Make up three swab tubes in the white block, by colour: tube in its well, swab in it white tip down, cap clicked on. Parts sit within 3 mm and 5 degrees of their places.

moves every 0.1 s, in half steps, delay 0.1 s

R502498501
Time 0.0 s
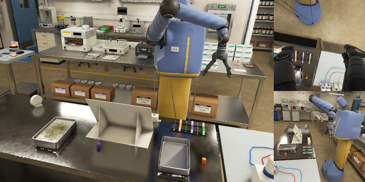C524 R648637628500600500599500489152t500408677i515590678m485590678e547522602

R502496501
R500488503e497492498
R502476504e498478499
R502464504e498468499
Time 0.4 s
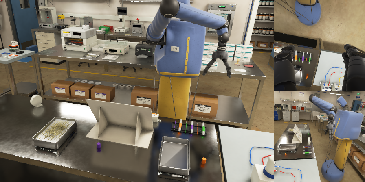C524 R648635628500600500599500489152t500408677i515590678m485590678e547521602

R502456504e498462499
R502446501e496456499
R502446501e494454501
R502452501e497458500
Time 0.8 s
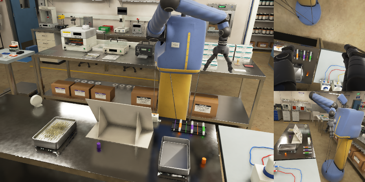C524 R648625628500600500599500489152t500408677i515590678m485590678e547512602

R502458501e498460499
R502458501e498460499
R502456504e497460498
R502454504e497460498
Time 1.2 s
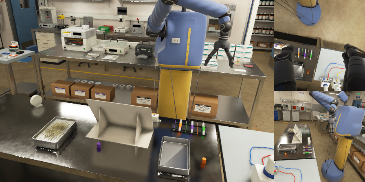C524 R648616628500600500599500489152t500408677i515590678m485590678e547503603

R502454501e497460498
R502456501e498460499
R502458501e498462499
R502460504e498462499
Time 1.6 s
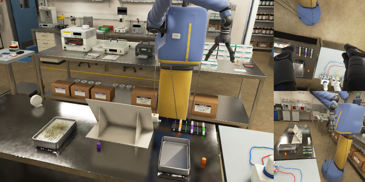C524 R648607628500600500599500489152t500408677i515590678m485590678e547493603

R502458504e497462498
R503456502e497460498
R502456501e497460498
R500456503e497460498
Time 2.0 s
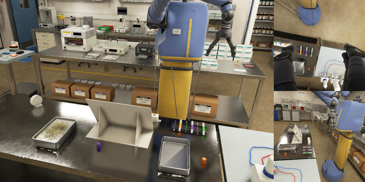C524 R648598628500600500599500489152t500408677i515590678m485590678e547485603

R500456503e497460498
R503458502e500462497
R503466502e501466496
R502478504e501476496
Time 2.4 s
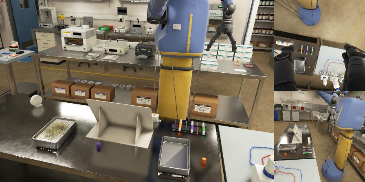C524 R648589628500600500599500489152t500408677i515590678m485590678e547476602

hold
hold
hold
hold
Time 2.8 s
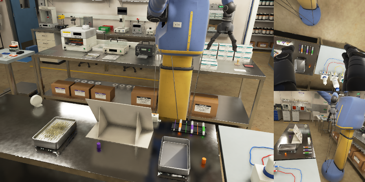C524 R648588628500600500599500489152t500408677i515590678m485590678e547472602

hold
hold
B499503499
B497510498
B496518497
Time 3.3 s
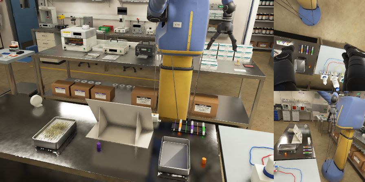C524 R648588628500600500599500489152t500408677i515590678m485590678e548472602

R510498503 B494526496
B492534495
B490541494
B488547492
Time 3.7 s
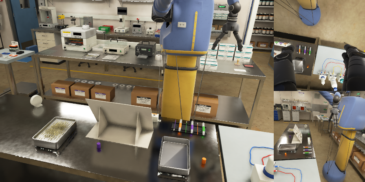C524 R660587629500600500599500487152t500408677i515590678m485590678e558472604

R500498503 B487552491
B486557491
B485561490
B485565490
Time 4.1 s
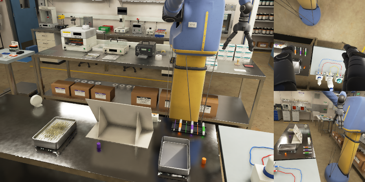C524 R680587630500600500599500485152t500408677i515590678m485590678e576472608

B484567489
B483568489
B483568489
B484567489
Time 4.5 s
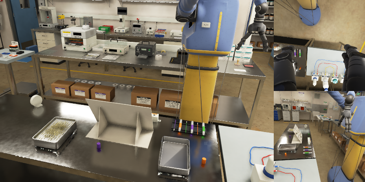C524 R706588631500600500598500481152t500408677i515590678m485590678e601472612

B485565490
B485563490
B486559491
B487554491
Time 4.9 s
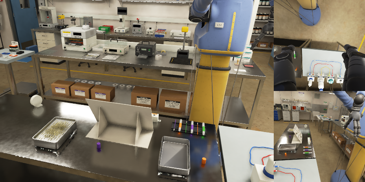C524 R731588630500600500598500478152t500408677i515590678m485590678e625472615

B488549492
B489543493
B491536494
B493528496
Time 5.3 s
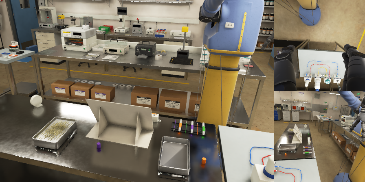C524 R750588630499600500597500476152t500408677i515590678m485590678e644472617

B495521497
B497513498
hold
hold
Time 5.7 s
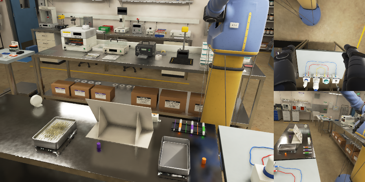C524 R757588630499600500597500475152t500408677i515590678m485590678e652472618

R493500502498502496500t500501500i500499500m500499500
R483512492493510482500t500509500i500491500m500491500
R472528481486518465500t500512500i500488500m500488500
R459538472483524455500t500511499i500489499m500489499
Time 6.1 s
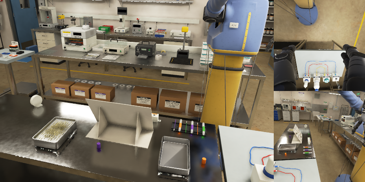C524 R754590628508600496595491471147t500414677i515584679m485584679e647475617

R450544470483528452500t500508499i500490499m500490499
R447548468483530450500t500506500i500489500m500489500e325616507
R446554465483534450500t500506500i500488500m500488500
R443558463485536454500t500506500i500488500m500488500
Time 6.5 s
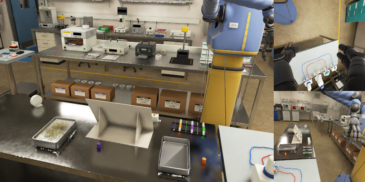C524 R744599620539590479578456456122t500425677i515570678m485570678e614494616

R441564461485538456500t500507500i500488500m500488500e346654543
R439564457486538462500t500508500i500488500m500488500e363638553
R438562459488538469500t500509500i500488500m500488500e375644561
R438562459490540473500t500509500i500488500m500488500e387656571
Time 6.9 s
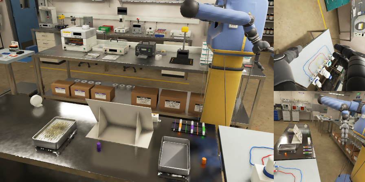C524 R731612611554573458548432444098t500434677i515555678m485555678e584523623

R435566459491540478500t500509500i500488500m500488500e401654576
R432568457492542481500t500509500i500488500m500488500e412648584
R426572455493548482500t500510500i500488500m500488500
R420576450495552486500t500510500i500488500m500488500
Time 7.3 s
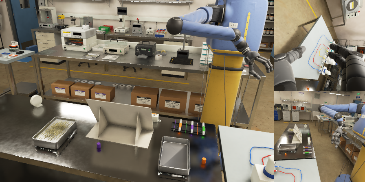C524 R717626601549562439519424438072t500445677i515540678m485540678e565552637

R417578451496554489500t500512500i500488500m500488500e454626585
R416578452496554492500t500512500i500489500m500489500
R413576453498556496500t500512500i500495500m500495500e477592560
R412574454501556496500t500512500i500496500m500496500
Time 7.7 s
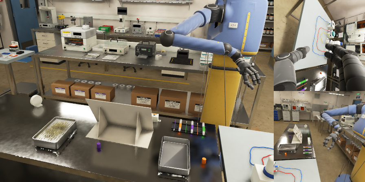C524 R698643591527558423489423437044t500460677i515527678m485527678e556577652

R413572456502556494500t500512500
R415568457502554494500t500503499i500496499m500496499
R429554462502546494500t500511496i500489497m500489497
R442544471504538495500t500502500i500499500m500499500
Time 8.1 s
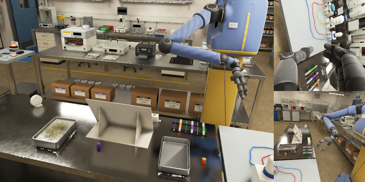C524 R678658581499560420462425445030t500471676i515523678m485523678e556593661

R448538476504534495500t500511498i500495499m500495499
R453534480505530494500t500500502i500505502m500505502
R460526480503526492500t500499501i500504501m500504501
R460528483503526492500
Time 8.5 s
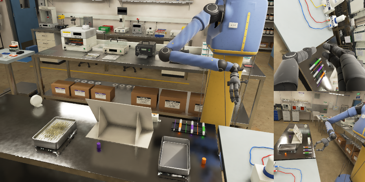C524 R666667576484564425447430452020t500478676i515520678m485520678e559613675

R462524481505526494500
R463524483506524492500
R464526485506522492500e535568553
R462522484506524492500e537558545
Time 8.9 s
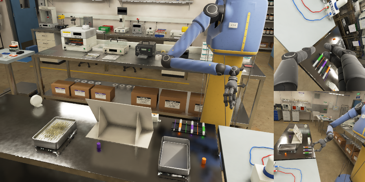C524 R657673573476569432434436459025t500475676i515523678m485523678e566632689

R464524485506524489500e548564546
R461524486507524488500e557564547
R456524485510526487500e577572547
R455528487512528484500e593574542
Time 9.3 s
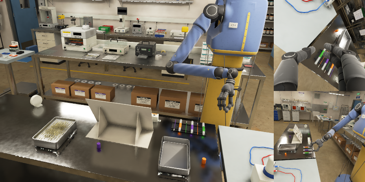C524 R648679570472576441423446467026t500475676i515523678m485523678e578648701

R455526484512530484500e596564529
R450528483514532481500e608560516
R443528483518536479500e616550499
R444532485521538476500
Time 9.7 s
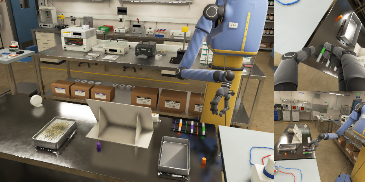C524 R637685566473586457410462481026t500475676i515523678m485523678e602664709

R442530484525540474500
R441532486527542470500
R444528485529540472500
R448524486528538473500
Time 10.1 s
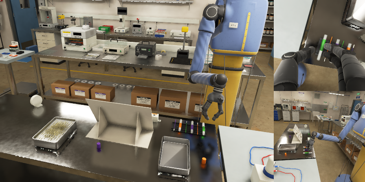C524 R626692564482596477402482500026t500475676i515523678m485523678e629671702

R456520489526536475500
R465516494523528480500
R482506497513516490500
hold
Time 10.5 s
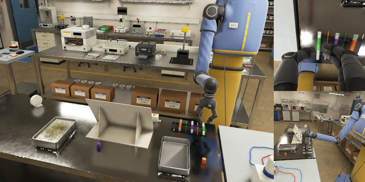C524 R616698562500600500403500525026t500475676i515523678m485523678e638667687

hold
hold
hold
hold
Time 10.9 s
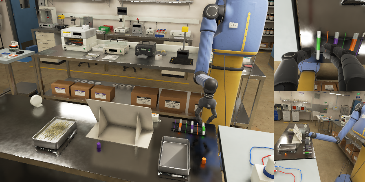C524 R616697562500600500403500526026t500475676i515523678m485523678e638667686

R504496501
hold
hold
hold
R504510505
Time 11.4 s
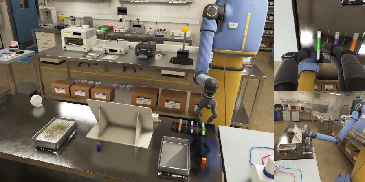C524 R616697562500600500403500526026t500475676i515523678m485523678e638667686

R507526508500498500500
R508542509
R507550510
R506550509
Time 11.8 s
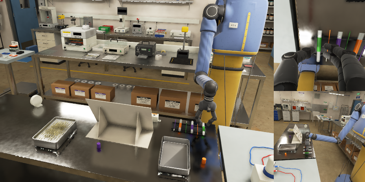C524 R617704563500600500403500525026t500475676i515523678m485523678e639668687

R504542505
R503528502
R503516502
hold
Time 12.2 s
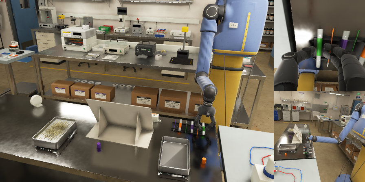C524 R617713564500600500403500525026t500475676i515523678m485523678e641669690

hold
hold
R502498501
Rt500503500i500496500m500496500
Rt500504500i500495500m500495500
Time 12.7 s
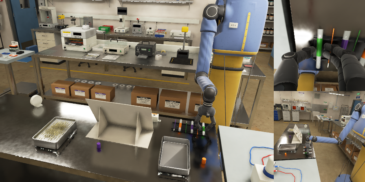C524 R617713564500600500403500525026t500475676i515523678m485523678e642669690

Rt500504500i500495500m500495500
Rt500504500i500495500m500495500
Rt500504500i500495500m500495500
Rt500499500i500495500m500495500
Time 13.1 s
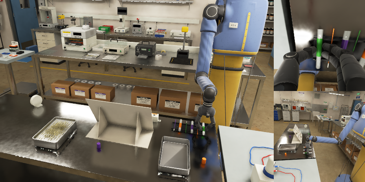C524 R617713564500600500403500525016t500480676i515518678m485518678e642669690

Rt500503499i500498499m500498499
Rt500510496i500493497m500493497
Rt500518493i500489495m500489495
Rt500519492i500487494m500486494
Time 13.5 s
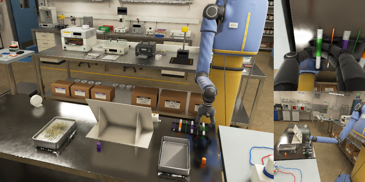C524 R617713564500600500403500525013t500480676i515516678m485516678e642669690

Ri500486494
Rm500485494
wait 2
R502494501
R502482501
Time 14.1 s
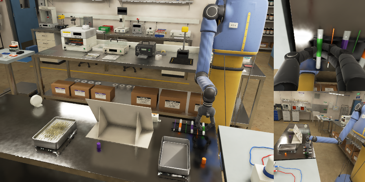C524 R617713564500600500403500525011t500482676i515516678m485516678e642669690

R503468500
R503460500
R502460501
R502474501
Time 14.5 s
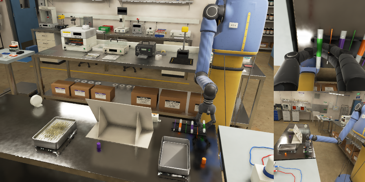C524 R617707564500600500403500525011t500482676i515516678m485516678e640669690

hold
hold
R491494506498500503500
R478488513492502507500
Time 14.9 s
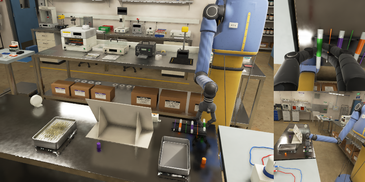C524 R617705564500600500403500525011t500482676i515516678m485516678e640668689

R456482522484504511500
R439478529479506514500
R420474537473510520500
R409470542469510522500
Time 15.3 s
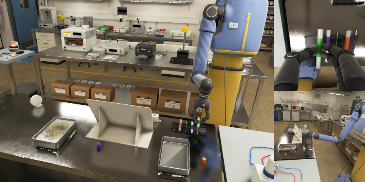C524 R606702568491599488404494529011t500482676i515516678m485516678e634671698

R401470546465510524500
R398472546463510523500
R398474546462510524500
R399476545462510524500e506514602
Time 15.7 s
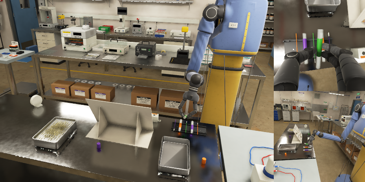C524 R584696577474590465408488538011t500482676i515516678m485516678e626674719

R399478545460510523500e531514593
R397480545460510523500
R395482547459510522500
R395482547458510523500e549508569
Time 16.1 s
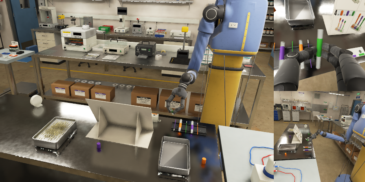C524 R561691586458572445413486548011t500482676i515516678m485516678e632677738

R397486548458508523500e522502571
R394488548457506521500e503498567
R394490546457506521500e497496558
R394492546457506521500e487494548
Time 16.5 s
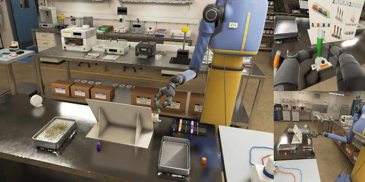C524 R538687595446547430418489556011t500482676i515516678m485516678e639678751

R397496545456504519500e480492537
R399500545457502518500
R410500540462502517500
R425502534469502515500
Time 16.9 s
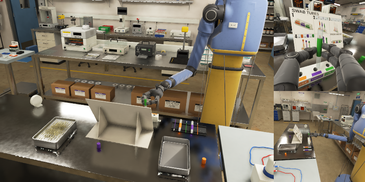C524 R516686604440517422420496560011t500482676i515516678m485516678e635677760

R448502523477502510500
R466500515484502508500
R485498506
hold
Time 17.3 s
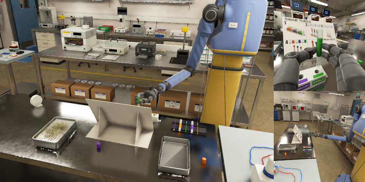C524 R505686608439501421421500561011t500482676i515516678m485516678e631676759

hold
R503498502
hold
hold
R504502501
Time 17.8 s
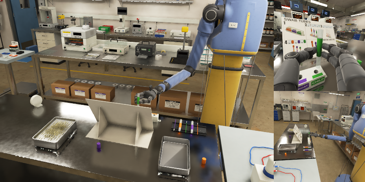C524 R505686608439500421421500561011t500482676i515516678m485516678e631676759

R508508499
R510516497
R508520499
R506526499
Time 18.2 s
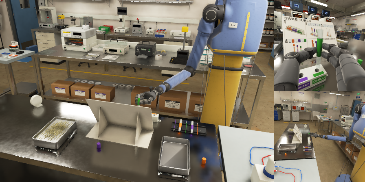C524 R506689607439500421421500561011t500482676i515516678m485516678e632677758

R504528501
R503534502
R502538504e491498496
R502530501
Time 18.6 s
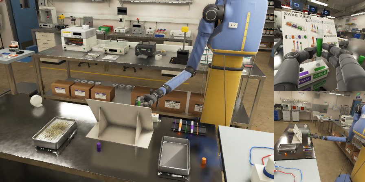C524 R506696607439500421421500561011t500482676i515516678m485516678e633677757

R502520501
R503510502
R503500502
hold
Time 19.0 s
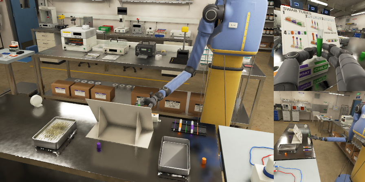C524 R506701607439500421421500561011t500482676i515516678m485516678e632677756

hold
hold
hold
R503494502
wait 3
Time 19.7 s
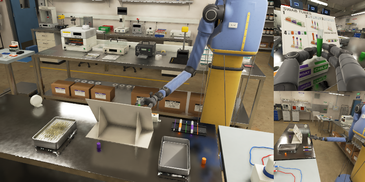C524 R506701607439500421421500561011t500482676i515516678m485516678e632677756

Rt500509497i500493497m500492497
Rt500501500i500499500m500499500
Rt500499500i500501500m500501500
Rt500497500i500503500m500503500
Rt500497499i500504499m500504499
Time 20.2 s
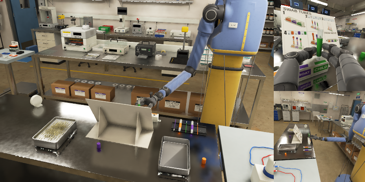C524 R506701607439500421421500561014t500480676i515517678m485517678e632677756

Rt500495500i500506500m500506500
Rt500497500m500505500
hold
hold
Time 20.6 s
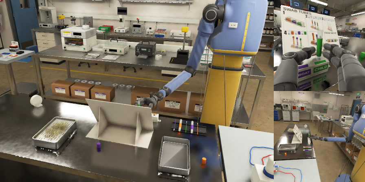C524 R506701607439500421421500561024t500476676i515523678m485523678e632677756

Rt500499500
R505496506t500499501
R510494513
R522490517501500498500
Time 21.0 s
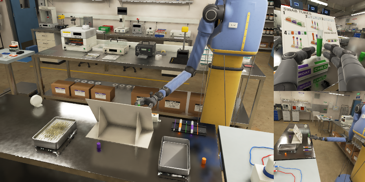C524 R507701608439501421421500561026t500475676i515523678m485523678e632677756

R537486517507500498500
R557482507516498495500
R574480495526498489500
R587478477535498483500e522502514
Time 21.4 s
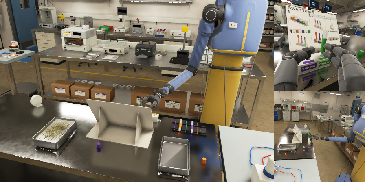C524 R516699610439509421421497561026t500475677i515523678m485523678e637677762

R597478460544498481500e513504492
R603480449550496477500e502506467
R603480445552494477500
R605484443552492477500
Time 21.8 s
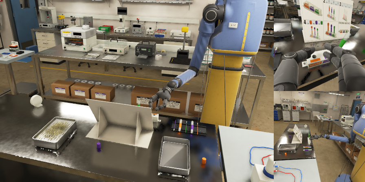C524 R536696602445543428418490557026t500475677i515523678m485524678e642678761

R603486442551492475500e471502411
R604490440550490473500e452498400
R604492440550488473500e445492387
R601496441550488473500e458488372
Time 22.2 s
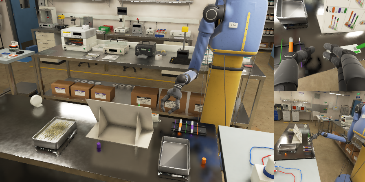C524 R559695590459574446413486547026t500475677i515523678m485524678e636678745

R601498441551488471500
R601502438550486470500
R601504438548486469500
R596506444544488471500
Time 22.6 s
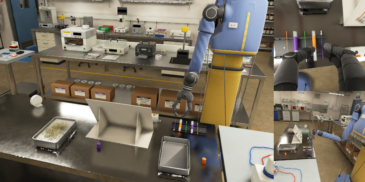C524 R580697579480594474407489534026t500475677i515523678m485524678e630675719

R583504452538490473500
R562504464528492479500
R544502475519494484500
R525500486512496491500
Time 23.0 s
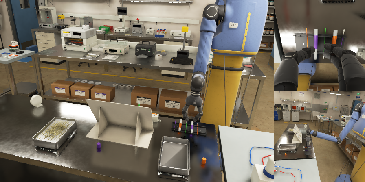C524 R596699570497600497403498526026t500475677i515523678m485524678e636670694

hold
hold
hold
R502498501
hold
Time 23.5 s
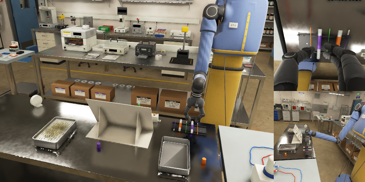C524 R598699569500600500403500525026t500475677i515523678m485524678e637668689

hold
R502500501
hold
R502498501
hold
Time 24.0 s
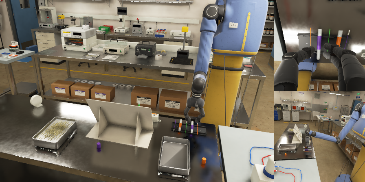C524 R598700569500600500403500525026t500475677i515523678m485524678e637668689

hold
R502514501
R502532501
R503548502
R503550500
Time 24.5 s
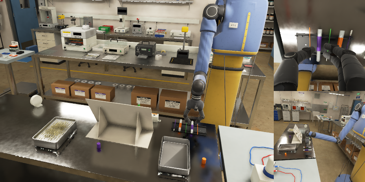C524 R598705569500600501403500525026t500475677i515523678m485524678e638668689

R503542500
R502526501499498502500
R503510502
R503500502
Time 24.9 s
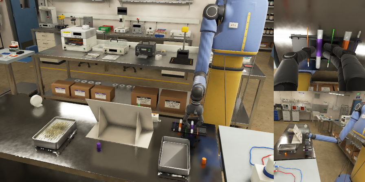C524 R598713568500600501403500524026t500475677i515523678m485524678e639669691

hold
hold
Rt500505500i500496500m500496500
Rt500506500i500495500m500495500
Rt500506500m500495500
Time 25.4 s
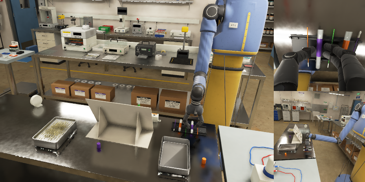C524 R598713568500600500403500524026t500475677i515523678m485523678e639669691

Rt500506500i500495500m500495500
Rt500506500i500495500m500495500
Rt500502499i500499500m500499500
Rt500508496i500495498m500495498
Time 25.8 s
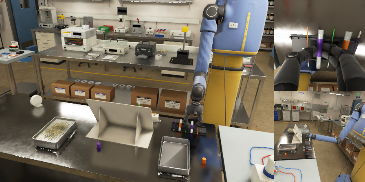C524 R598713568500600500403500524014t500482677i515518678m485518678e639669691

Rt500515492i500490495m500489495
Rt500520491i500485494m500485494
hold
Rt500518492
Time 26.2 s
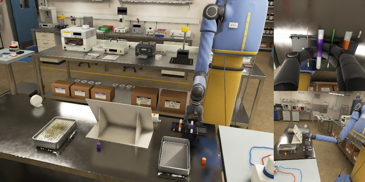C524 R598713568500600500403500524011t500484676i515517678m485517678e639669691

hold
R502494501
R502482501
R502466501
R502460501
R502462501
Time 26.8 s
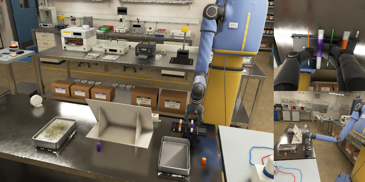C524 R598711569500600500403500524011t500484676i515517678m485517678e638669691

R502474501
hold
hold
hold
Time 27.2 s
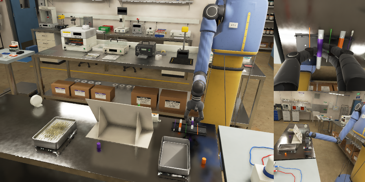C524 R598705569500600500403500524011t500484676i515517678m485517678e638669690

R492492507495502504500
R478486513488504509500
R458478523479508514500
R442470534470510520500
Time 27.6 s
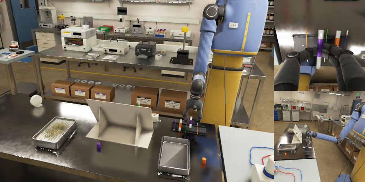C524 R594704570495600495404497526011t500484676i515517678m485517678e636670693

R422464544460512527500
R410462550452512531500
R403462553447512531500
R402466552445514531500e492516641
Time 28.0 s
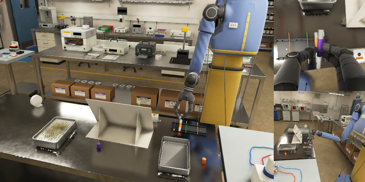C524 R577696579475591467408488536011t500484676i515517678m485517678e630675716

R402470552445514531500e502512638
R399472552442512531500e522508628
R399476552442510531500e535504613
R401480553443510530500e526498602
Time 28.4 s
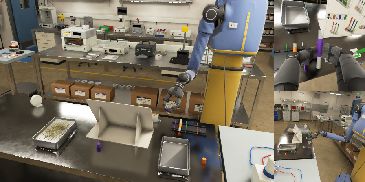C524 R555690588454564439414487550011t500484676i515517678m485517678e632678743

R403486553442508527500e515494586
R406490550442506527500e509494569
R411494546446506525500e501494546
R420500540452504521500
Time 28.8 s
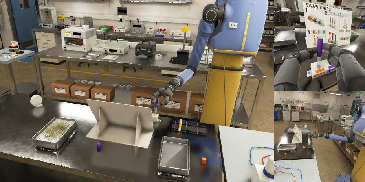C524 R534686598442527423419493558011t500484676i515517678m485517678e635677761

R439502532461502519500
R460502523473502512500
R479500514485502506500
hold
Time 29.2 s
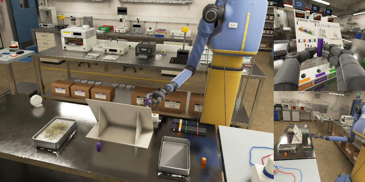C524 R522686603440503420420499560011t500484676i515517678m485517678e634676765

hold
Rt500517493m500485494
hold
R500502500499500502500
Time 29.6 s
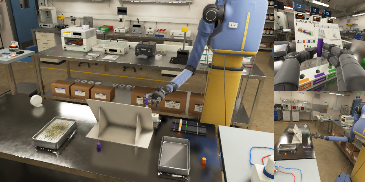C524 R521686604440501420420500560011t500484676i515517678m485517678e635676764

R501508498
R501514498
R501520498
R503524500
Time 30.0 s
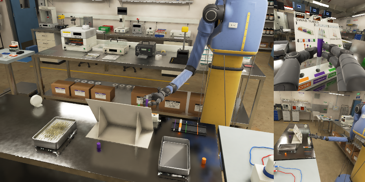C524 R521689603440500420420499560011t500484676i515517678m485517678e635676763

R502528501
R502530501
R502538501
R504532501
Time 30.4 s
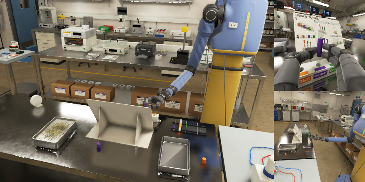C524 R521696603440500420420499560011t500484676i515517678m485517678e635677762

R503524502
R502512501
hold
hold
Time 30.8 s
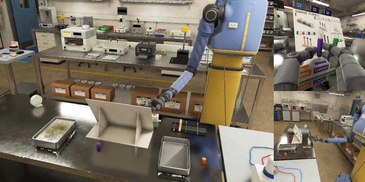C524 R521701603440500420420499560011t500484676i515517678m485517678e636677760

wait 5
Rt500512495i500490496m500490496
Rt500503499i500498499m500498499
Rt500499500i500501500m500501500
Rt500498500i500502500m500502500
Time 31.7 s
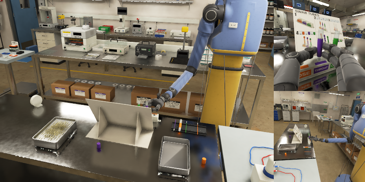C524 R521701603440500420420499560012t500483676i515517678m485517678e636677760

Rt500497500i500503500m500503500
Rt500494500i500505500m500505500
Rt500494500
R503494502t500496500
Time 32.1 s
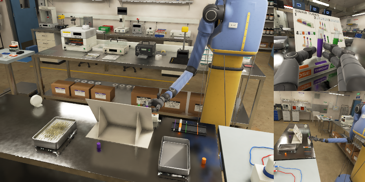C524 R521701603440500420420499560021t500478677i515522678m485522678e636677760

Ri500501500
hold
hold
hold
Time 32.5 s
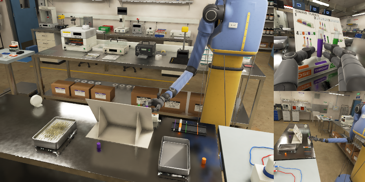C524 R521701603440500420420499560026t500475677i515524678m485523678e636677760

R503496502
R510494510
R518492516501500498500
R532488517509500494500e509496532
R547480510520500493500
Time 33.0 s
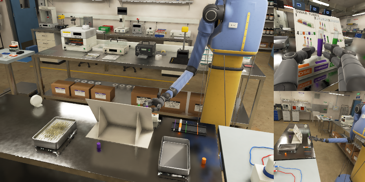C524 R523701605440501420420500560026t500475677i515524678m485524678e637677763

R560476497534498488500
R568474479544496481500
R569478464550496477500
R564480458550496477500
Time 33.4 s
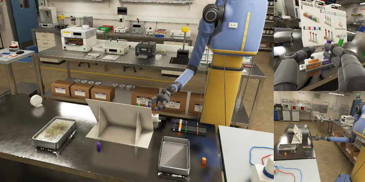C524 R535697604442524422419494559026t500475677i515524678m485524678e639676768

R565482453552492477500e459504432
R565486453554492475500e450502413
R564488451555490473500e458502389
R565490449554488471500e473498362
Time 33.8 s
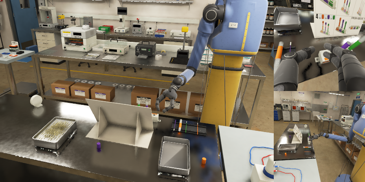C524 R548696595452560436415487551026t500475677i515524678m485524678e633677755

R565494449554488471500e503496335
R564498448555488469500
R568502446554486468500
R568504446552486467500e525468322
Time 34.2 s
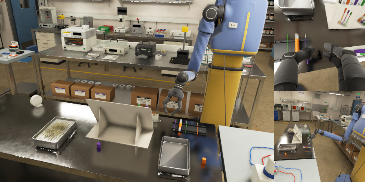C524 R562696585471588462409487539026t500475677i515524678m485524678e631676725

R563506449548486469500e504460344
R554506458540488473500
R538504469530492480500
R524502481520496487500
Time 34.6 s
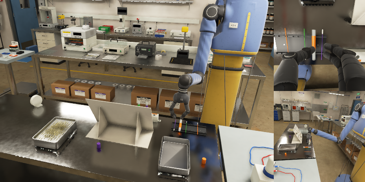C524 R575699576494599491404496527026t500475677i515524678m485524678e635670694

R513498492509498494500
hold
hold
hold
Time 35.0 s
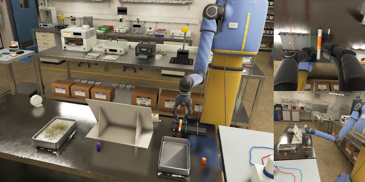C524 R578699574500600500403500525026t500475677i515524678m485524678e635667687

R500510500
R500522500
R502534501
R504540501
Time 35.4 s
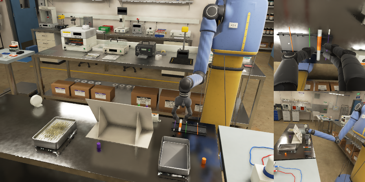C524 R578702573500600500403500525026t500475677i515524678m485524678e635667687

R503540502
R503536502
R503524502
R502514501
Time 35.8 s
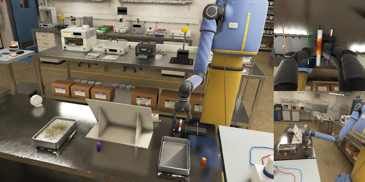C524 R578711573500600501403500525026t500475677i515524678m485524678e635668689

R502506501
hold
R503496502500498500500
hold
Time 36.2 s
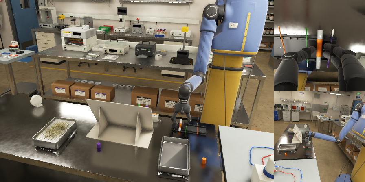C524 R578713573500600500403500525026t500475677i515524678m485524678e635668690

hold
Rt500504500i500496500m500496500
Rt500505500i500495500
Rt500505500m500495500
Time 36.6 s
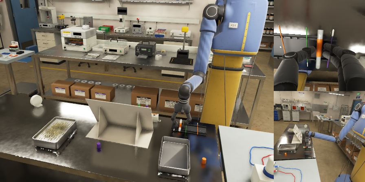C524 R578713573500600500403500524022t500477677i515522678m485522678e635668690

Rt500505500i500495500m500495500
R502496501t500502500i500495500m500495500
Rt500500499i500495500m500495500
Rt500504498i500498499m500498499
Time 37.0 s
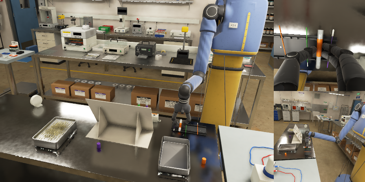C524 R578713573500600500403500524014t500480677i515517678m485517678e635668690

Rt500513495i500494497m500494497
Rt500520492i500489495m500489495
Rt500520492i500486494m500486494
Rt500518492
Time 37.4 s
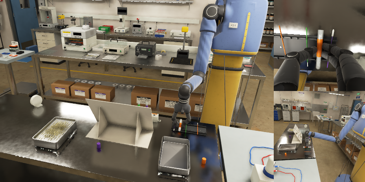C524 R578713573500600500403500524011t500483676i515516678m485516678e635668690

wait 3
R502494501
R502482501
R502468501
R502460501
R502462501
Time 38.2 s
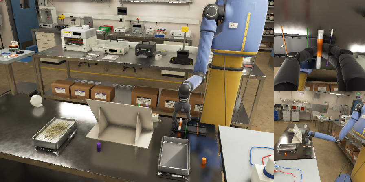C524 R578710573500600500403500524011t500483676i515516678m485516678e635668689

R502474501
hold
hold
hold
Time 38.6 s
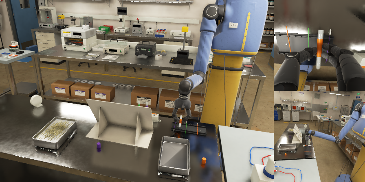C524 R578705573500600500403500524011t500483676i515516678m485516678e634667688

R495490506494502505500
R488482513484506511500
R474474525472508517500
R462466531462512524500
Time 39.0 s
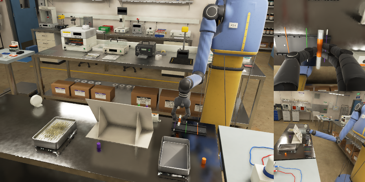C524 R576703575495600493404497527011t500483676i515516678m485516678e634669692

R450460540452514531500
R442458544444516535500
R440462547439516535500
R438464546437514535500
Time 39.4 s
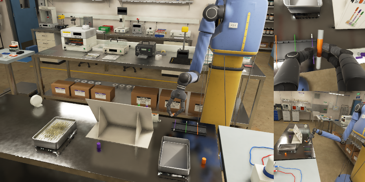C524 R564695582471587461409487540010t500483676i515516678m485516678e632676719

R439470545437512535500e492502658
R443474543439510532500e511498636
R446480539439510529500e528498610
R447486538440508527500
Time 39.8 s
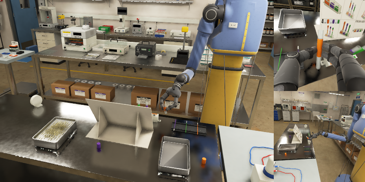C524 R551688590450555433416488552010t500483676i515516678m485516678e631677750

R447490538442506527500
R450494537444506525500
R455498534450504523500t500517493i500485494
R471502526464502518500
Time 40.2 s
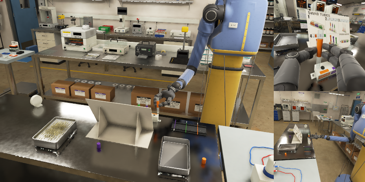C524 R541686596442520421419496559010t500483676i515516678m485516678e637677765

R481500516476502512500
hold
hold
hold
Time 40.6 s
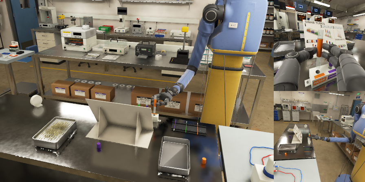C524 R536686600440501420420500560010t500483676i515516678m485516678e639677766

R502506501497500500500e493498500
R502516501
R502524501
R502530501
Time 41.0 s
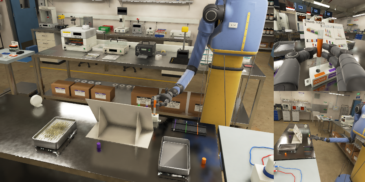C524 R536688600440500420420500560010t500483676i515516678m485516678e639676766

R503538502
R503544502
R502538501
R502530501
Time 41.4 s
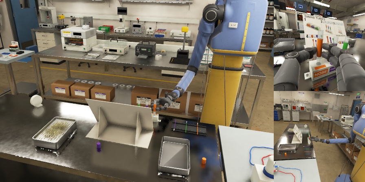C524 R536697600440500420420500560010t500483676i515516678m485516678e640677764

R503516502
hold
R502496501
hold
Rt500512495i500489495m500489495
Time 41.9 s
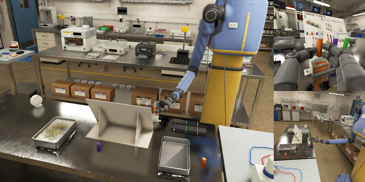C524 R536701600440500420420500560010t500483676i515516678m485516678e640677763

Rt500504499i500496499m500496499
Rt500499500i500501500m500501500
Rt500498500i500502500m500502500
Rt500497500i500503500m500503500
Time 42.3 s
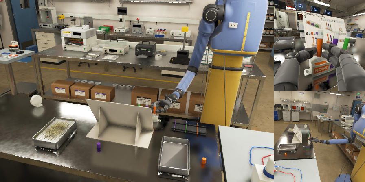C524 R536701600440500420420500560013t500482676i515517678m485517678e640677763

Rt500496500i500504500m500504500
Rt500495500i500504500m500504500
hold
Ri500502500m500502500
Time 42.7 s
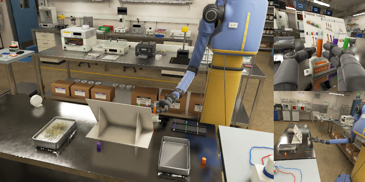C524 R536701600440500420420500560021t500477676i515521678m485521678e640677763

hold
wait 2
R503496502
R509494512
R518490523
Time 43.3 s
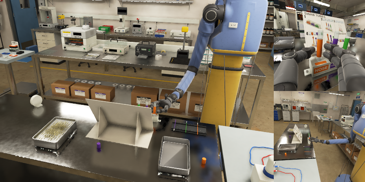C524 R536701600440500420420500560025t500475676i515523678m485523678e640677763

R525478536
R529466544e513492550
R523464540
R514466525
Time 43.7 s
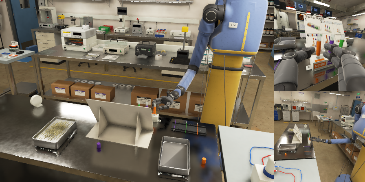C524 R541696608440500420420500560025t500475676i515523678m485523678e643676771

R506478512
hold
hold
Rt500499500i500501500m500501500
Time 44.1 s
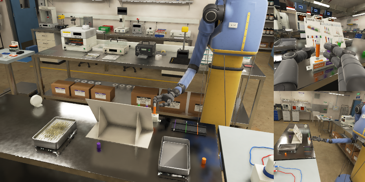C524 R542693610440500420420500560025t500475676i515523678m485523678e644675775

Rt500490504i500510503m500510503
Rt500473507i500531506m500531506
Rt500447504i500547504m500547504
Rt500448498i500555497m500555497
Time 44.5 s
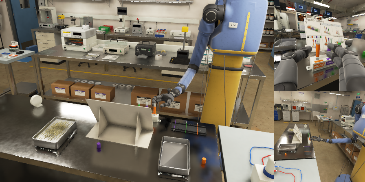C524 R542693610440500420420500560064t500457682i515543683m485543683e645675775

Rt500461493i500539494
hold
Rm500507497
hold
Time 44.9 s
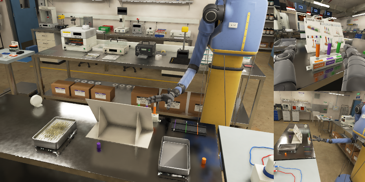C524 R542693610440500420420500560152t500409677i515590679m485589679e645675775

Rt500504499i500496499m500497499
R507496500504500498500t500512500i500488500m500488500
R516494499509498494500m500488500
R525492496517498490500t500510499i500489499m500489499
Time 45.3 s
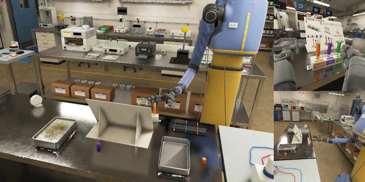C524 R542693610440502420420500560142t500417677i515581679m485581679e645675775

R534492495525496486500t500507499i500490499m500489499
R542492491530494483500t500506500i500489500m500488500
R544492488534494481500t500506500i500488500m500487500
R546492482537494480500t500507500i500488500m500487500
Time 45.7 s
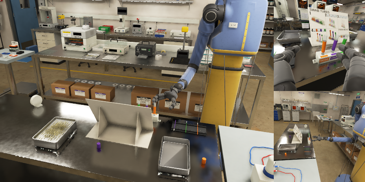C524 R550693608444523421418498557119t500426677i515568678m485567678e644674778

R547494477539494481500t500508500i500488500m500488500e468504473
R546496475538494483500t500508500i500488500m500487500
R543498472536494485500t500509500i500488500m500487497
R541500468535494483500t500509500i500488495m500488492
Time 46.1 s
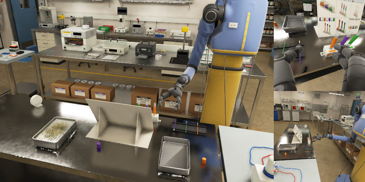C524 R559693603452550429415493553094t500436677i515553678m485551678e640675772

R538500466534494485500t500510500i500488489m500487485
R536502465532494487500t500510500i500487483m500488486e466504422
R536502462532494487500t500510499i500489487m500489491
R533502459531494488500t500511491i500489493m500490496
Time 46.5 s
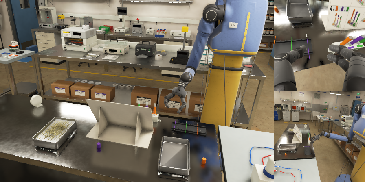C524 R567695597460570441412490547064t500448677i515536664m485534662e633677759

R532502457530494490500t500512486i500490498m500490499
R529504457530494490500t500512484i500487499m500487499
R529504457530496490500t500511490i500489500m500495500
R531502455529496492500t500508495i500495500m500495500
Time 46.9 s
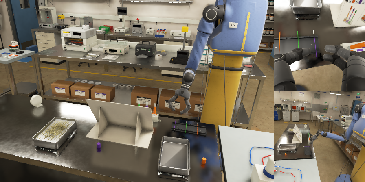C524 R573697588468584457410487541035t500464661i515522660m485521660e627677741

R526502455528496493500t500507499i500496500m500497500
R526502455526496492500t500505500i500498500
R525502454525496494500t500505500
R526502452525496494500t500507500
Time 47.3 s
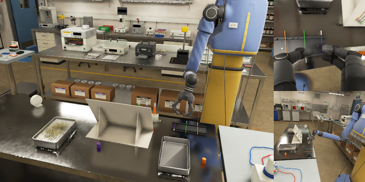C524 R579699579473593473408484536022t500472659i515517660m485517660e623674722

R522502454524496495500t500506500
R523502455524496495500t500506500
R521504456524496495500t500501500i500499500m500499500
R521508456521496496500t500503498i500497499m500497499
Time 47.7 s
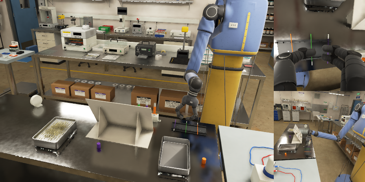C524 R583700569477597489406481530015t500479659i515517660m485517660e621669703

R518514459520496497500t500501500i500499500m500499500
R516518465517496498500t500502500i500501500m500501500
R513516472511498498500t500501501
R510512483508500499500
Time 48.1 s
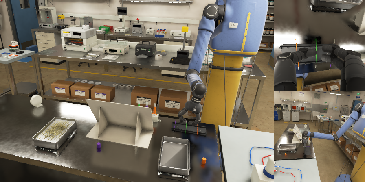C524 R586704561479598502405479524012t500481658i515516660m485516660e620663688

R506506489
hold
R503498500500498500500
R502496501
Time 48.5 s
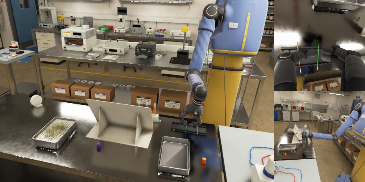C524 R587706558480598505405479524013t500481659i515517660m485517660e620661683

hold
R502500501
R498516503
R495534504
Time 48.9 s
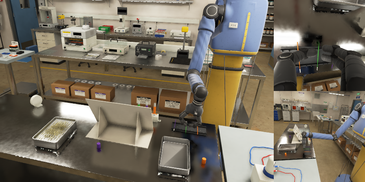C524 R587707558480598505405479523013t500481659i515517660m485517660e620661683

R492544504
R492544504
R494532505
R498518503
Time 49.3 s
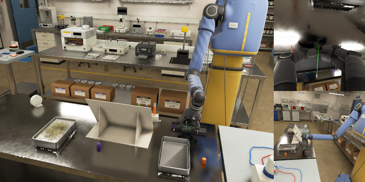C524 R585716559480598506405479523013t500481659i515517660m485517660e620662684

R500506503
hold
Rm500500501
hold
Rt500505500i500496500m500497501
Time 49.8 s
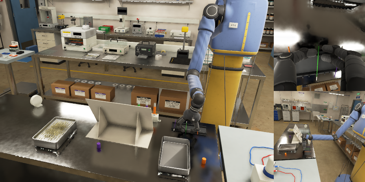C524 R585718559479598505405479523013t500481659i515517660m485516659e620662684

Ri500495500m500496501
Rt500505500i500495500m500496501
R502498501t500504500i500495500m500496500
Rt500504500i500495500m500495500
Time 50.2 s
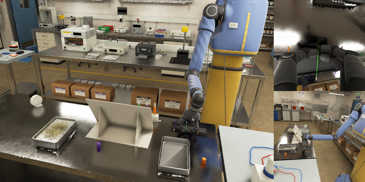C524 R585718559479598505405479523003t500487659i515512660m485513660e620662684

Rt500504500i500495500
Rt500498500m500496501
R502496501t500500499i500500499m500499500
R502492501t500502498i500499499m500499499
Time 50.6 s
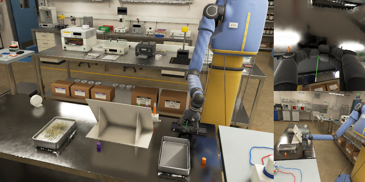C524 R585718559480598505405479523000t500488659i515507660m485510660e620662684

R504486501
R503478502t500503498m500499499
R502464501t500502499i500499499
R502458501
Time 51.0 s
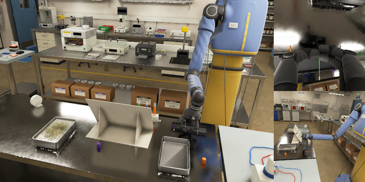C524 R585715559480598505405479523000t500490657i515507659m485509659e620662684

R502468501
hold
Ri500499500
hold
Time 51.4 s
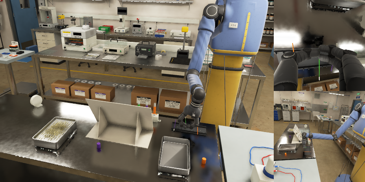C524 R585710559480598505405479523000t500490657i515507659m485509659e620662684

R502496501
R495488506496502502500
R485478514489502504500
R470464527483504510500
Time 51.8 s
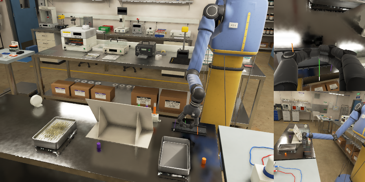C524 R584709560479598503405478524000t500490657i515507659m485509659e619662685

R457450535475506514500
R442438544468506516500
R433430553462508517500
R428426556458508519500
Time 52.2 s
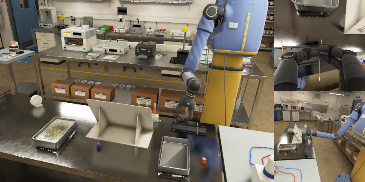C524 R573698567469594485409475533000t500490657i515507659m485509659e612666700

R427426555456508519500
R425428557456508519500m500498500e450500625
R425430557456506519500e448492626
R423432557454506518500e457488628
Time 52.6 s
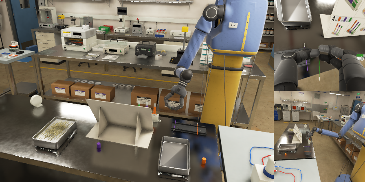C524 R557683578456580460414476546000t500490657i515507659m485509659e602667726

R421432559452506517500
R421434559450506517500t500502499
R421436559450504517500e497490618
R419438559450504517500e500486610
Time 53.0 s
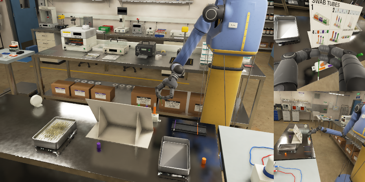C524 R540668590446557438419484556000t500491658i515507659m485508659e596665751

R417442561450504517500i500498499e509486602
R417444561447502518500e515488591
R419446559448500516500e514490578
R427454555454500515500e513492557
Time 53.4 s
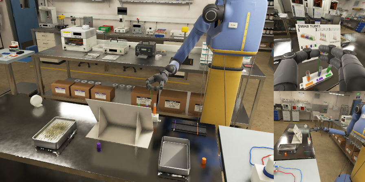C524 R522656602440526424421496561000t500491658i515507659m485508659e597662772

R438462546460500513500
R456474532470500510500
R472482521480500507500
R486490512i500499500
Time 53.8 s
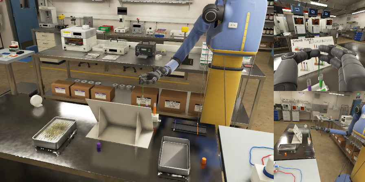C524 R510648609440502420420506560000t500491657i515506659m485508659e599661781

hold
hold
hold
R495500494m500499499
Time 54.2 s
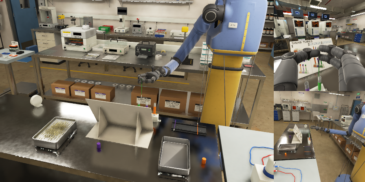C524 R509647610440499420420506560000t500491658i515506659m485508659e600661782

R488504483499500502500
R483512480
R484518481
R491528488
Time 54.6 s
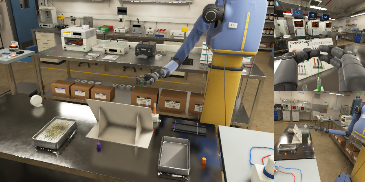C524 R506650607440499420420506560000t500491657i515506659m485508659e599662778

R500538497e502502494
R503560502e508504496
R502578504e516508492
R503588502e520512487
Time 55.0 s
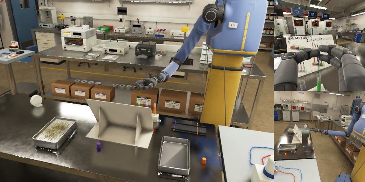C524 R505661606440499420420506560000t500491657i515506659m485508659e600663776

R504582501
R504560501
R503534502
R503512502
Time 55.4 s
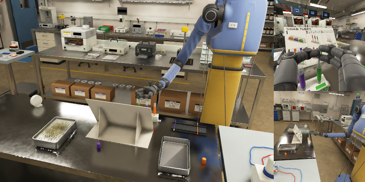C524 R505677606440498420420506560000t500491657i515506659m485508659e605666773

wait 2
R502496501
hold
Rt500501500
Rt500499500i500501500m500501500
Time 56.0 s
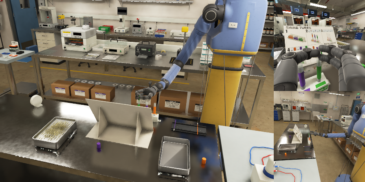C524 R505678606440499420420506560000t500491657i515506659m485508659e605666773

Rt500497500i500502500m500502500
Rt500496500i500504500m500504500
Rt500495500i500506500m500505500
Rt500494501i500508501m500507501
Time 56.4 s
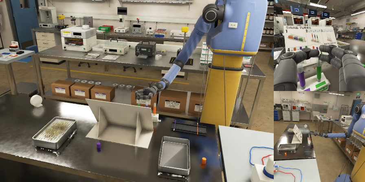C524 R505678606440499420420506560000t500488658i515509659m485510659e605666773

Rt500495501i500507501
hold
hold
Rt500499500
hold
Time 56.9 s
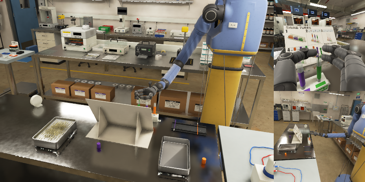C524 R505678606440499420420506560012t500482658i515517660m485516660e605666773

hold
R505488504502500501500
R506480505502500504500
R510472507504502511500
R516470509510506517500
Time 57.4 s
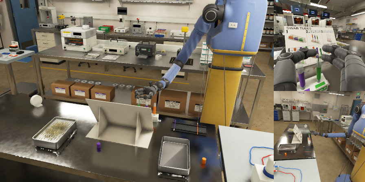C524 R505676606440499420420504560012t500482658i515517660m485516660e605665774

R522472507519510532500e495498506
R528478506525512544500e494498501
R529484504531516553500e500502493
R530492503535518556500e505506484
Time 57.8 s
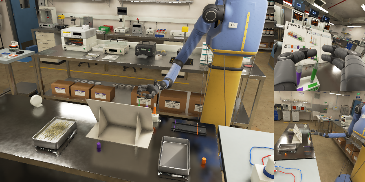C524 R510671608435494424428475564012t500482658i515517660m485517660e605665776

R532496501539520559500e504506481
R533496502539520559500e503506480
R534498501540520557500e502506477
R534500501541522555500e501506476
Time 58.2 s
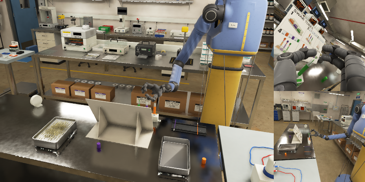C524 R515671608430487430452436560012t500482658i515517660m485517660e605666773

R533502499542522554500
R533508499546522552500
R533512499551520545500
R533512499555520541500
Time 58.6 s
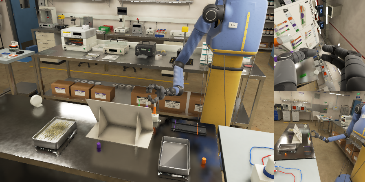C524 R523672608426480436497406533012t500482658i515517660m485517660e605667769

R533510499559518534500
R534510498561518528500e486496492
R532510497564516525500
R532510494566512525500
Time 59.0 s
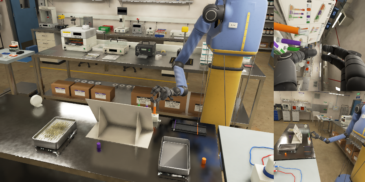C524 R529676608421489439522403489012t500482658i515517660m485517660e603666767

R534510495569510521500
R532512497570508520500
R534512495571502518500
R531512495570500517500e483496480
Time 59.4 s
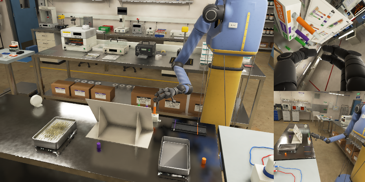C524 R536680607418506443535426442012t500482658i515517660m485517660e602666765

R532512494571496515500
R530514493570492513500
R532514491570488510500
R532512491570486507500
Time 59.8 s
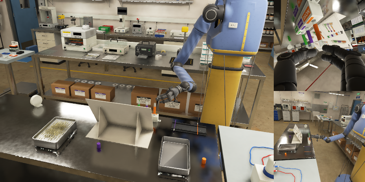C524 R542684605419526448544469416012t500482658i515517660m485517660e599666760

R532514491570482507500e477492460
R530514490569476504500
R529512492567472500500
R530512490565470496500
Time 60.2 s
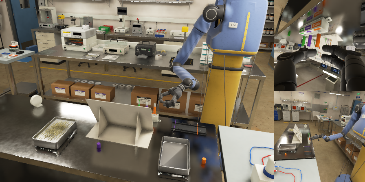C524 R548688603425547454558515420012t500482658i515517660m485517660e595664752

R530514487564466495500
R528514486560464490500
R529514484554466481500
R530514483547470470500
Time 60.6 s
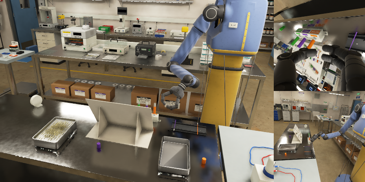C524 R555693601438569463576541450012t500482658i515517660m485517660e586660743

R530514483536478465500
R531514488526488462500
R530514487520492460500
R528518483518496456500
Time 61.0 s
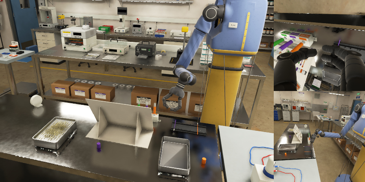C524 R561697598463590476591530471012t500482658i515517660m485517660e601668735

R529524482519498452500
R528524479518498449500
R526522479518496449500
R523516482516498455500
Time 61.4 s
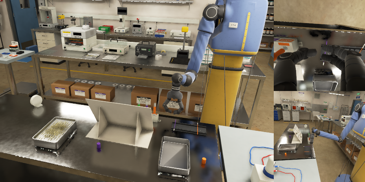C524 R568703594499599487597498476012t500482658i515517660m485517660e624673713

R517508488511500468500
R510504493506500482500
R507500498503498492500
hold
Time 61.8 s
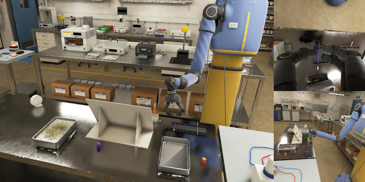C524 R571706591521598494595479477012t500482658i515517660m485517660e628669698

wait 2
R502496501
hold
R506512502
R510532500500502500500
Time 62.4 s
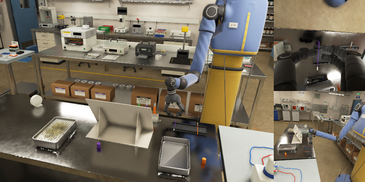C524 R571706591521598495595479477012t500482658i515517660m485517660e628669697

R514544498
R514544498
R513534500
R509522502
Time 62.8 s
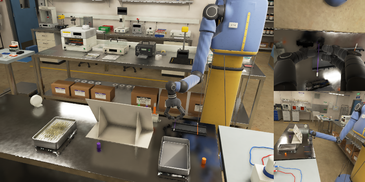C524 R573715591521598495595478476012t500482658i515517660m485517660e633670696

hold
R502500501
Rm500501501
hold
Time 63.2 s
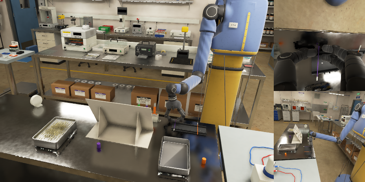C524 R574718591521598495595478476012t500482658i515517660m485516660e635670696

Rt500503500i500497500m500498501
Rt500505500i500495499m500496500
Ri500495500m500495500
Rt500504500i500495500m500495500
Rt500504500i500495500
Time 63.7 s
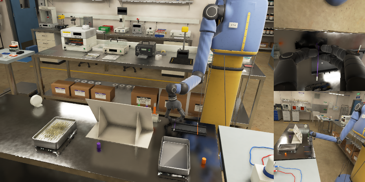C524 R574718591521598495595478476006t500485658i515514660m485514660e635670696

Ri500495500m500496501
Rt500499500m500496501
R503496502t500500499i500500499m500499500
R503494502t500502498i500500499m500499499
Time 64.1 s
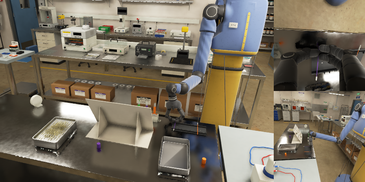C524 R574718591521598494595479476000t500488659i515508660m485510660e635670696

R502488501i500500499
R502480501t500503499i500498499m500499499
R502468501e478496499
R502458501
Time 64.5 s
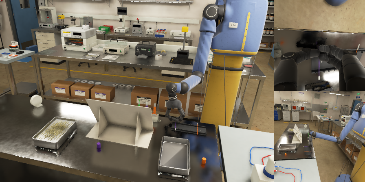C524 R574716591521598495595479476000t500490657i515507659m485509659e634670697

R502464501i500499500
Rm500498500
hold
hold
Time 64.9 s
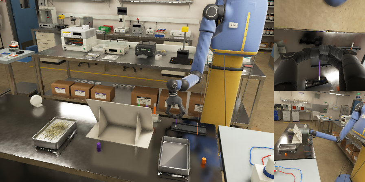C524 R574710591520598495595479476000t500490657i515507659m485509659e631670698

R498488503498504506500t500502499
R494480505496510515500i500498499
R486468509492520524500
R480460510490532530500
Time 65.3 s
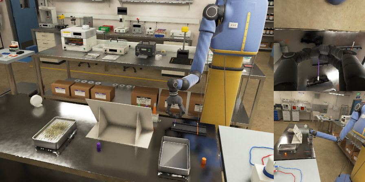C524 R573708591516599493595483473000t500490658i515507659m485508659e629671700

R479454512486546532500
R476452512483554530500
R476454512478560526500e422490564
R477456510475564524500
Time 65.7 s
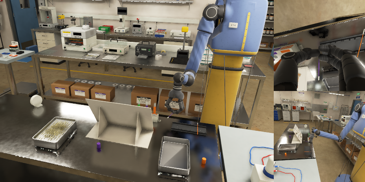C524 R568700593489598483584500445000t500490658i515506659m485508659e619672715

R477458510470562520500
R477458510465558517500
R480458510462558514500
R480456510458558513500
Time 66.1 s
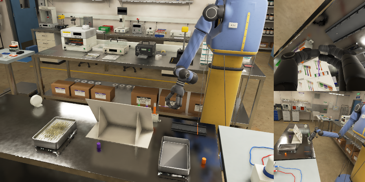C524 R561691595464590473551495414000t500490658i515506659m485508659e599666727

R476456509453556510500
R477458510451552506500
R480460510448550503500t500502499i500499500
R479460512445548504500e594554528
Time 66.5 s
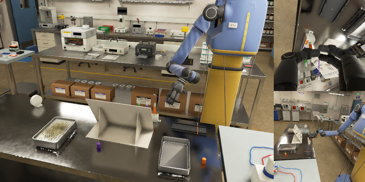C524 R555683596445576464514466407000t500491657i515506659m485508659e583658732

R480464513443546500500e599554544
R478462513440542500500e580538550
R475466514437538498500e567530555
R473466512434536495500e554522555
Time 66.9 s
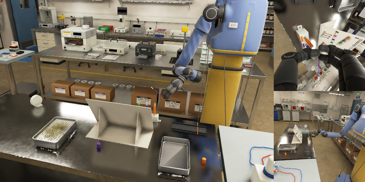C524 R550674598432559456485431429000t500491657i515506659m485508659e601668739

R474466511433532493500e543516552
R476466512432528491500e535510551
R476468512431524489500
R474468511431520486500
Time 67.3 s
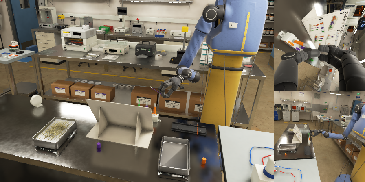C524 R543667600424541450467409475000t500491658i515506659m485508659e611672748

R474468511429516485500m500499500
R473470512429512482500
R473470512428510479500e511498543
R473472512430508477500
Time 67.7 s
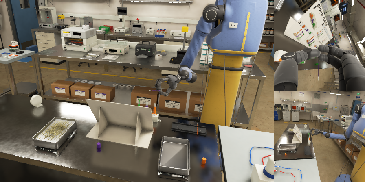C524 R537660602421524444455415527000t500491657i515506659m485507659e617673756

R473474512431504476500t500502499
R474474511432500474500
R474472511433498473500
R474474511435496469500i500498500e506498519
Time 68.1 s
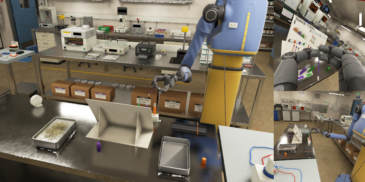C524 R531654604421509439444449565000t500491658i515506659m485507659e620673762

R477476510445496467500e502498517
R480478510454494468500e502498511
R487482508466496475500e501500508
R492488507479496484500
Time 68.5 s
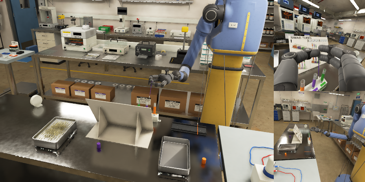C524 R526649605424501435435494576000t500491658i515506660m485507659e622673765

R498492503490498493500
hold
hold
R492498494
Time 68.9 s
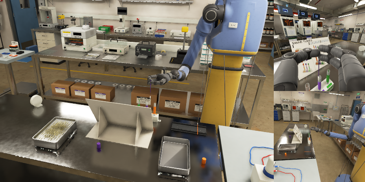C524 R525648606425500434434506575000t500491658i515506660m485507659e622673766

R482502487
R479510482500500503500
R482518484
R490528490
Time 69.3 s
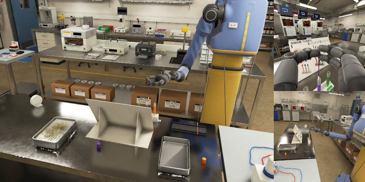C524 R521649603425500434434505575000t500491658i515506660m485507659e620673763

R498538499
R503560502e506502505
R505578504e509502504
R503588502e513504500
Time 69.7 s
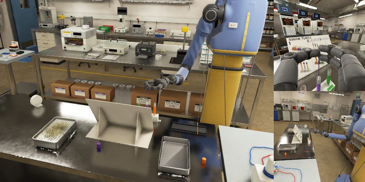C524 R519658602425500434434505575000t500491658i515506660m485507659e621673762

R504584501e514504495
R504562501e508502493
R503534502
R500512503
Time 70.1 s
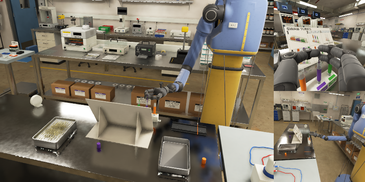C524 R520676602425499434434505575000t500491658i515506660m485507659e624674762

hold
hold
hold
Rt500501499i500499500
Rt500501500i500499500
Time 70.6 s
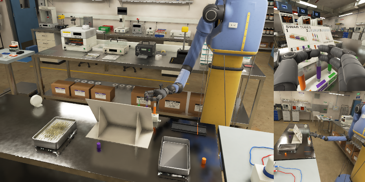C524 R519678602425500434434505575000t500491658i515506660m485507659e624674762

Rt500498500i500502500m500502500
Rt500497500i500503500m500503500
Rt500495500i500505500m500505500
Rt500492500i500510500m500508500
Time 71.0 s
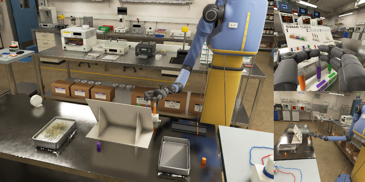C524 R519678602425500434434505575000t500490658i515507660m485509659e624674762

hold
hold
Rt500499501
hold
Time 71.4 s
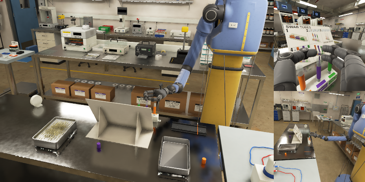C524 R519678602425500434434505575011t500482658i515516660m485516659e624674762

hold
hold
R504492501
R508484503
R517478500504498495500
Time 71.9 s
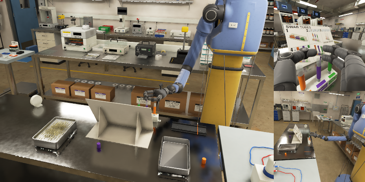C524 R520678602425500434434505575012t500482659i515517660m485516660e624674762

R529474494510496490500
R549474481520492483500
R568482469532488474500e482498494
R584492458541486465500e475498474
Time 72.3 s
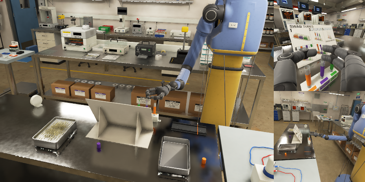C524 R526674600428510432432504573012t500482659i515517660m485517660e625674763

R594506448546482462500e473500450
R600518442547480463500e477500428
R601524441549480464500e489504407
R601528441548480469500
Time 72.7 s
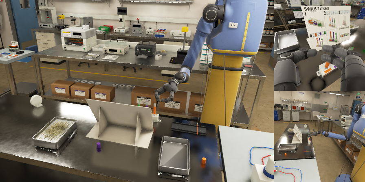C524 R545677590443548433424500565012t500482659i515517660m485517660e621674754

R600532440549480471500
R600534440548480476500
R603534439548480479500
R601538438549482481500
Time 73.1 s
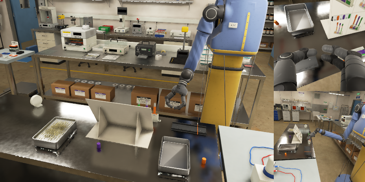C524 R566685578463578449416495554012t500482659i515517660m485517660e622675731

R602540436548482486500
R601542438547482490500
R600544440546484492500
R593542445545484493500
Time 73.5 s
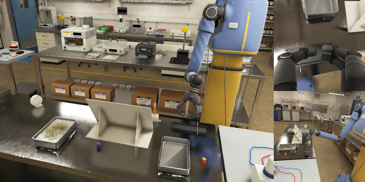C524 R587695565476594475409487539012t500482659i515517660m485517660e623671705

R580538453538486496500
R563530465530490497500
R544518478520494500500
R524508488510496500500
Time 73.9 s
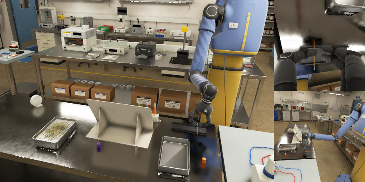C524 R604704555479598501406480526012t500482659i515517660m485517660e626663684

R511502496
R504498501501500498500
hold
hold
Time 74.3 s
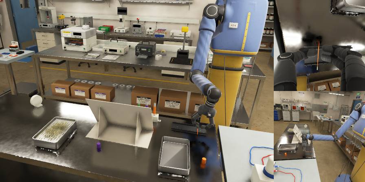C524 R607706554479598505405479523012t500482659i515517660m485517660e627662680

R496518502
R492536501
R490546503
R492544504
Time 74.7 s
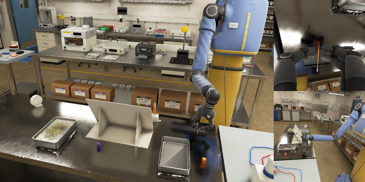C524 R606710554480598506405479523012t500482659i515517660m485517660e627662680

R495532504
R498518503
hold
hold
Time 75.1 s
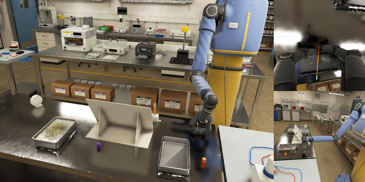C524 R604718554480598506405479523012t500482659i515517660m485517660e627662681

R502498501m500501501
hold
Rt500505500i500496500m500497501
Ri500495500m500496501
Rt500505500m500496501
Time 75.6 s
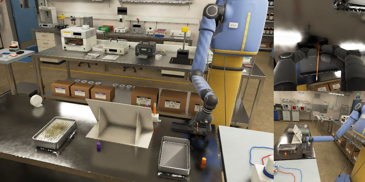C524 R604718554480598506405479523008t500484659i515515660m485515660e627662681

Rt500504499i500495500m500496500
R502498501t500504499i500495500m500495500
Rt500499499i500495500
Rt500498500m500496501
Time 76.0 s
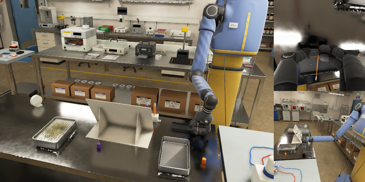C524 R604718554480598506405479523000t500488659i515509660m485510659e627662681

R502496501t500501499i500500499m500500499
R502492501t500503498i500500499m500500499
R503486502m500500499
R502478501t500503499i500499500m500499500
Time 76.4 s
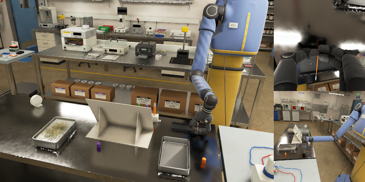C524 R604717554480598506405479523000t500488658i515508659m485509659e627662681

R502464501
R502456501
R502470501
R503488500m500499500
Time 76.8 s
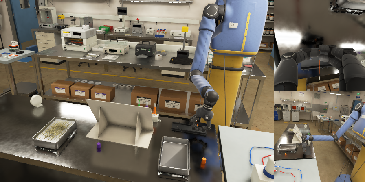C524 R604710554480598505405479523000t500490657i515507659m485509659e626662681

hold
hold
R494488508494500501500t500502499
R484474518488502503500
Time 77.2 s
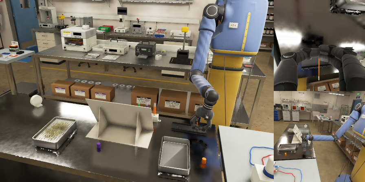C524 R604710554480598505405479523000t500490657i515507659m485509659e626662680

R467458531478502506500
R456444539470502510500i500499499
R443430550460502513500
R433422557455504514500
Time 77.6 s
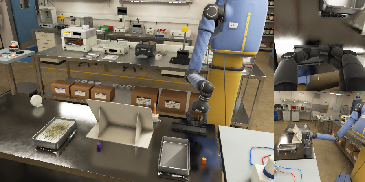C524 R596700560474596488407479528000t500490657i515507659m485509659e621666693

R426420562452504514500
R425420561449502515500
R425422561448502513500i500499500e478512640
R426424562448502513500e488508640
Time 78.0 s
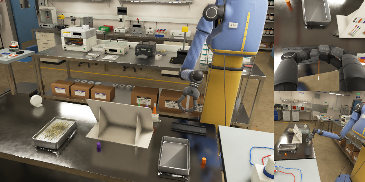C524 R580684572465583456409482537000t500490657i515507659m485509659e612671721

R423426563445502514500e504506638
R421428563445500514500e520506634
R419430565445500514500m500498499e518498630
R418432566443500513500e513490627
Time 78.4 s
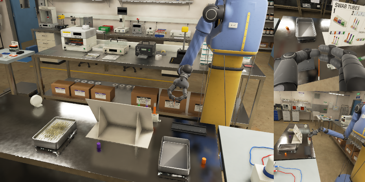C524 R563668584459558429411490543000t500491657i515507659m485509659e614673749

R417436565440500513500e512486618
R417440565440498513500m500499500e512484604
R426446559446498512500e513486580
R437454551454498511500e512488554
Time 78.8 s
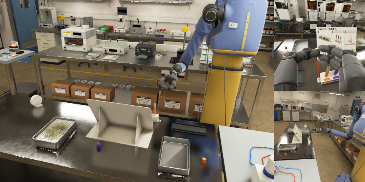C524 R546654597457522413410501544000t500491657i515507659m485508659e616670773

R455468537466500509500e512494531
R472478524476500505500i500499500
R486490512488500503500
Rt500502499
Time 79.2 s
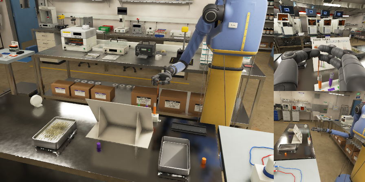C524 R537648604457502410410506543000t500491657i515507659m485508659e617668781

hold
hold
R496500492
R489504482499500502500
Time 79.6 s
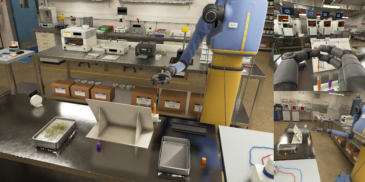C524 R537648604457500410410506543000t500491658i515507659m485508659e618668781

R486512475
R488518476499500502500
R492526487
R500538497
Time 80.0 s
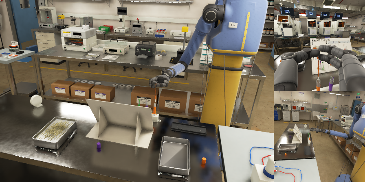C524 R534651598457499410410505543000t500491658i515507659m485508659e616669776

R503560502
R503580502
R503590502e515506496
R503584502e511504496
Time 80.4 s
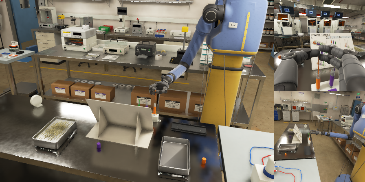C524 R533666598457499410410505543000t500491658i515507659m485508659e620671775

R503560502e508504493
R503536502e505502494
R503514502e500500497
Re497500498
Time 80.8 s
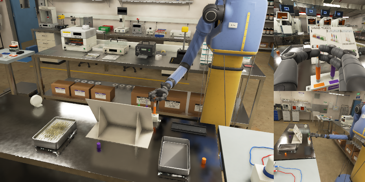C524 R533678599457499410410505543000t500491658i515507659m485508659e622671774

hold
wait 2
Rt500501500
Rt500499500i500501500m500501500
Rt500497500i500502500m500502500
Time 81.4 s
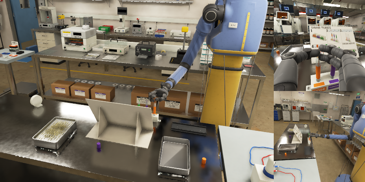C524 R534678599457499410410505543000t500491658i515507660m485508659e622671774

Rt500496500i500504500m500504500
Rt500495500i500506500m500505500
Rt500494500i500508500m500507500
Rt500495501
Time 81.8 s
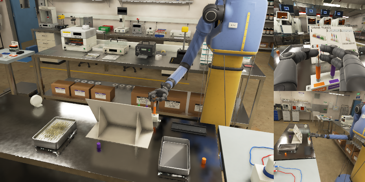C524 R534678599457499410410505543003t500486658i515512659m485512659e622671774

Rm500504501
hold
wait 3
R503488502
R504478505
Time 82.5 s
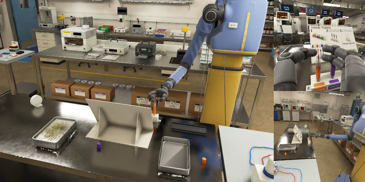C524 R534678599457499410410505543012t500482659i515517660m485517660e622671774

R506462512
R508448519
R509440524
R509438524e490490527
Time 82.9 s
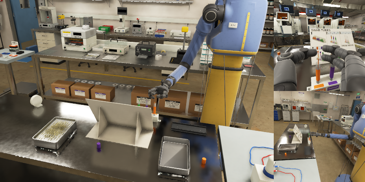C524 R534671601457499410410505543012t500482659i515517660m485517660e622671777

R507448520499500502500e489490522
R505464514e492492514
R504480508
hold
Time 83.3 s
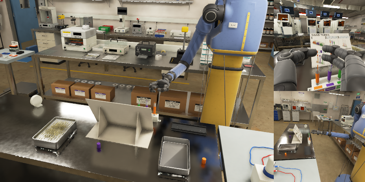C524 R535661605457499410410505543012t500482659i515517660m485517660e621669782

hold
hold
Rt500497503i500503503m500503503
Rt500482514i500518514m500518513
Rt500456521i500545521m500545520
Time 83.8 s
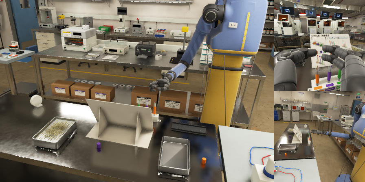C524 R535661605457499410410505543013t500481659i515517660m485518661e621669782

Rt500439515i500560515m500559515
Rt500449504i500553504m500552504
hold
Rt500486496i500513497m500514497
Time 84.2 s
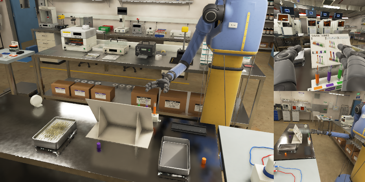C524 R535661605457499410410505543133t500422680i515577681m485577681e621669782

Rt500494498
Ri500502499
R506496499499496502500t500508500i500493500m500492500
R509494494495486506500t500512500i500489500m500488500
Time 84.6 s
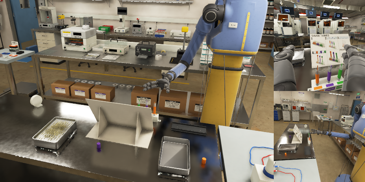C524 R535661605457499410410505543152t500408677i515590678m485590678e621669782

R514494491491478508500t500511499i500489499m500489499
R517494488489474512500t500509499i500490499m500490499
R518492486488470513500t500507500i500489500m500489500
R519490484488466516500t500506500i500488500m500488500
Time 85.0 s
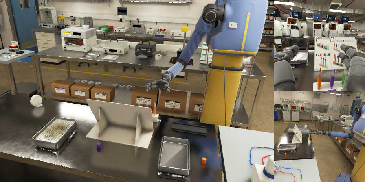C524 R538660603470492405405502530131t500422677i515576678m485576678e614666784

R523490482488462516500t500506500i500488500m500488500
R526488479488460519500t500507500i500488500m500488500
R525488476489458522500t500507500i500488500m500488500
R526488475488456523500t500508500i500488500m500488500
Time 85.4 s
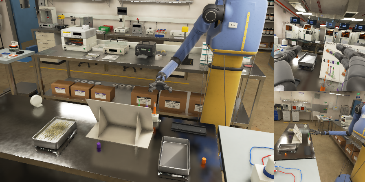C524 R543658599497481402400492505108t500430677i515561678m485561678e597659782

R528486473488454526500t500509500i500488500m500488500
R530484473491452528500t500509500i500488500m500488500
R530484473493452530500t500510500i500488500m500488500
R529484474493456530500t500509500i500488500m500488500
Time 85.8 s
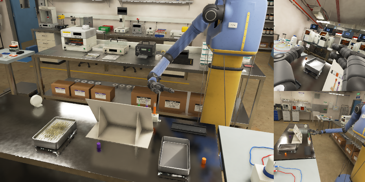C524 R550656593532476408407473475083t500441677i515547678m485546678e574648772

R526484475493458530500t500509500i500488500m500488500
R524484478496464529500t500512500i500488500m500488500
R522486481498468526500t500512500i500489500m500489500
R523488482499470524500t500512500i500495500m500495500e435426419
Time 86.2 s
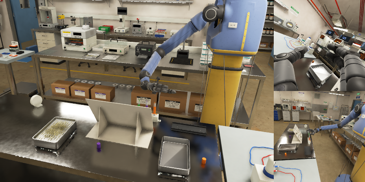C524 R555654588561481423425454453057t500453677i515532678m485532678e552630757

R520486483498474523500t500512500i500496500m500496500e448436419
R519486484499478522500t500513500e457440428
R520486487499478522500t500502499i500497499m500497499
R517488488499480522500t500501500i500499500m500499500
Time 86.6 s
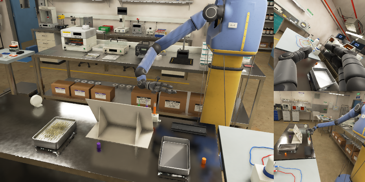C524 R560653584576490436443442441034t500468677i515526678m485525678e541618743

R518488486498480519500t500502500i500499500m500499500
R520490487500482520500t500507499i500497500m500497500
R520488487500482520500t500507498i500497499m500497499
R518488489500482520500t500501500i500501500m500501500
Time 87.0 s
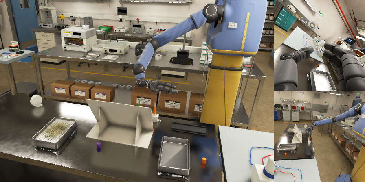C524 R563652581585501447460435435029t500472677i515524678m485524678e534605730

R520488487499482522500t500500501
R520488487500482523500t500499501
R520486487500482523500
R521486486499482524500
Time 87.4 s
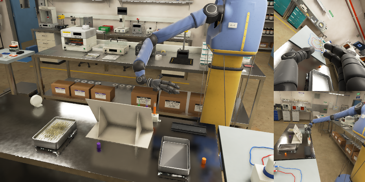C524 R566651579590513458478430432027t500474676i515524678m485524678e530593718

R522488487499482524500
R522488487501482526500
R526486485501480528500
R530484480501478533500
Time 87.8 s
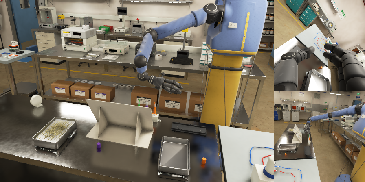C524 R570649576591528469499428431028t500474676i515525678m485524678e528582706

R533484479501478536500
R537482477501476543500
R542480474500474550500
R544478471501474553500
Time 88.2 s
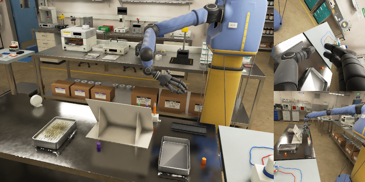C524 R575647571584551483528431433028t500474676i515525678m485524678e529569692

R543480472501476553500
R544480475501478553500e526426425
R542482477499482552500e525414429
R540482477499486549500e529410434
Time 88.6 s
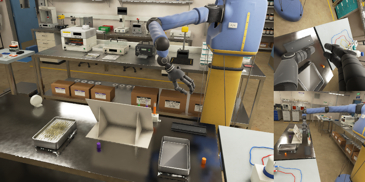C524 R583645566562579496562448441028t500474676i515525678m485524678e533555678

R540484480500488547500e536420432
R537486480499490544500e540424433
R534486481499492542500e543430435
R532486484500492537500e545436439
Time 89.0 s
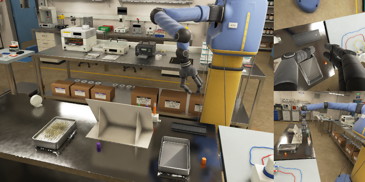C524 R590643561532595500581472448028t500474676i515525678m485524678e540537665

R531490488499494534500e550444440
R526492489499496532500e547456447
R523490490498498526500e546458452
R516494495498498516500e531472468
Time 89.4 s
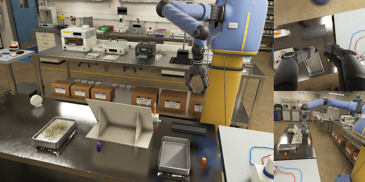C524 R594641557508600500587493452028t500474676i515525678m485524678e549524654

Re515492484
hold
hold
hold
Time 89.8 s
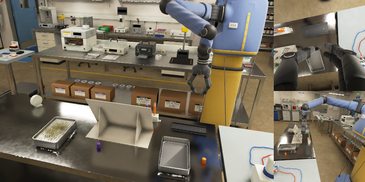C524 R596640556500600499588499452028t500474676i515525678m485524678e552520650

hold
R506496502
R506496502
hold
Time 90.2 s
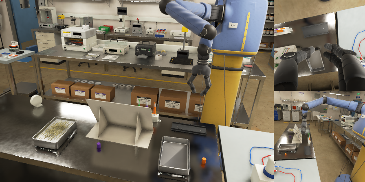C524 R596641556501600499588499452028t500474676i515525678m485524678e552520650

hold
hold
B501499500
B502495502
B505489504
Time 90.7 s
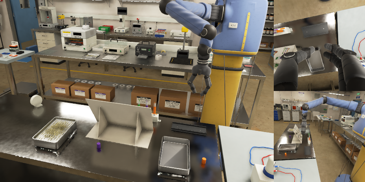C524 R596640556501600499588499452028t500474676i515525678m485524678e552520650

B507484505
R499500502 B509480506
B512475508
B514471510
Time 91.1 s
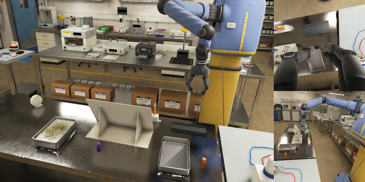C524 R592641553501600499589499454028t500474676i515525678m485524678e547520647

R504496501502500501500 B516467511
B517463512
B519460513
B521457514
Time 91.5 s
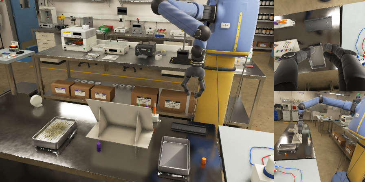C524 R583640546500600500590500457028t500474676i515525678m485524678e536520638

B522455515
B522453515
B523451516
B524450516
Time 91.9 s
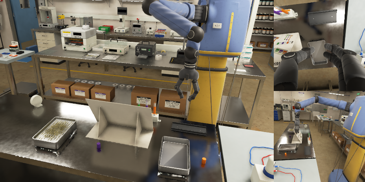C524 R573641537500600500592500460028t500474676i515525678m485524678e520520625

B524450516
B524450516
B524450517
B524451516
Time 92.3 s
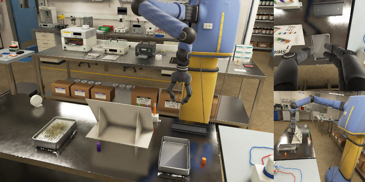C524 R558641524500600500594500465028t500474676i515525678m485524678e503520611

B523452515
B522454515
B520457514
B519460513
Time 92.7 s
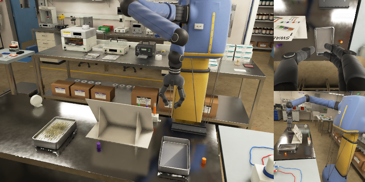C524 R546641512500600500595500469028t500474676i515525678m485524678e487520596

B518463512
R503496502 B516467511
B514471510
B512475509
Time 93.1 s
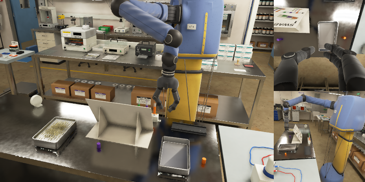C524 R538641502500600500596500473028t500474676i515525678m485524678e475520584

B510479507
B507484505
B505488503
B503493502
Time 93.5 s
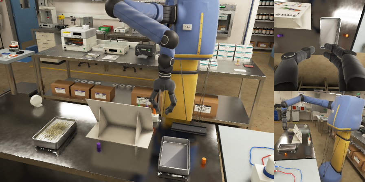C524 R533641497500600500597500475028t500474676i515525678m485524678e469520577

hold
hold
hold
hold
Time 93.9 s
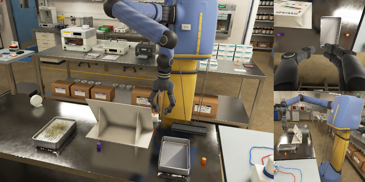C524 R532640496500600500597500475028t500474676i515525678m485524678e467520576

hold
R489504504500498500500
R476510509500494500500
R455520514500488500500
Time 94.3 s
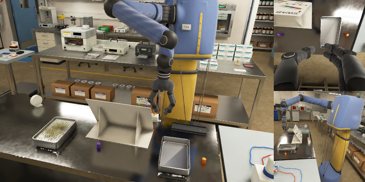C524 R531641496500600500597500476028t500474676i515525678m485524678e467520576

R437528518500482500500
R419540522500478500500e459518529
R405548524499476502500e450520537
R399550525497476500500e453522537
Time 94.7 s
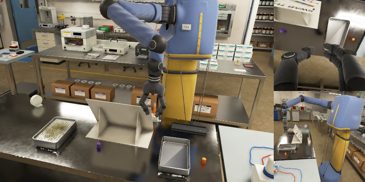C524 R518648499500600501599500488028t500474676i515525678m485524678e459523581

R399550525498474499500
R399550525500474500500
R399552525499474502500
R401550526499474502500e466520532
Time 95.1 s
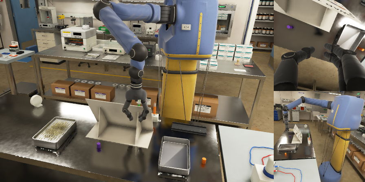C524 R499658503501600500600499505028t500474676i515525678m485524678e449527590

R399552525499474502500
R399552525499474502500e463544537
R401554526499476502500e463550537
R404558526498476499500
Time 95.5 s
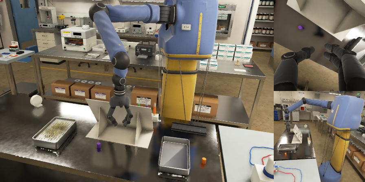C524 R474671509500600501596500527028t500474676i515525678m485524678e440533598

R412562522497478500500
R419572522499478502500e489552514
R426576519499480502500e493560512
R434572518499484502500
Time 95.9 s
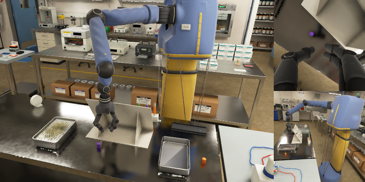C524 R454686513501600500590499543028t500474676i515525678m485524678e436541604

R448562513497488500500
R466542509497490500500
R481526508499494502500
R494510505
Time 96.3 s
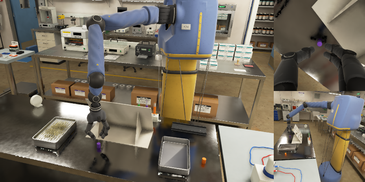C524 R442700516501600501585499552028t500474676i515525678m485524678e435549605

hold
hold
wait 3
R502496501
R500494500
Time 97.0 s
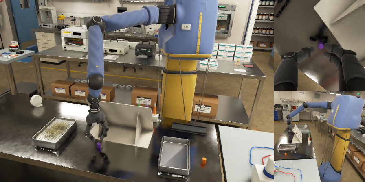C524 R441702517500600500585500553028t500474676i515525678m485524678e435550605

hold
hold
hold
R505512504
R508530503
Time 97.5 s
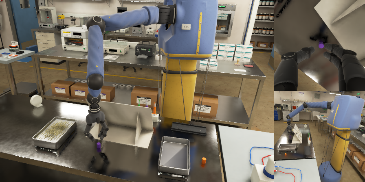C524 R440702516500600500585500553028t500474676i515525678m485524678e435550605

R508546503
R508550503
R505540504
R505524504
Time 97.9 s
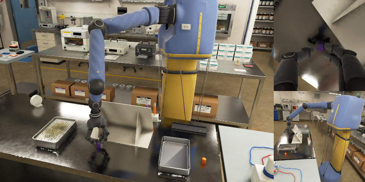C524 R442711516500600501585499553028t500474676i515525678m485524678e438556603

R502508504
hold
R500496503
hold
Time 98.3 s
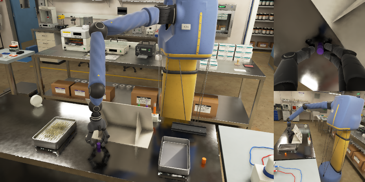C524 R442715517500600500585500553028t500474676i515525678m485524678e439558602

Rt500504500i500496500m500496500
Rt500505500
Rt500505500i500495500m500495500
Rt500505500i500495500m500495500
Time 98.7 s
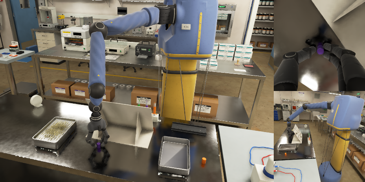C524 R442715517500600500585500553021t500478676i515521678m485521678e439558602

Rt500505500i500495500m500495500
Rt500505500i500495500m500495500
Rt500499500i500495500m500495500
Rt500502499i500499499m500499499
Rt500505498i500498499m500497499
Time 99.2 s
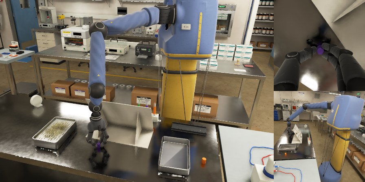C524 R442715517500600500585500553013t500481677i515516678m485516679e439558602

Rt500510497i500497498m500496498
Ri500495498
Ri500494498m500494498
hold
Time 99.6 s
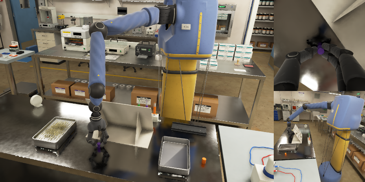C524 R442715517500600500585500553011t500483676i515517678m485517678e439558602

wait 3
R502494501
R502486501
R503474502
R502458504e496478502
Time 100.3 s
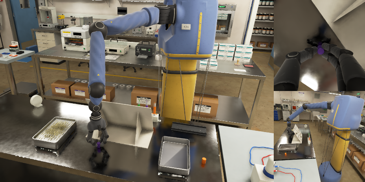C524 R442714516500600500585500553011t500483676i515517678m485517678e439558602

R503448502
R503452500
R502466501
R500484503
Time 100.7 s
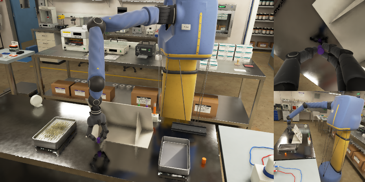C524 R442704517500600500585500553011t500483676i515517678m485517678e436552604

R502492501
hold
hold
R504482505
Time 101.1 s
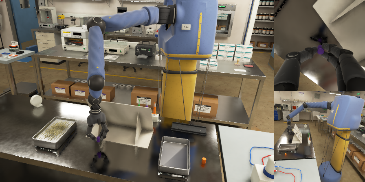C524 R442703516500600500585500553011t500483676i515517678m485517678e436551605

R505464506
R507438508
R508416509500502500500
R510392513500504500500e479452524
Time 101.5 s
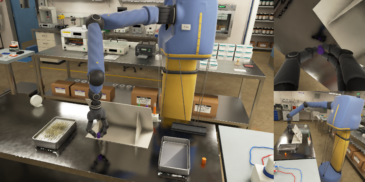C524 R442694517500600500585500553011t500483676i515517678m485517678e433547608

R513380512e481448526
R513374512500504500500
R514374515503504500500e486452525
R517376520503504500500e488452523
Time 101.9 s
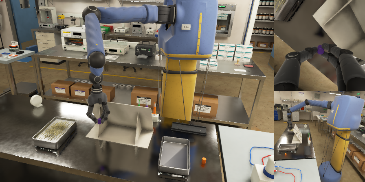C524 R445670520500600499587501550010t500483676i515517678m485517678e427536616

R524382525503506500500e486458529
R537394537503510500500
R548412553503514500500
R560428567503518500500
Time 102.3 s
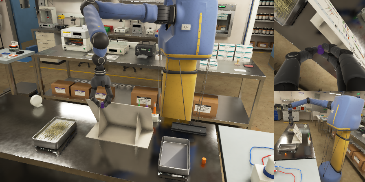C524 R451647526500600499589501545010t500483676i515517678m485517678e423527625

R572452581503522500500
R580476587503522500500e483500537
R582498591504524498500e486508529
R582516591504524498500e488514523
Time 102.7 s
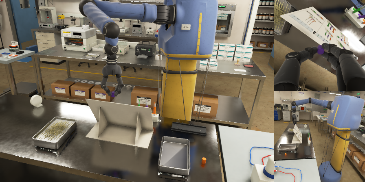C524 R465638543500600499595501531010t500483676i515517678m485517678e418525635

R582530591501524498500e489518522
R582542588501524498500e494520515
R580548590502522497500e496522509
R579550589502522497500
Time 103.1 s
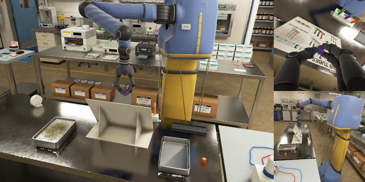C524 R482646561499600499599501513010t500483676i515517678m485517678e416528640

R580548587501524498500
R580552587501524498500
R578548586501522498500
R577548587501522498500e510524477
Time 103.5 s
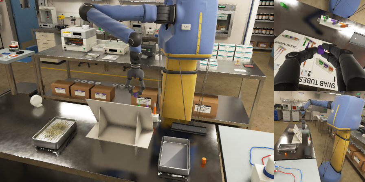C524 R499657579500600499600500496010t500483676i515517678m485517678e417533637

R577548587501522498500e513524470
R569542579501520498500e515524466
R558536566500516497500e513518472
R543528547500512497500e509518484
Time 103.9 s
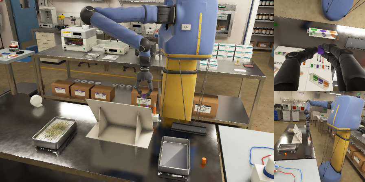C524 R513667596500600499598500481010t500483676i515517678m485517678e421537628

R529514531501508498500e502516491
R514504518
hold
R503498502
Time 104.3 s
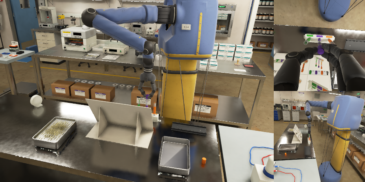C524 R518671601500600499597500476010t500483676i515517678m485517678e423540623

hold
hold
hold
R499510504510500497500t500513495i500490497m500489496
R496524505520500493500t500520491i500484494m500483493
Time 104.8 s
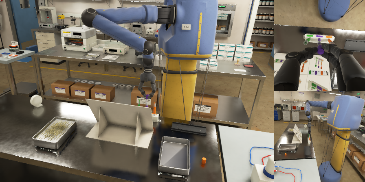C524 R519671601501600500597499476010t500483676i515516678m485516678e423540623

R496528499526500492500t500522489i500482493m500481492
R498524493528500493500t500522489m500480491
R500516487533500492500
R499510484533500492500i500482493
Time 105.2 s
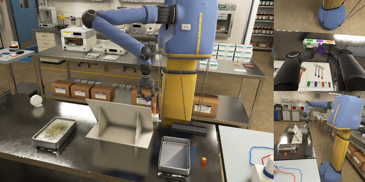C524 R518677601506598520597499476008t500485676i515516678m485516678e425542621

R500506490522500494500
R501506498e508500486
R503502510
R505498514496500502500
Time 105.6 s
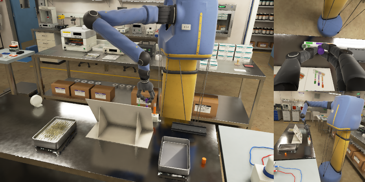C524 R517679600510594533597498476008t500485676i515515678m485516678e428543615

R505498516482500507500
R505498516466500509500
R505498516457500511500
R504498518454500511500e467532558
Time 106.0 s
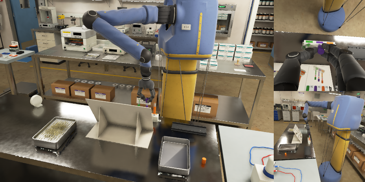C524 R518679602505598517597499476008t500485676i515515678m485516678e426543619

R506498515454500511500e472540551
R503500512460502510500e483532537
R504502501488500503500e492510514
R502504491515500496500
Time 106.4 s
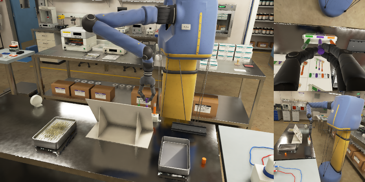C524 R518680604498599489597499476008t500485676i515515678m485516678e422549626

R502502491518500496500
hold
hold
hold
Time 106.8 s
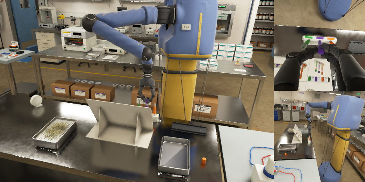C524 R518680603500600499597499476008t500485676i515515678m485516678e423549625

hold
R502498501
hold
R502500501
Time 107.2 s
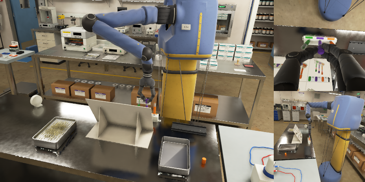C524 R518680603500600499597499476008t500485676i515515678m485516678e423549625

R502504501
R503508502
R503508502
R502506501
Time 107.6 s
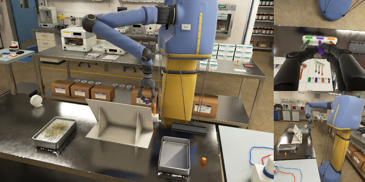C524 R518682603501600499597499476008t500485676i515515678m485516678e423549624

hold
R500502503
R502496504500500500500
R502488504
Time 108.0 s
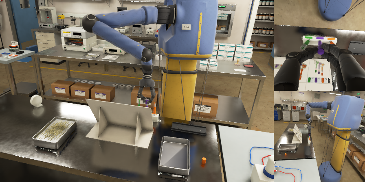C524 R518682603501600498597499476008t500485676i515515678m485515677e423550625

R502484501
R502484501
R503488502
hold
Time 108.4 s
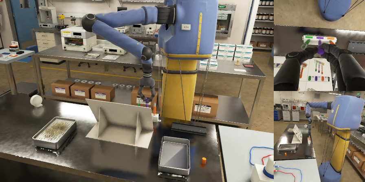C524 R518680603501600498597499476008t500485676i515515678m485515677e422549626

hold
hold
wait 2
R502500504
hold
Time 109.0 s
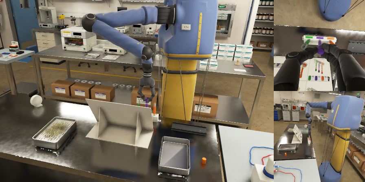C524 R518679603501600499597499476008t500485676i515515678m485515677e422549625

hold
hold
hold
R502502501
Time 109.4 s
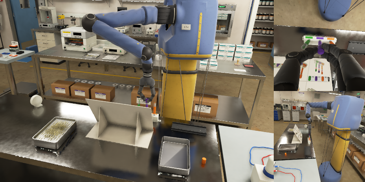C524 R518680603501600499597499476008t500485676i515515678m485515677e422549626

R502506501
R502508501
R503508502
R503504502
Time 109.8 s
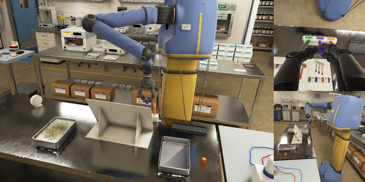C524 R518681603501600499597499476008t500485676i515515678m485515677e422549625

hold
Rt500521490i500482492m500481492
hold
Rt500516493i500486494m500485494
Rt500506498i500495498m500495498
Rt500499500i500501500m500501500
Rt500498500i500502500m500502500
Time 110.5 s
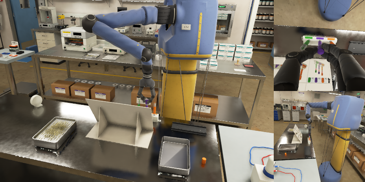C524 R518682603501600498597499476009t500484676i515515678m485516678e422550625

Rt500497500i500503500m500503500
Rt500497500i500504500m500504500
Rt500492500i500508500m500508500
Rt500494500m500506500
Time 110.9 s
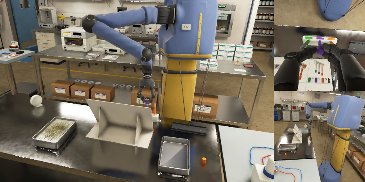C524 R518682603501600498597499476016t500480676i515518678m485519678e422550625

Ri500504500m500503500
hold
hold
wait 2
R500488503
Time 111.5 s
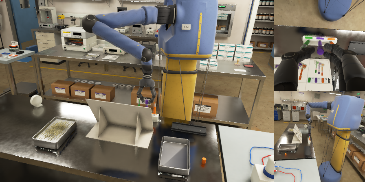C524 R518682603501600498597499476027t500474677i515524678m485524678e423550625

R498478503e491484516
R487470508
R470466510
R444472518
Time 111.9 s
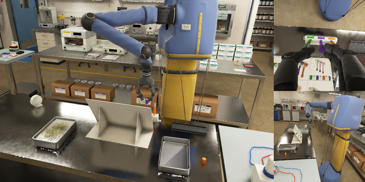C524 R515678604501600498597499476027t500474677i515524678m485524678e421547628

R421484526
R402502532i500499500
R391516533
R387528535502500501500
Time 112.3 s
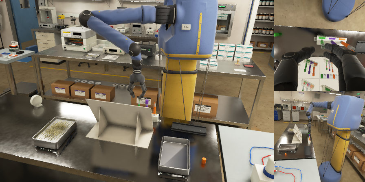C524 R497676609501600499597498476028t500474677i515525678m485525678e411545652

R388532534
R389534532
R391536533
R389538535
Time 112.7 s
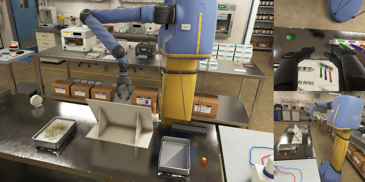C524 R473684616501600500597499476027t500474677i515524678m485525678e406545681

R389540535
R392544534
R395544531500500503500e505504561
R406540530
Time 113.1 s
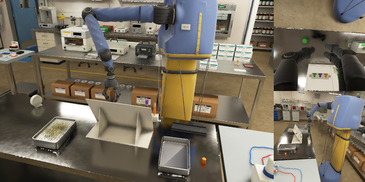C524 R449694623501600500597499476027t500474677i515524678m485525678e406543698

R416538525
R440528523
R466514512e498490499
R485506506
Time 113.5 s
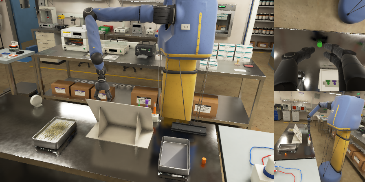C524 R434701628501600500597499476027t500474677i515524678m485525678e407543705

hold
hold
hold
hold
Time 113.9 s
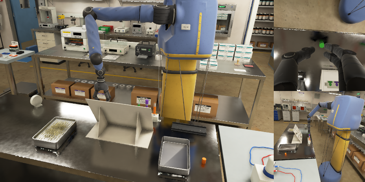C524 R432702628500600500597500476027t500474677i515524678m485525678e407542705

hold
hold
R503496500
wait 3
R506512502
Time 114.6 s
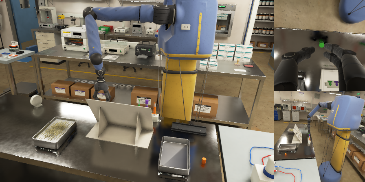C524 R432702628500600500597500476027t500474677i515524678m485525678e407542705

R510530503
R512544501e494502451
R510548503
R506542505
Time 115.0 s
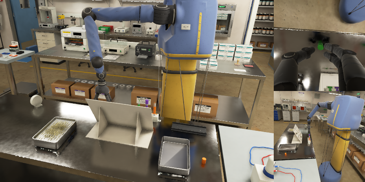C524 R434709628500600500597500476027t500474677i515524678m485525678e406543698

R503526502
R502512504
hold
hold
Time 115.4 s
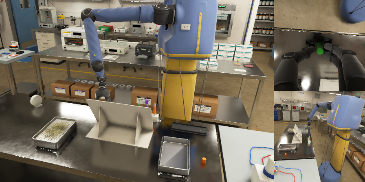C524 R434715628500600500597500476027t500474677i515524678m485525678e406544692

hold
Rt500502500i500498500m500498500
Rt500505500i500495500m500496500
Rm500496500
Rt500505500i500495500m500496500
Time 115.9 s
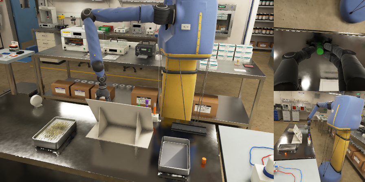C524 R434715628500600500597500476024t500476676i515523678m485523678e406544692

Rt500505500i500495500m500496500
Rt500505500i500495500m500496500
Rt500505500i500495500m500496500
Rt500501500i500499500m500500501
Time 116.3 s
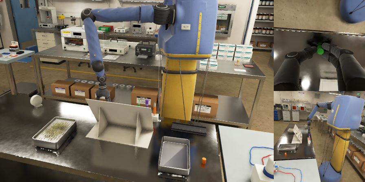C524 R434715628500600500597500476013t500482677i515517678m485518678e406544692

Rt500503498i500498499m500498499
Rt500506497i500495498m500496498
Rt500508496i500494497m500494497
Rt500507497m500495498
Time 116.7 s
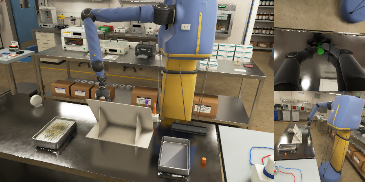C524 R434715628500600500597500476011t500483676i515517678m485518678e406544692

Rt500507498i500494498
hold
hold
hold
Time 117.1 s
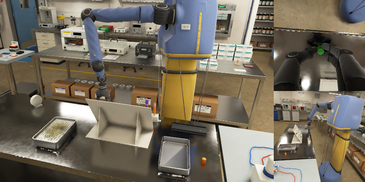C524 R434715628500600500597500476011t500484676i515516678m485517678e406544692

R502496501
R502488501
R502478501
R502462504
R502450504
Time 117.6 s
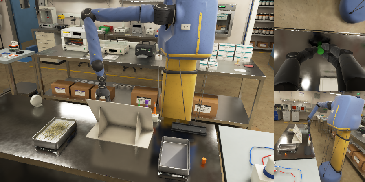C524 R434713628500600500597500476011t500484676i515516678m485517678e406544694

R503452502
R502466501
R501480498
hold
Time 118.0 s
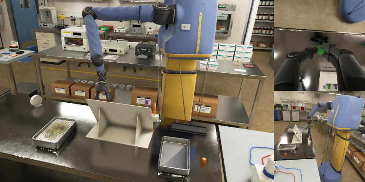C524 R434704628500600500597500476011t500484676i515516678m485517678e406541701

hold
hold
R510488500
R521478498
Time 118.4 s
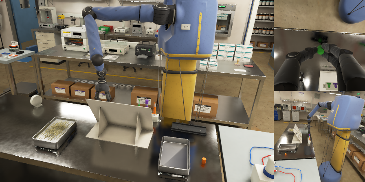C524 R434703628500600500597500476011t500484676i515516678m485517678e406541701

R536468492
R552460487
R572452481
R586446475
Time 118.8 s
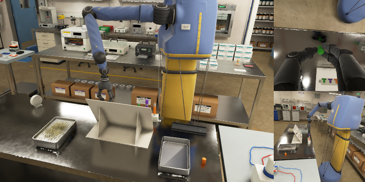C524 R441698626500600500597500476011t500484676i515516678m485517678e406541702

R595446473
R598450473
R599452471
R601452471
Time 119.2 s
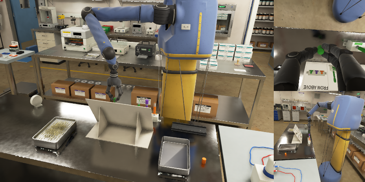C524 R460687620500600500597500476011t500484676i515516678m485517678e406542694

R601454471
R600454472
R600458472503500500500
R599462474e515510396
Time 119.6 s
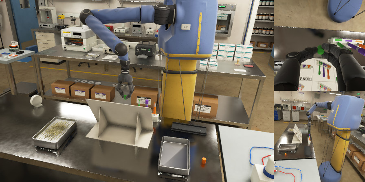C524 R481677613500600499597500476011t500484676i515516678m485517678e407546676

R588470476501500498500e516502408
R572478481
R551488488
R535492493
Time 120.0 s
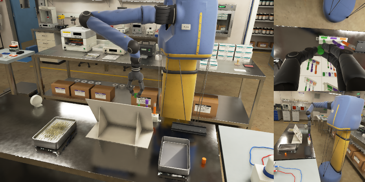C524 R497671608500600500597500476011t500484676i515516678m485517678e411547655

R517496498
R507498500
hold
hold
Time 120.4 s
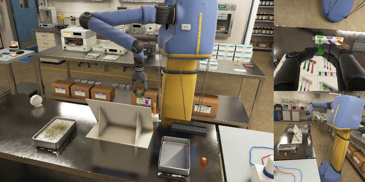C524 R503670606501600500597500476011t500484676i515516678m485517678e412548649

R501512498510500497500t500509496i500492497m500493498
R501526496522500494500t500517493i500486495m500488496
R500530493528500493500t500522489i500482492m500483493
R500524490529500494500t500522489i500482492
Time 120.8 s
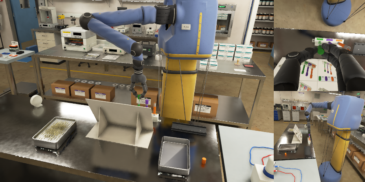C524 R503674606503599511597499476009t500485676i515516678m485517677e414549646

R498516489533500492500i500481492m500483493
R498508489533500492500
R502506491521500496500m500482493
R501506498
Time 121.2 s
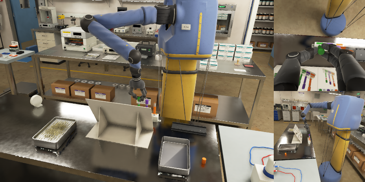C524 R503678604509594533597499476008t500486675i515515677m485517677e418551635

R502502507
R505498514497500500500
R505496516482500504500
R505498516466500509500
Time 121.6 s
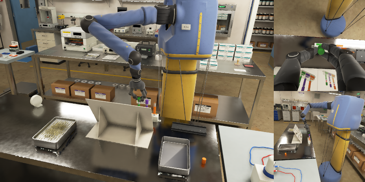C524 R503679605509594532597499476007t500486675i515515677m485516677e418552634

R505498516457500511500e474492565
R505498516454500511500e475494566
R505498516454500511500e475496566
R506498512460500510500e479506562
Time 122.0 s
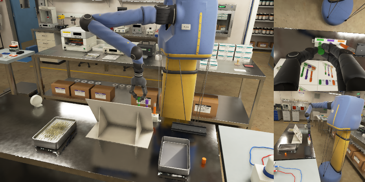C524 R503679607501600502597500476007t500486675i515515677m485516677e414551645

R503502502488500503500e490504527
R501506496515500496500
R500504490519500494500
hold
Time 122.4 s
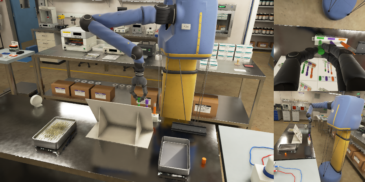C524 R503681607500600498597500476007t500486675i515515677m485516677e413552648

hold
hold
hold
hold
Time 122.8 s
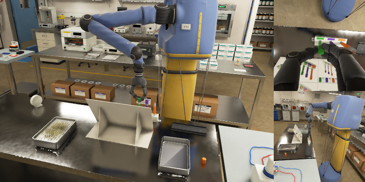C524 R503680607501600500597499476007t500486675i515515677m485516677e413552648

hold
R503502500
R503508502
R502510504
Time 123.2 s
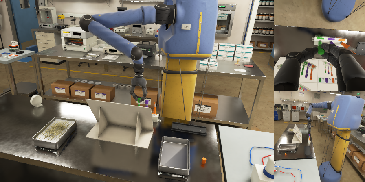C524 R503681606501600500597499476007t500486675i515515677m485516677e413552647

R503508502
R502504501
hold
R502498501
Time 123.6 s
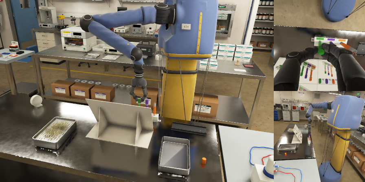C524 R503682607501600500597499476007t500486675i515515677m485516677e413553647

R502490501
R502484501
R503482502
R502488504
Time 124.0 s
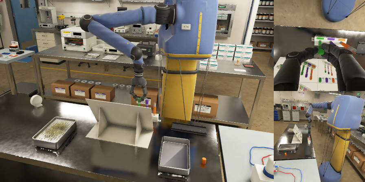C524 R503680606501600500597499476007t500486675i515515677m485516677e413552648

R502494504
hold
hold
hold
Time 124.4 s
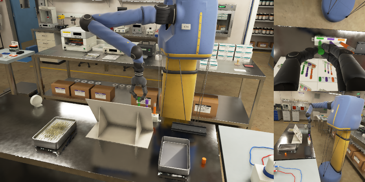C524 R503679607501600500597499476007t500486675i515515677m485516677e413552648

R502502501
R503506502
R503508502
R502508501t500520491
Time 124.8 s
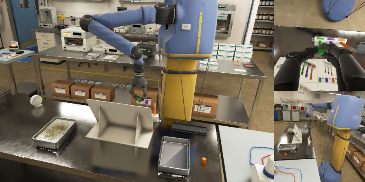C524 R503681607501600500597499476007t500486675i515515677m485516677e413552648

R502504501
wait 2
Rt500511496i500491497m500491497
Rt500501500i500500501m500500501
Rt500499500i500501500m500502500
Rt500498499i500502499m500503499
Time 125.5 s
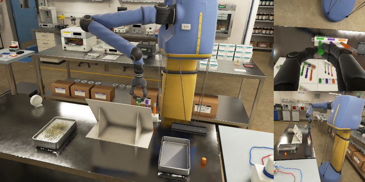C524 R503682607501600500597499476009t500484676i515515678m485516677e413553647

Rt500497499i500503499m500503499
Rt500492500i500507500m500507500
Ri500509501m500508501
Ri500506501m500505501
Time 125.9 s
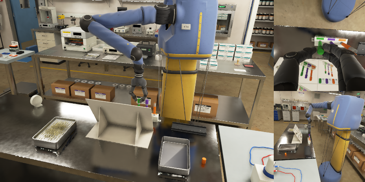C524 R503682606501600500597499476021t500478676i515521678m485522677e413553647

Rt500498500i500502500m500501500
Rm500499500
hold
hold
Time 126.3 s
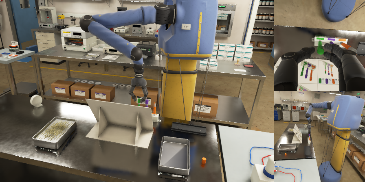C524 R503682607501600500597499476027t500475676i515524678m485525678e413553647

R503492502
R503484502
R506474495
R515468486e502484487
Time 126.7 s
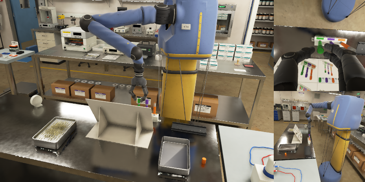C524 R503680606501600500597499476027t500475676i515524678m485525678e413552648

R529468467e511488461
R544474448
R559486431
R568500419
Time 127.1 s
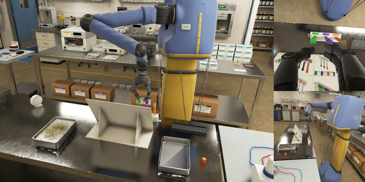C524 R510674598501600500597499476027t500474676i515524678m485525678e416551638

R574508411e558512391
R575510409e562512397
R574512411e563510405
R574512411
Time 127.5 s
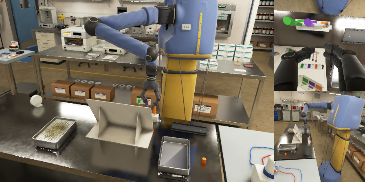C524 R525677578500600500597500476027t500475676i515524678m485525678e429553614

R574512411
R574514411
R575516409e572514427
R575518409e574514431
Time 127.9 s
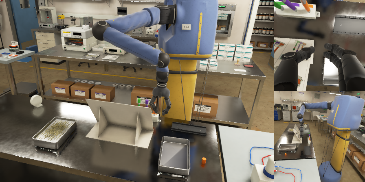C524 R541680558500600501597500476027t500475676i515524678m485525678e445556595

R574518411e579516434
R573520412e580520440
R573522412e583520442
R573522412
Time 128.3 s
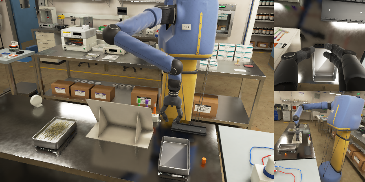C524 R556685538500600501597500476027t500475676i515524678m485525678e463559579

R574522411
R574522411
R571524411
R571526411e598518458
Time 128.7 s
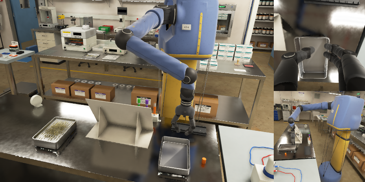C524 R571691518500600501597500476027t500475676i515524678m485525678e482564568

R571528411e607518460
R572528414e611522465
R564528421e605524473
R557524430
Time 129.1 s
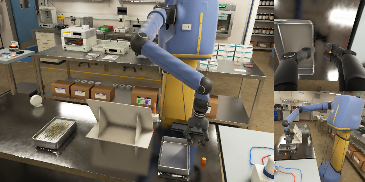C524 R586697499500600502597500476027t500475676i515524678m485525678e505568559

R543516445
R529510464
R516506482
R509502494
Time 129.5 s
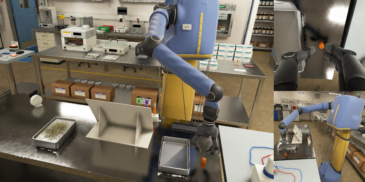C524 R595701488500600501597500476027t500475676i515524678m485525678e521571556

hold
R500496503
hold
hold
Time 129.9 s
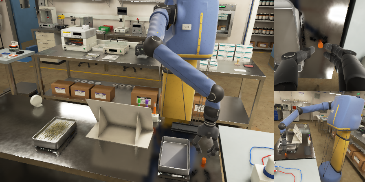C524 R595702487500600500597500476027t500475676i515524678m485525678e523571556

hold
R500498503
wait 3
R502512501
R503530500
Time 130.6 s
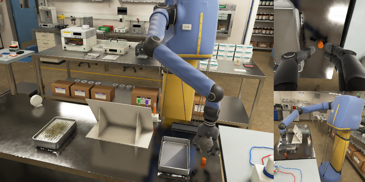C524 R595702487501600500597499476027t500475676i515524678m485525678e523571556

R504546501
R504550501
R505542504
R502526504
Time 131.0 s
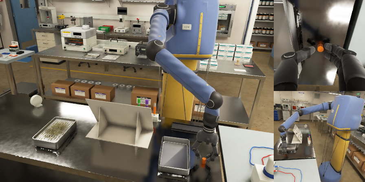C524 R595712487500600501597500476027t500475676i515524678m485525678e527577557

hold
R500500503
hold
hold
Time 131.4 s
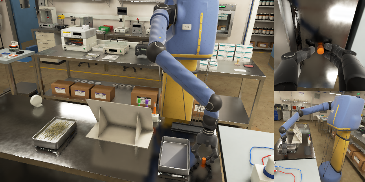C524 R595714487500600500597500476027t500475676i515524678m485525678e527579557

Rt500504500i500496500m500496500
hold
Rt500504500i500496500m500496500
Rt500504500i500496500m500496500
Rt500504500i500496500m500496500
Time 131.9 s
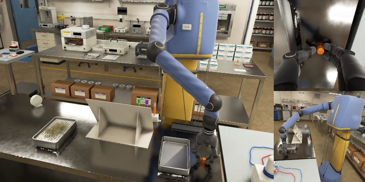C524 R595715487500600500597500476020t500478676i515521678m485521678e528580557

Rt500504500i500496500m500496500
Rt500504500i500496500m500496500
Rt500499500i500501500m500495500
Rt500502499i500499499m500499499
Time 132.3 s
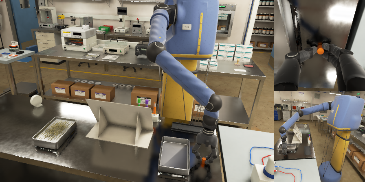C524 R595714487500600500597500476013t500482677i515517678m485517678e527579557

Rt500505498i500496499m500497499
Rt500506498i500496499
Rt500504498i500497499m500498499
Rt500504499i500497499m500497499
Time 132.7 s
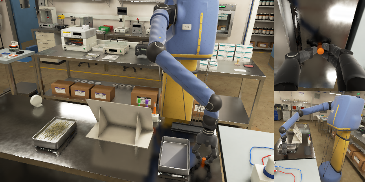C524 R595715487500600500597500476012t500482676i515517678m485517678e527579557

hold
Rt500505499i500496499m500496499
hold
Rt500506498i500495499
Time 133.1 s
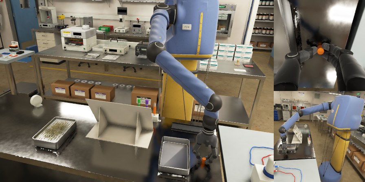C524 R595715487500600500597500476011t500483676i515517678m485517678e527579557

Rm500495499
R502492501i500495498m500495498
R502482501
R500468503
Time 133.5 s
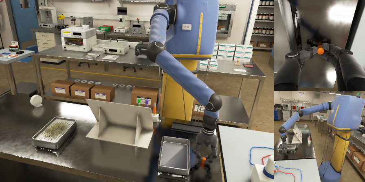C524 R595714487500600500597500476011t500483676i515516678m485516678e527579557

R500452503t500507497e497474490
R502450501e496470492
R503460502i500495498
R502476504i500494498m500495498
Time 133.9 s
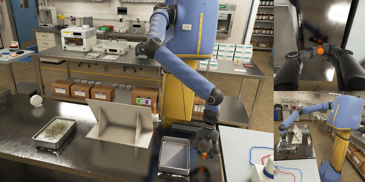C524 R595705487500600500597499476010t500483676i515517678m485516678e524574556

hold
R502496501
hold
hold
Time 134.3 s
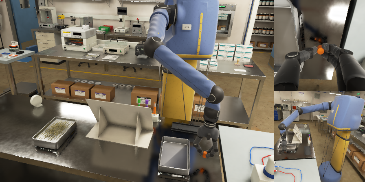C524 R595703487500600500597500476010t500483676i515517678m485516678e524572556

R495488514
R488480526
R475470546
R465464567
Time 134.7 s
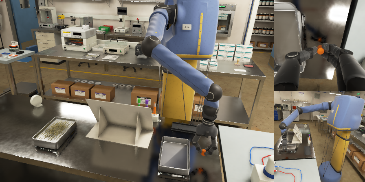C524 R593701491500600500597500476010t500483676i515517678m485516678e520571556

R454460585m500494498
R447460598e404478526
R444462603e403478530
R442462604e404482536
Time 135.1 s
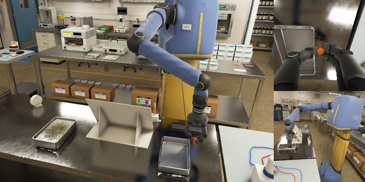C524 R584694506500600499597499476010t500483676i515517678m485516678e500567561

R442466609e405488541
R443466607e412484542
R443466607e415484544
R443466607503500500500e413486550
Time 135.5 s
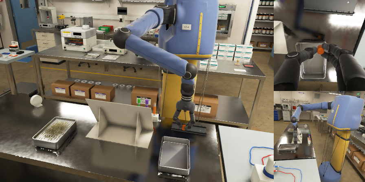C524 R570686531501600498597499476010t500483676i515517678m485516678e479563569

R442468609e415488554
R440468607e419484555
R442470609e423484557
R442470609e425486561
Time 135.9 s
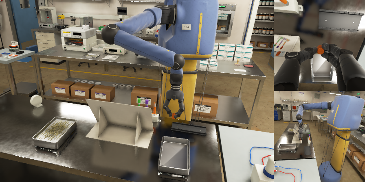C524 R558679554501600498597498476010t500483676i515517678m485516678e461559580

R442472609503500500500e425486567
R440472607
R440474607
R443476607e427484578
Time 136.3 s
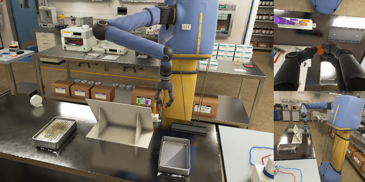C524 R546674574502600499597498476010t500483676i515517678m485516678e445556594

R448482596e441468566
R457486581e454468555
R471492558e464482545
R483498540
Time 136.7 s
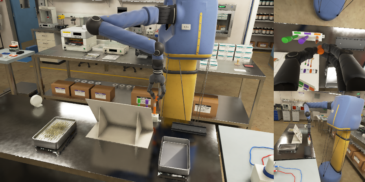C524 R534670596502600499597498476010t500483676i515517678m485516678e433551608

R492500521
hold
hold
hold
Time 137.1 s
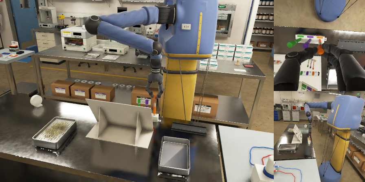C524 R532671599502600500597498476010t500483676i515517678m485516678e431551612

hold
hold
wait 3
R505512496511500498500t500512495i500489496m500490496
R504526491521500496500t500520491i500483493m500484494
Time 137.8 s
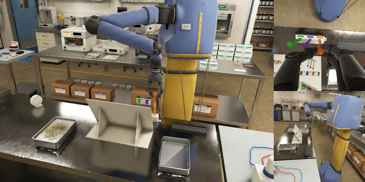C524 R532671599502600501597498476010t500483676i515517678m485516678e431550612

R502530487526500495500t500522490i500481492m500483493
R500524490529500494500
R498516489533500492500t500521490
R498508489532500491500
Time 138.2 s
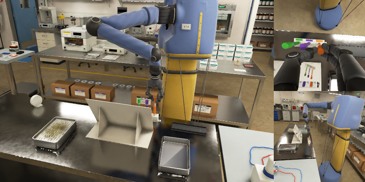C524 R532677597506598521597499476008t500485676i515516678m485515677e433553609

R499506492522500494500
R501506498
R504504508
R505500514496500502500e494494505
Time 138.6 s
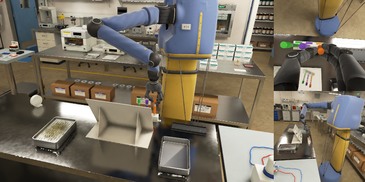C524 R532679596510594534597499476008t500485676i515516678m485515677e435554607

R505498516481500506500
R505496516466500509500
R504496518457502511500
R505498516456500509500
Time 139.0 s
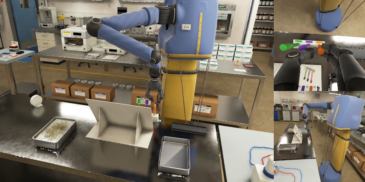C524 R532679598505598518597499476008t500485676i515516678m485515677e433554608

R506498515454500511500
R506500512460500510500
R503504502488500503500e496504505
R502506494515500496500
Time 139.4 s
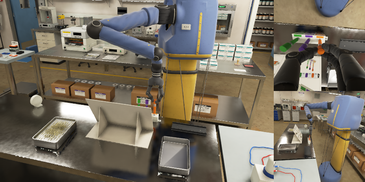C524 R533680600499599490597499476008t500485676i515516678m485515677e433558609

R500502493518500496500
R501498498
hold
hold
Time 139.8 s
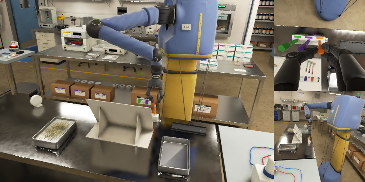C524 R533680599501600499597499476008t500485676i515516678m485515677e433556610

hold
R502504501
R502508501
R502510501
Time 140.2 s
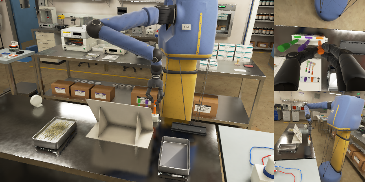C524 R533681599501600499597499476008t500485676i515516678m485515677e433556610

R503508502
hold
hold
R502498501
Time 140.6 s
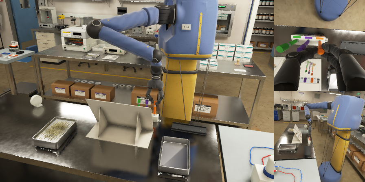C524 R533682599501600499597499476008t500485676i515515677m485515677e433557610

R502490501
R503486502
R503482502500500500500
hold
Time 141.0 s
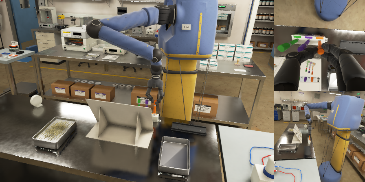C524 R533680599501600499597499476008t500485676i515515677m485515677e433556610

hold
hold
hold
R503502502
R503506502
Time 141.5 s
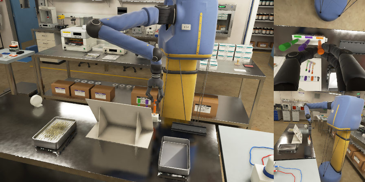C524 R533680599501600499597499476008t500485676i515515677m485515677e432556610

R502508501
R502508501
hold
hold
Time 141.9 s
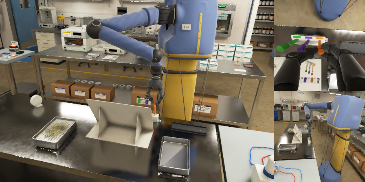C524 R533682599501600499597499476008t500485676i515515677m485515677e433557610

hold
Rt500516493i500486494m500488495
Rt500505498i500495499m500496499
Rt500499500i500501500m500501500
Rt500498500i500502500m500502500
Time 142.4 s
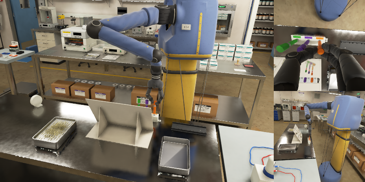C524 R533682599501600499597499476010t500484676i515516678m485515678e433557610

Rt500498500i500503500m500503500
Rt500497500i500504500m500504500
Rt500486500i500513500m500514500
Rt500485500i500515500m500516500
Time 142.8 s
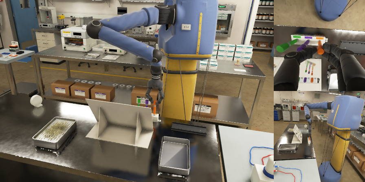C524 R533682599501600499597499476017t500480676i515520678m485519678e433557610

Ri500511500m500512500
R502498504m500505500
hold
Rt500498500
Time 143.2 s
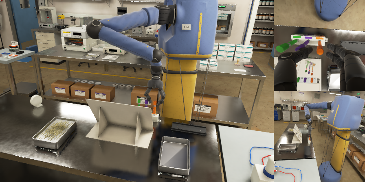C524 R533682599501600499597499476043t500467676i515533678m485533678e433557610

R502496501t500497501
R502488501
R502478501
R501462498
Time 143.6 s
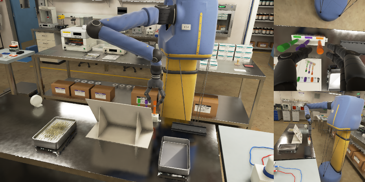C524 R533681599501600499597499476045t500465677i515533678m485533678e432557610

R500446493t500501500e488464509
R500428487e487454510
R497418480e489448512
R497422478
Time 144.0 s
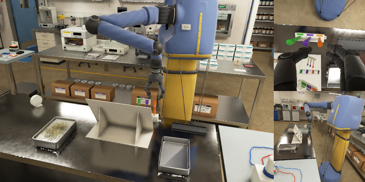C524 R532668596501600498597498476045t500465677i515533678m485533678e431550611

R498432479
R499450484e491464508
R500466487e494468505
R502482494
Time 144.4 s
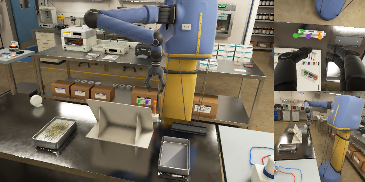C524 R531656592501600499597498476045t500465677i515533678m485533678e430541612

hold
hold
hold
hold
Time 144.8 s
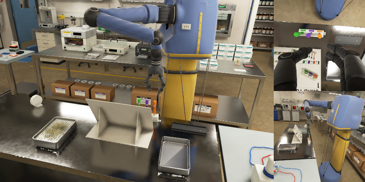C524 R531654592501600499597499476045t500465677i515533678m485533678e430538611

hold
hold
hold
hold
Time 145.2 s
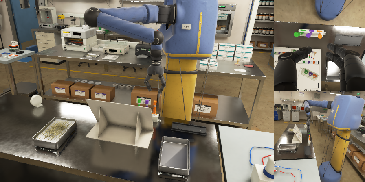C524 R531654592501600499597499476045t500465677i515533678m485533678e430538611

hold
hold
hold
hold
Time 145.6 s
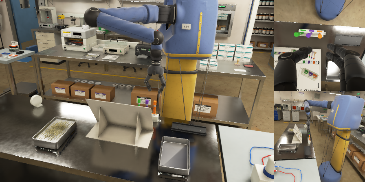C524 R531654592501600499597499476045t500465677i515533678m485533678e430538611

done
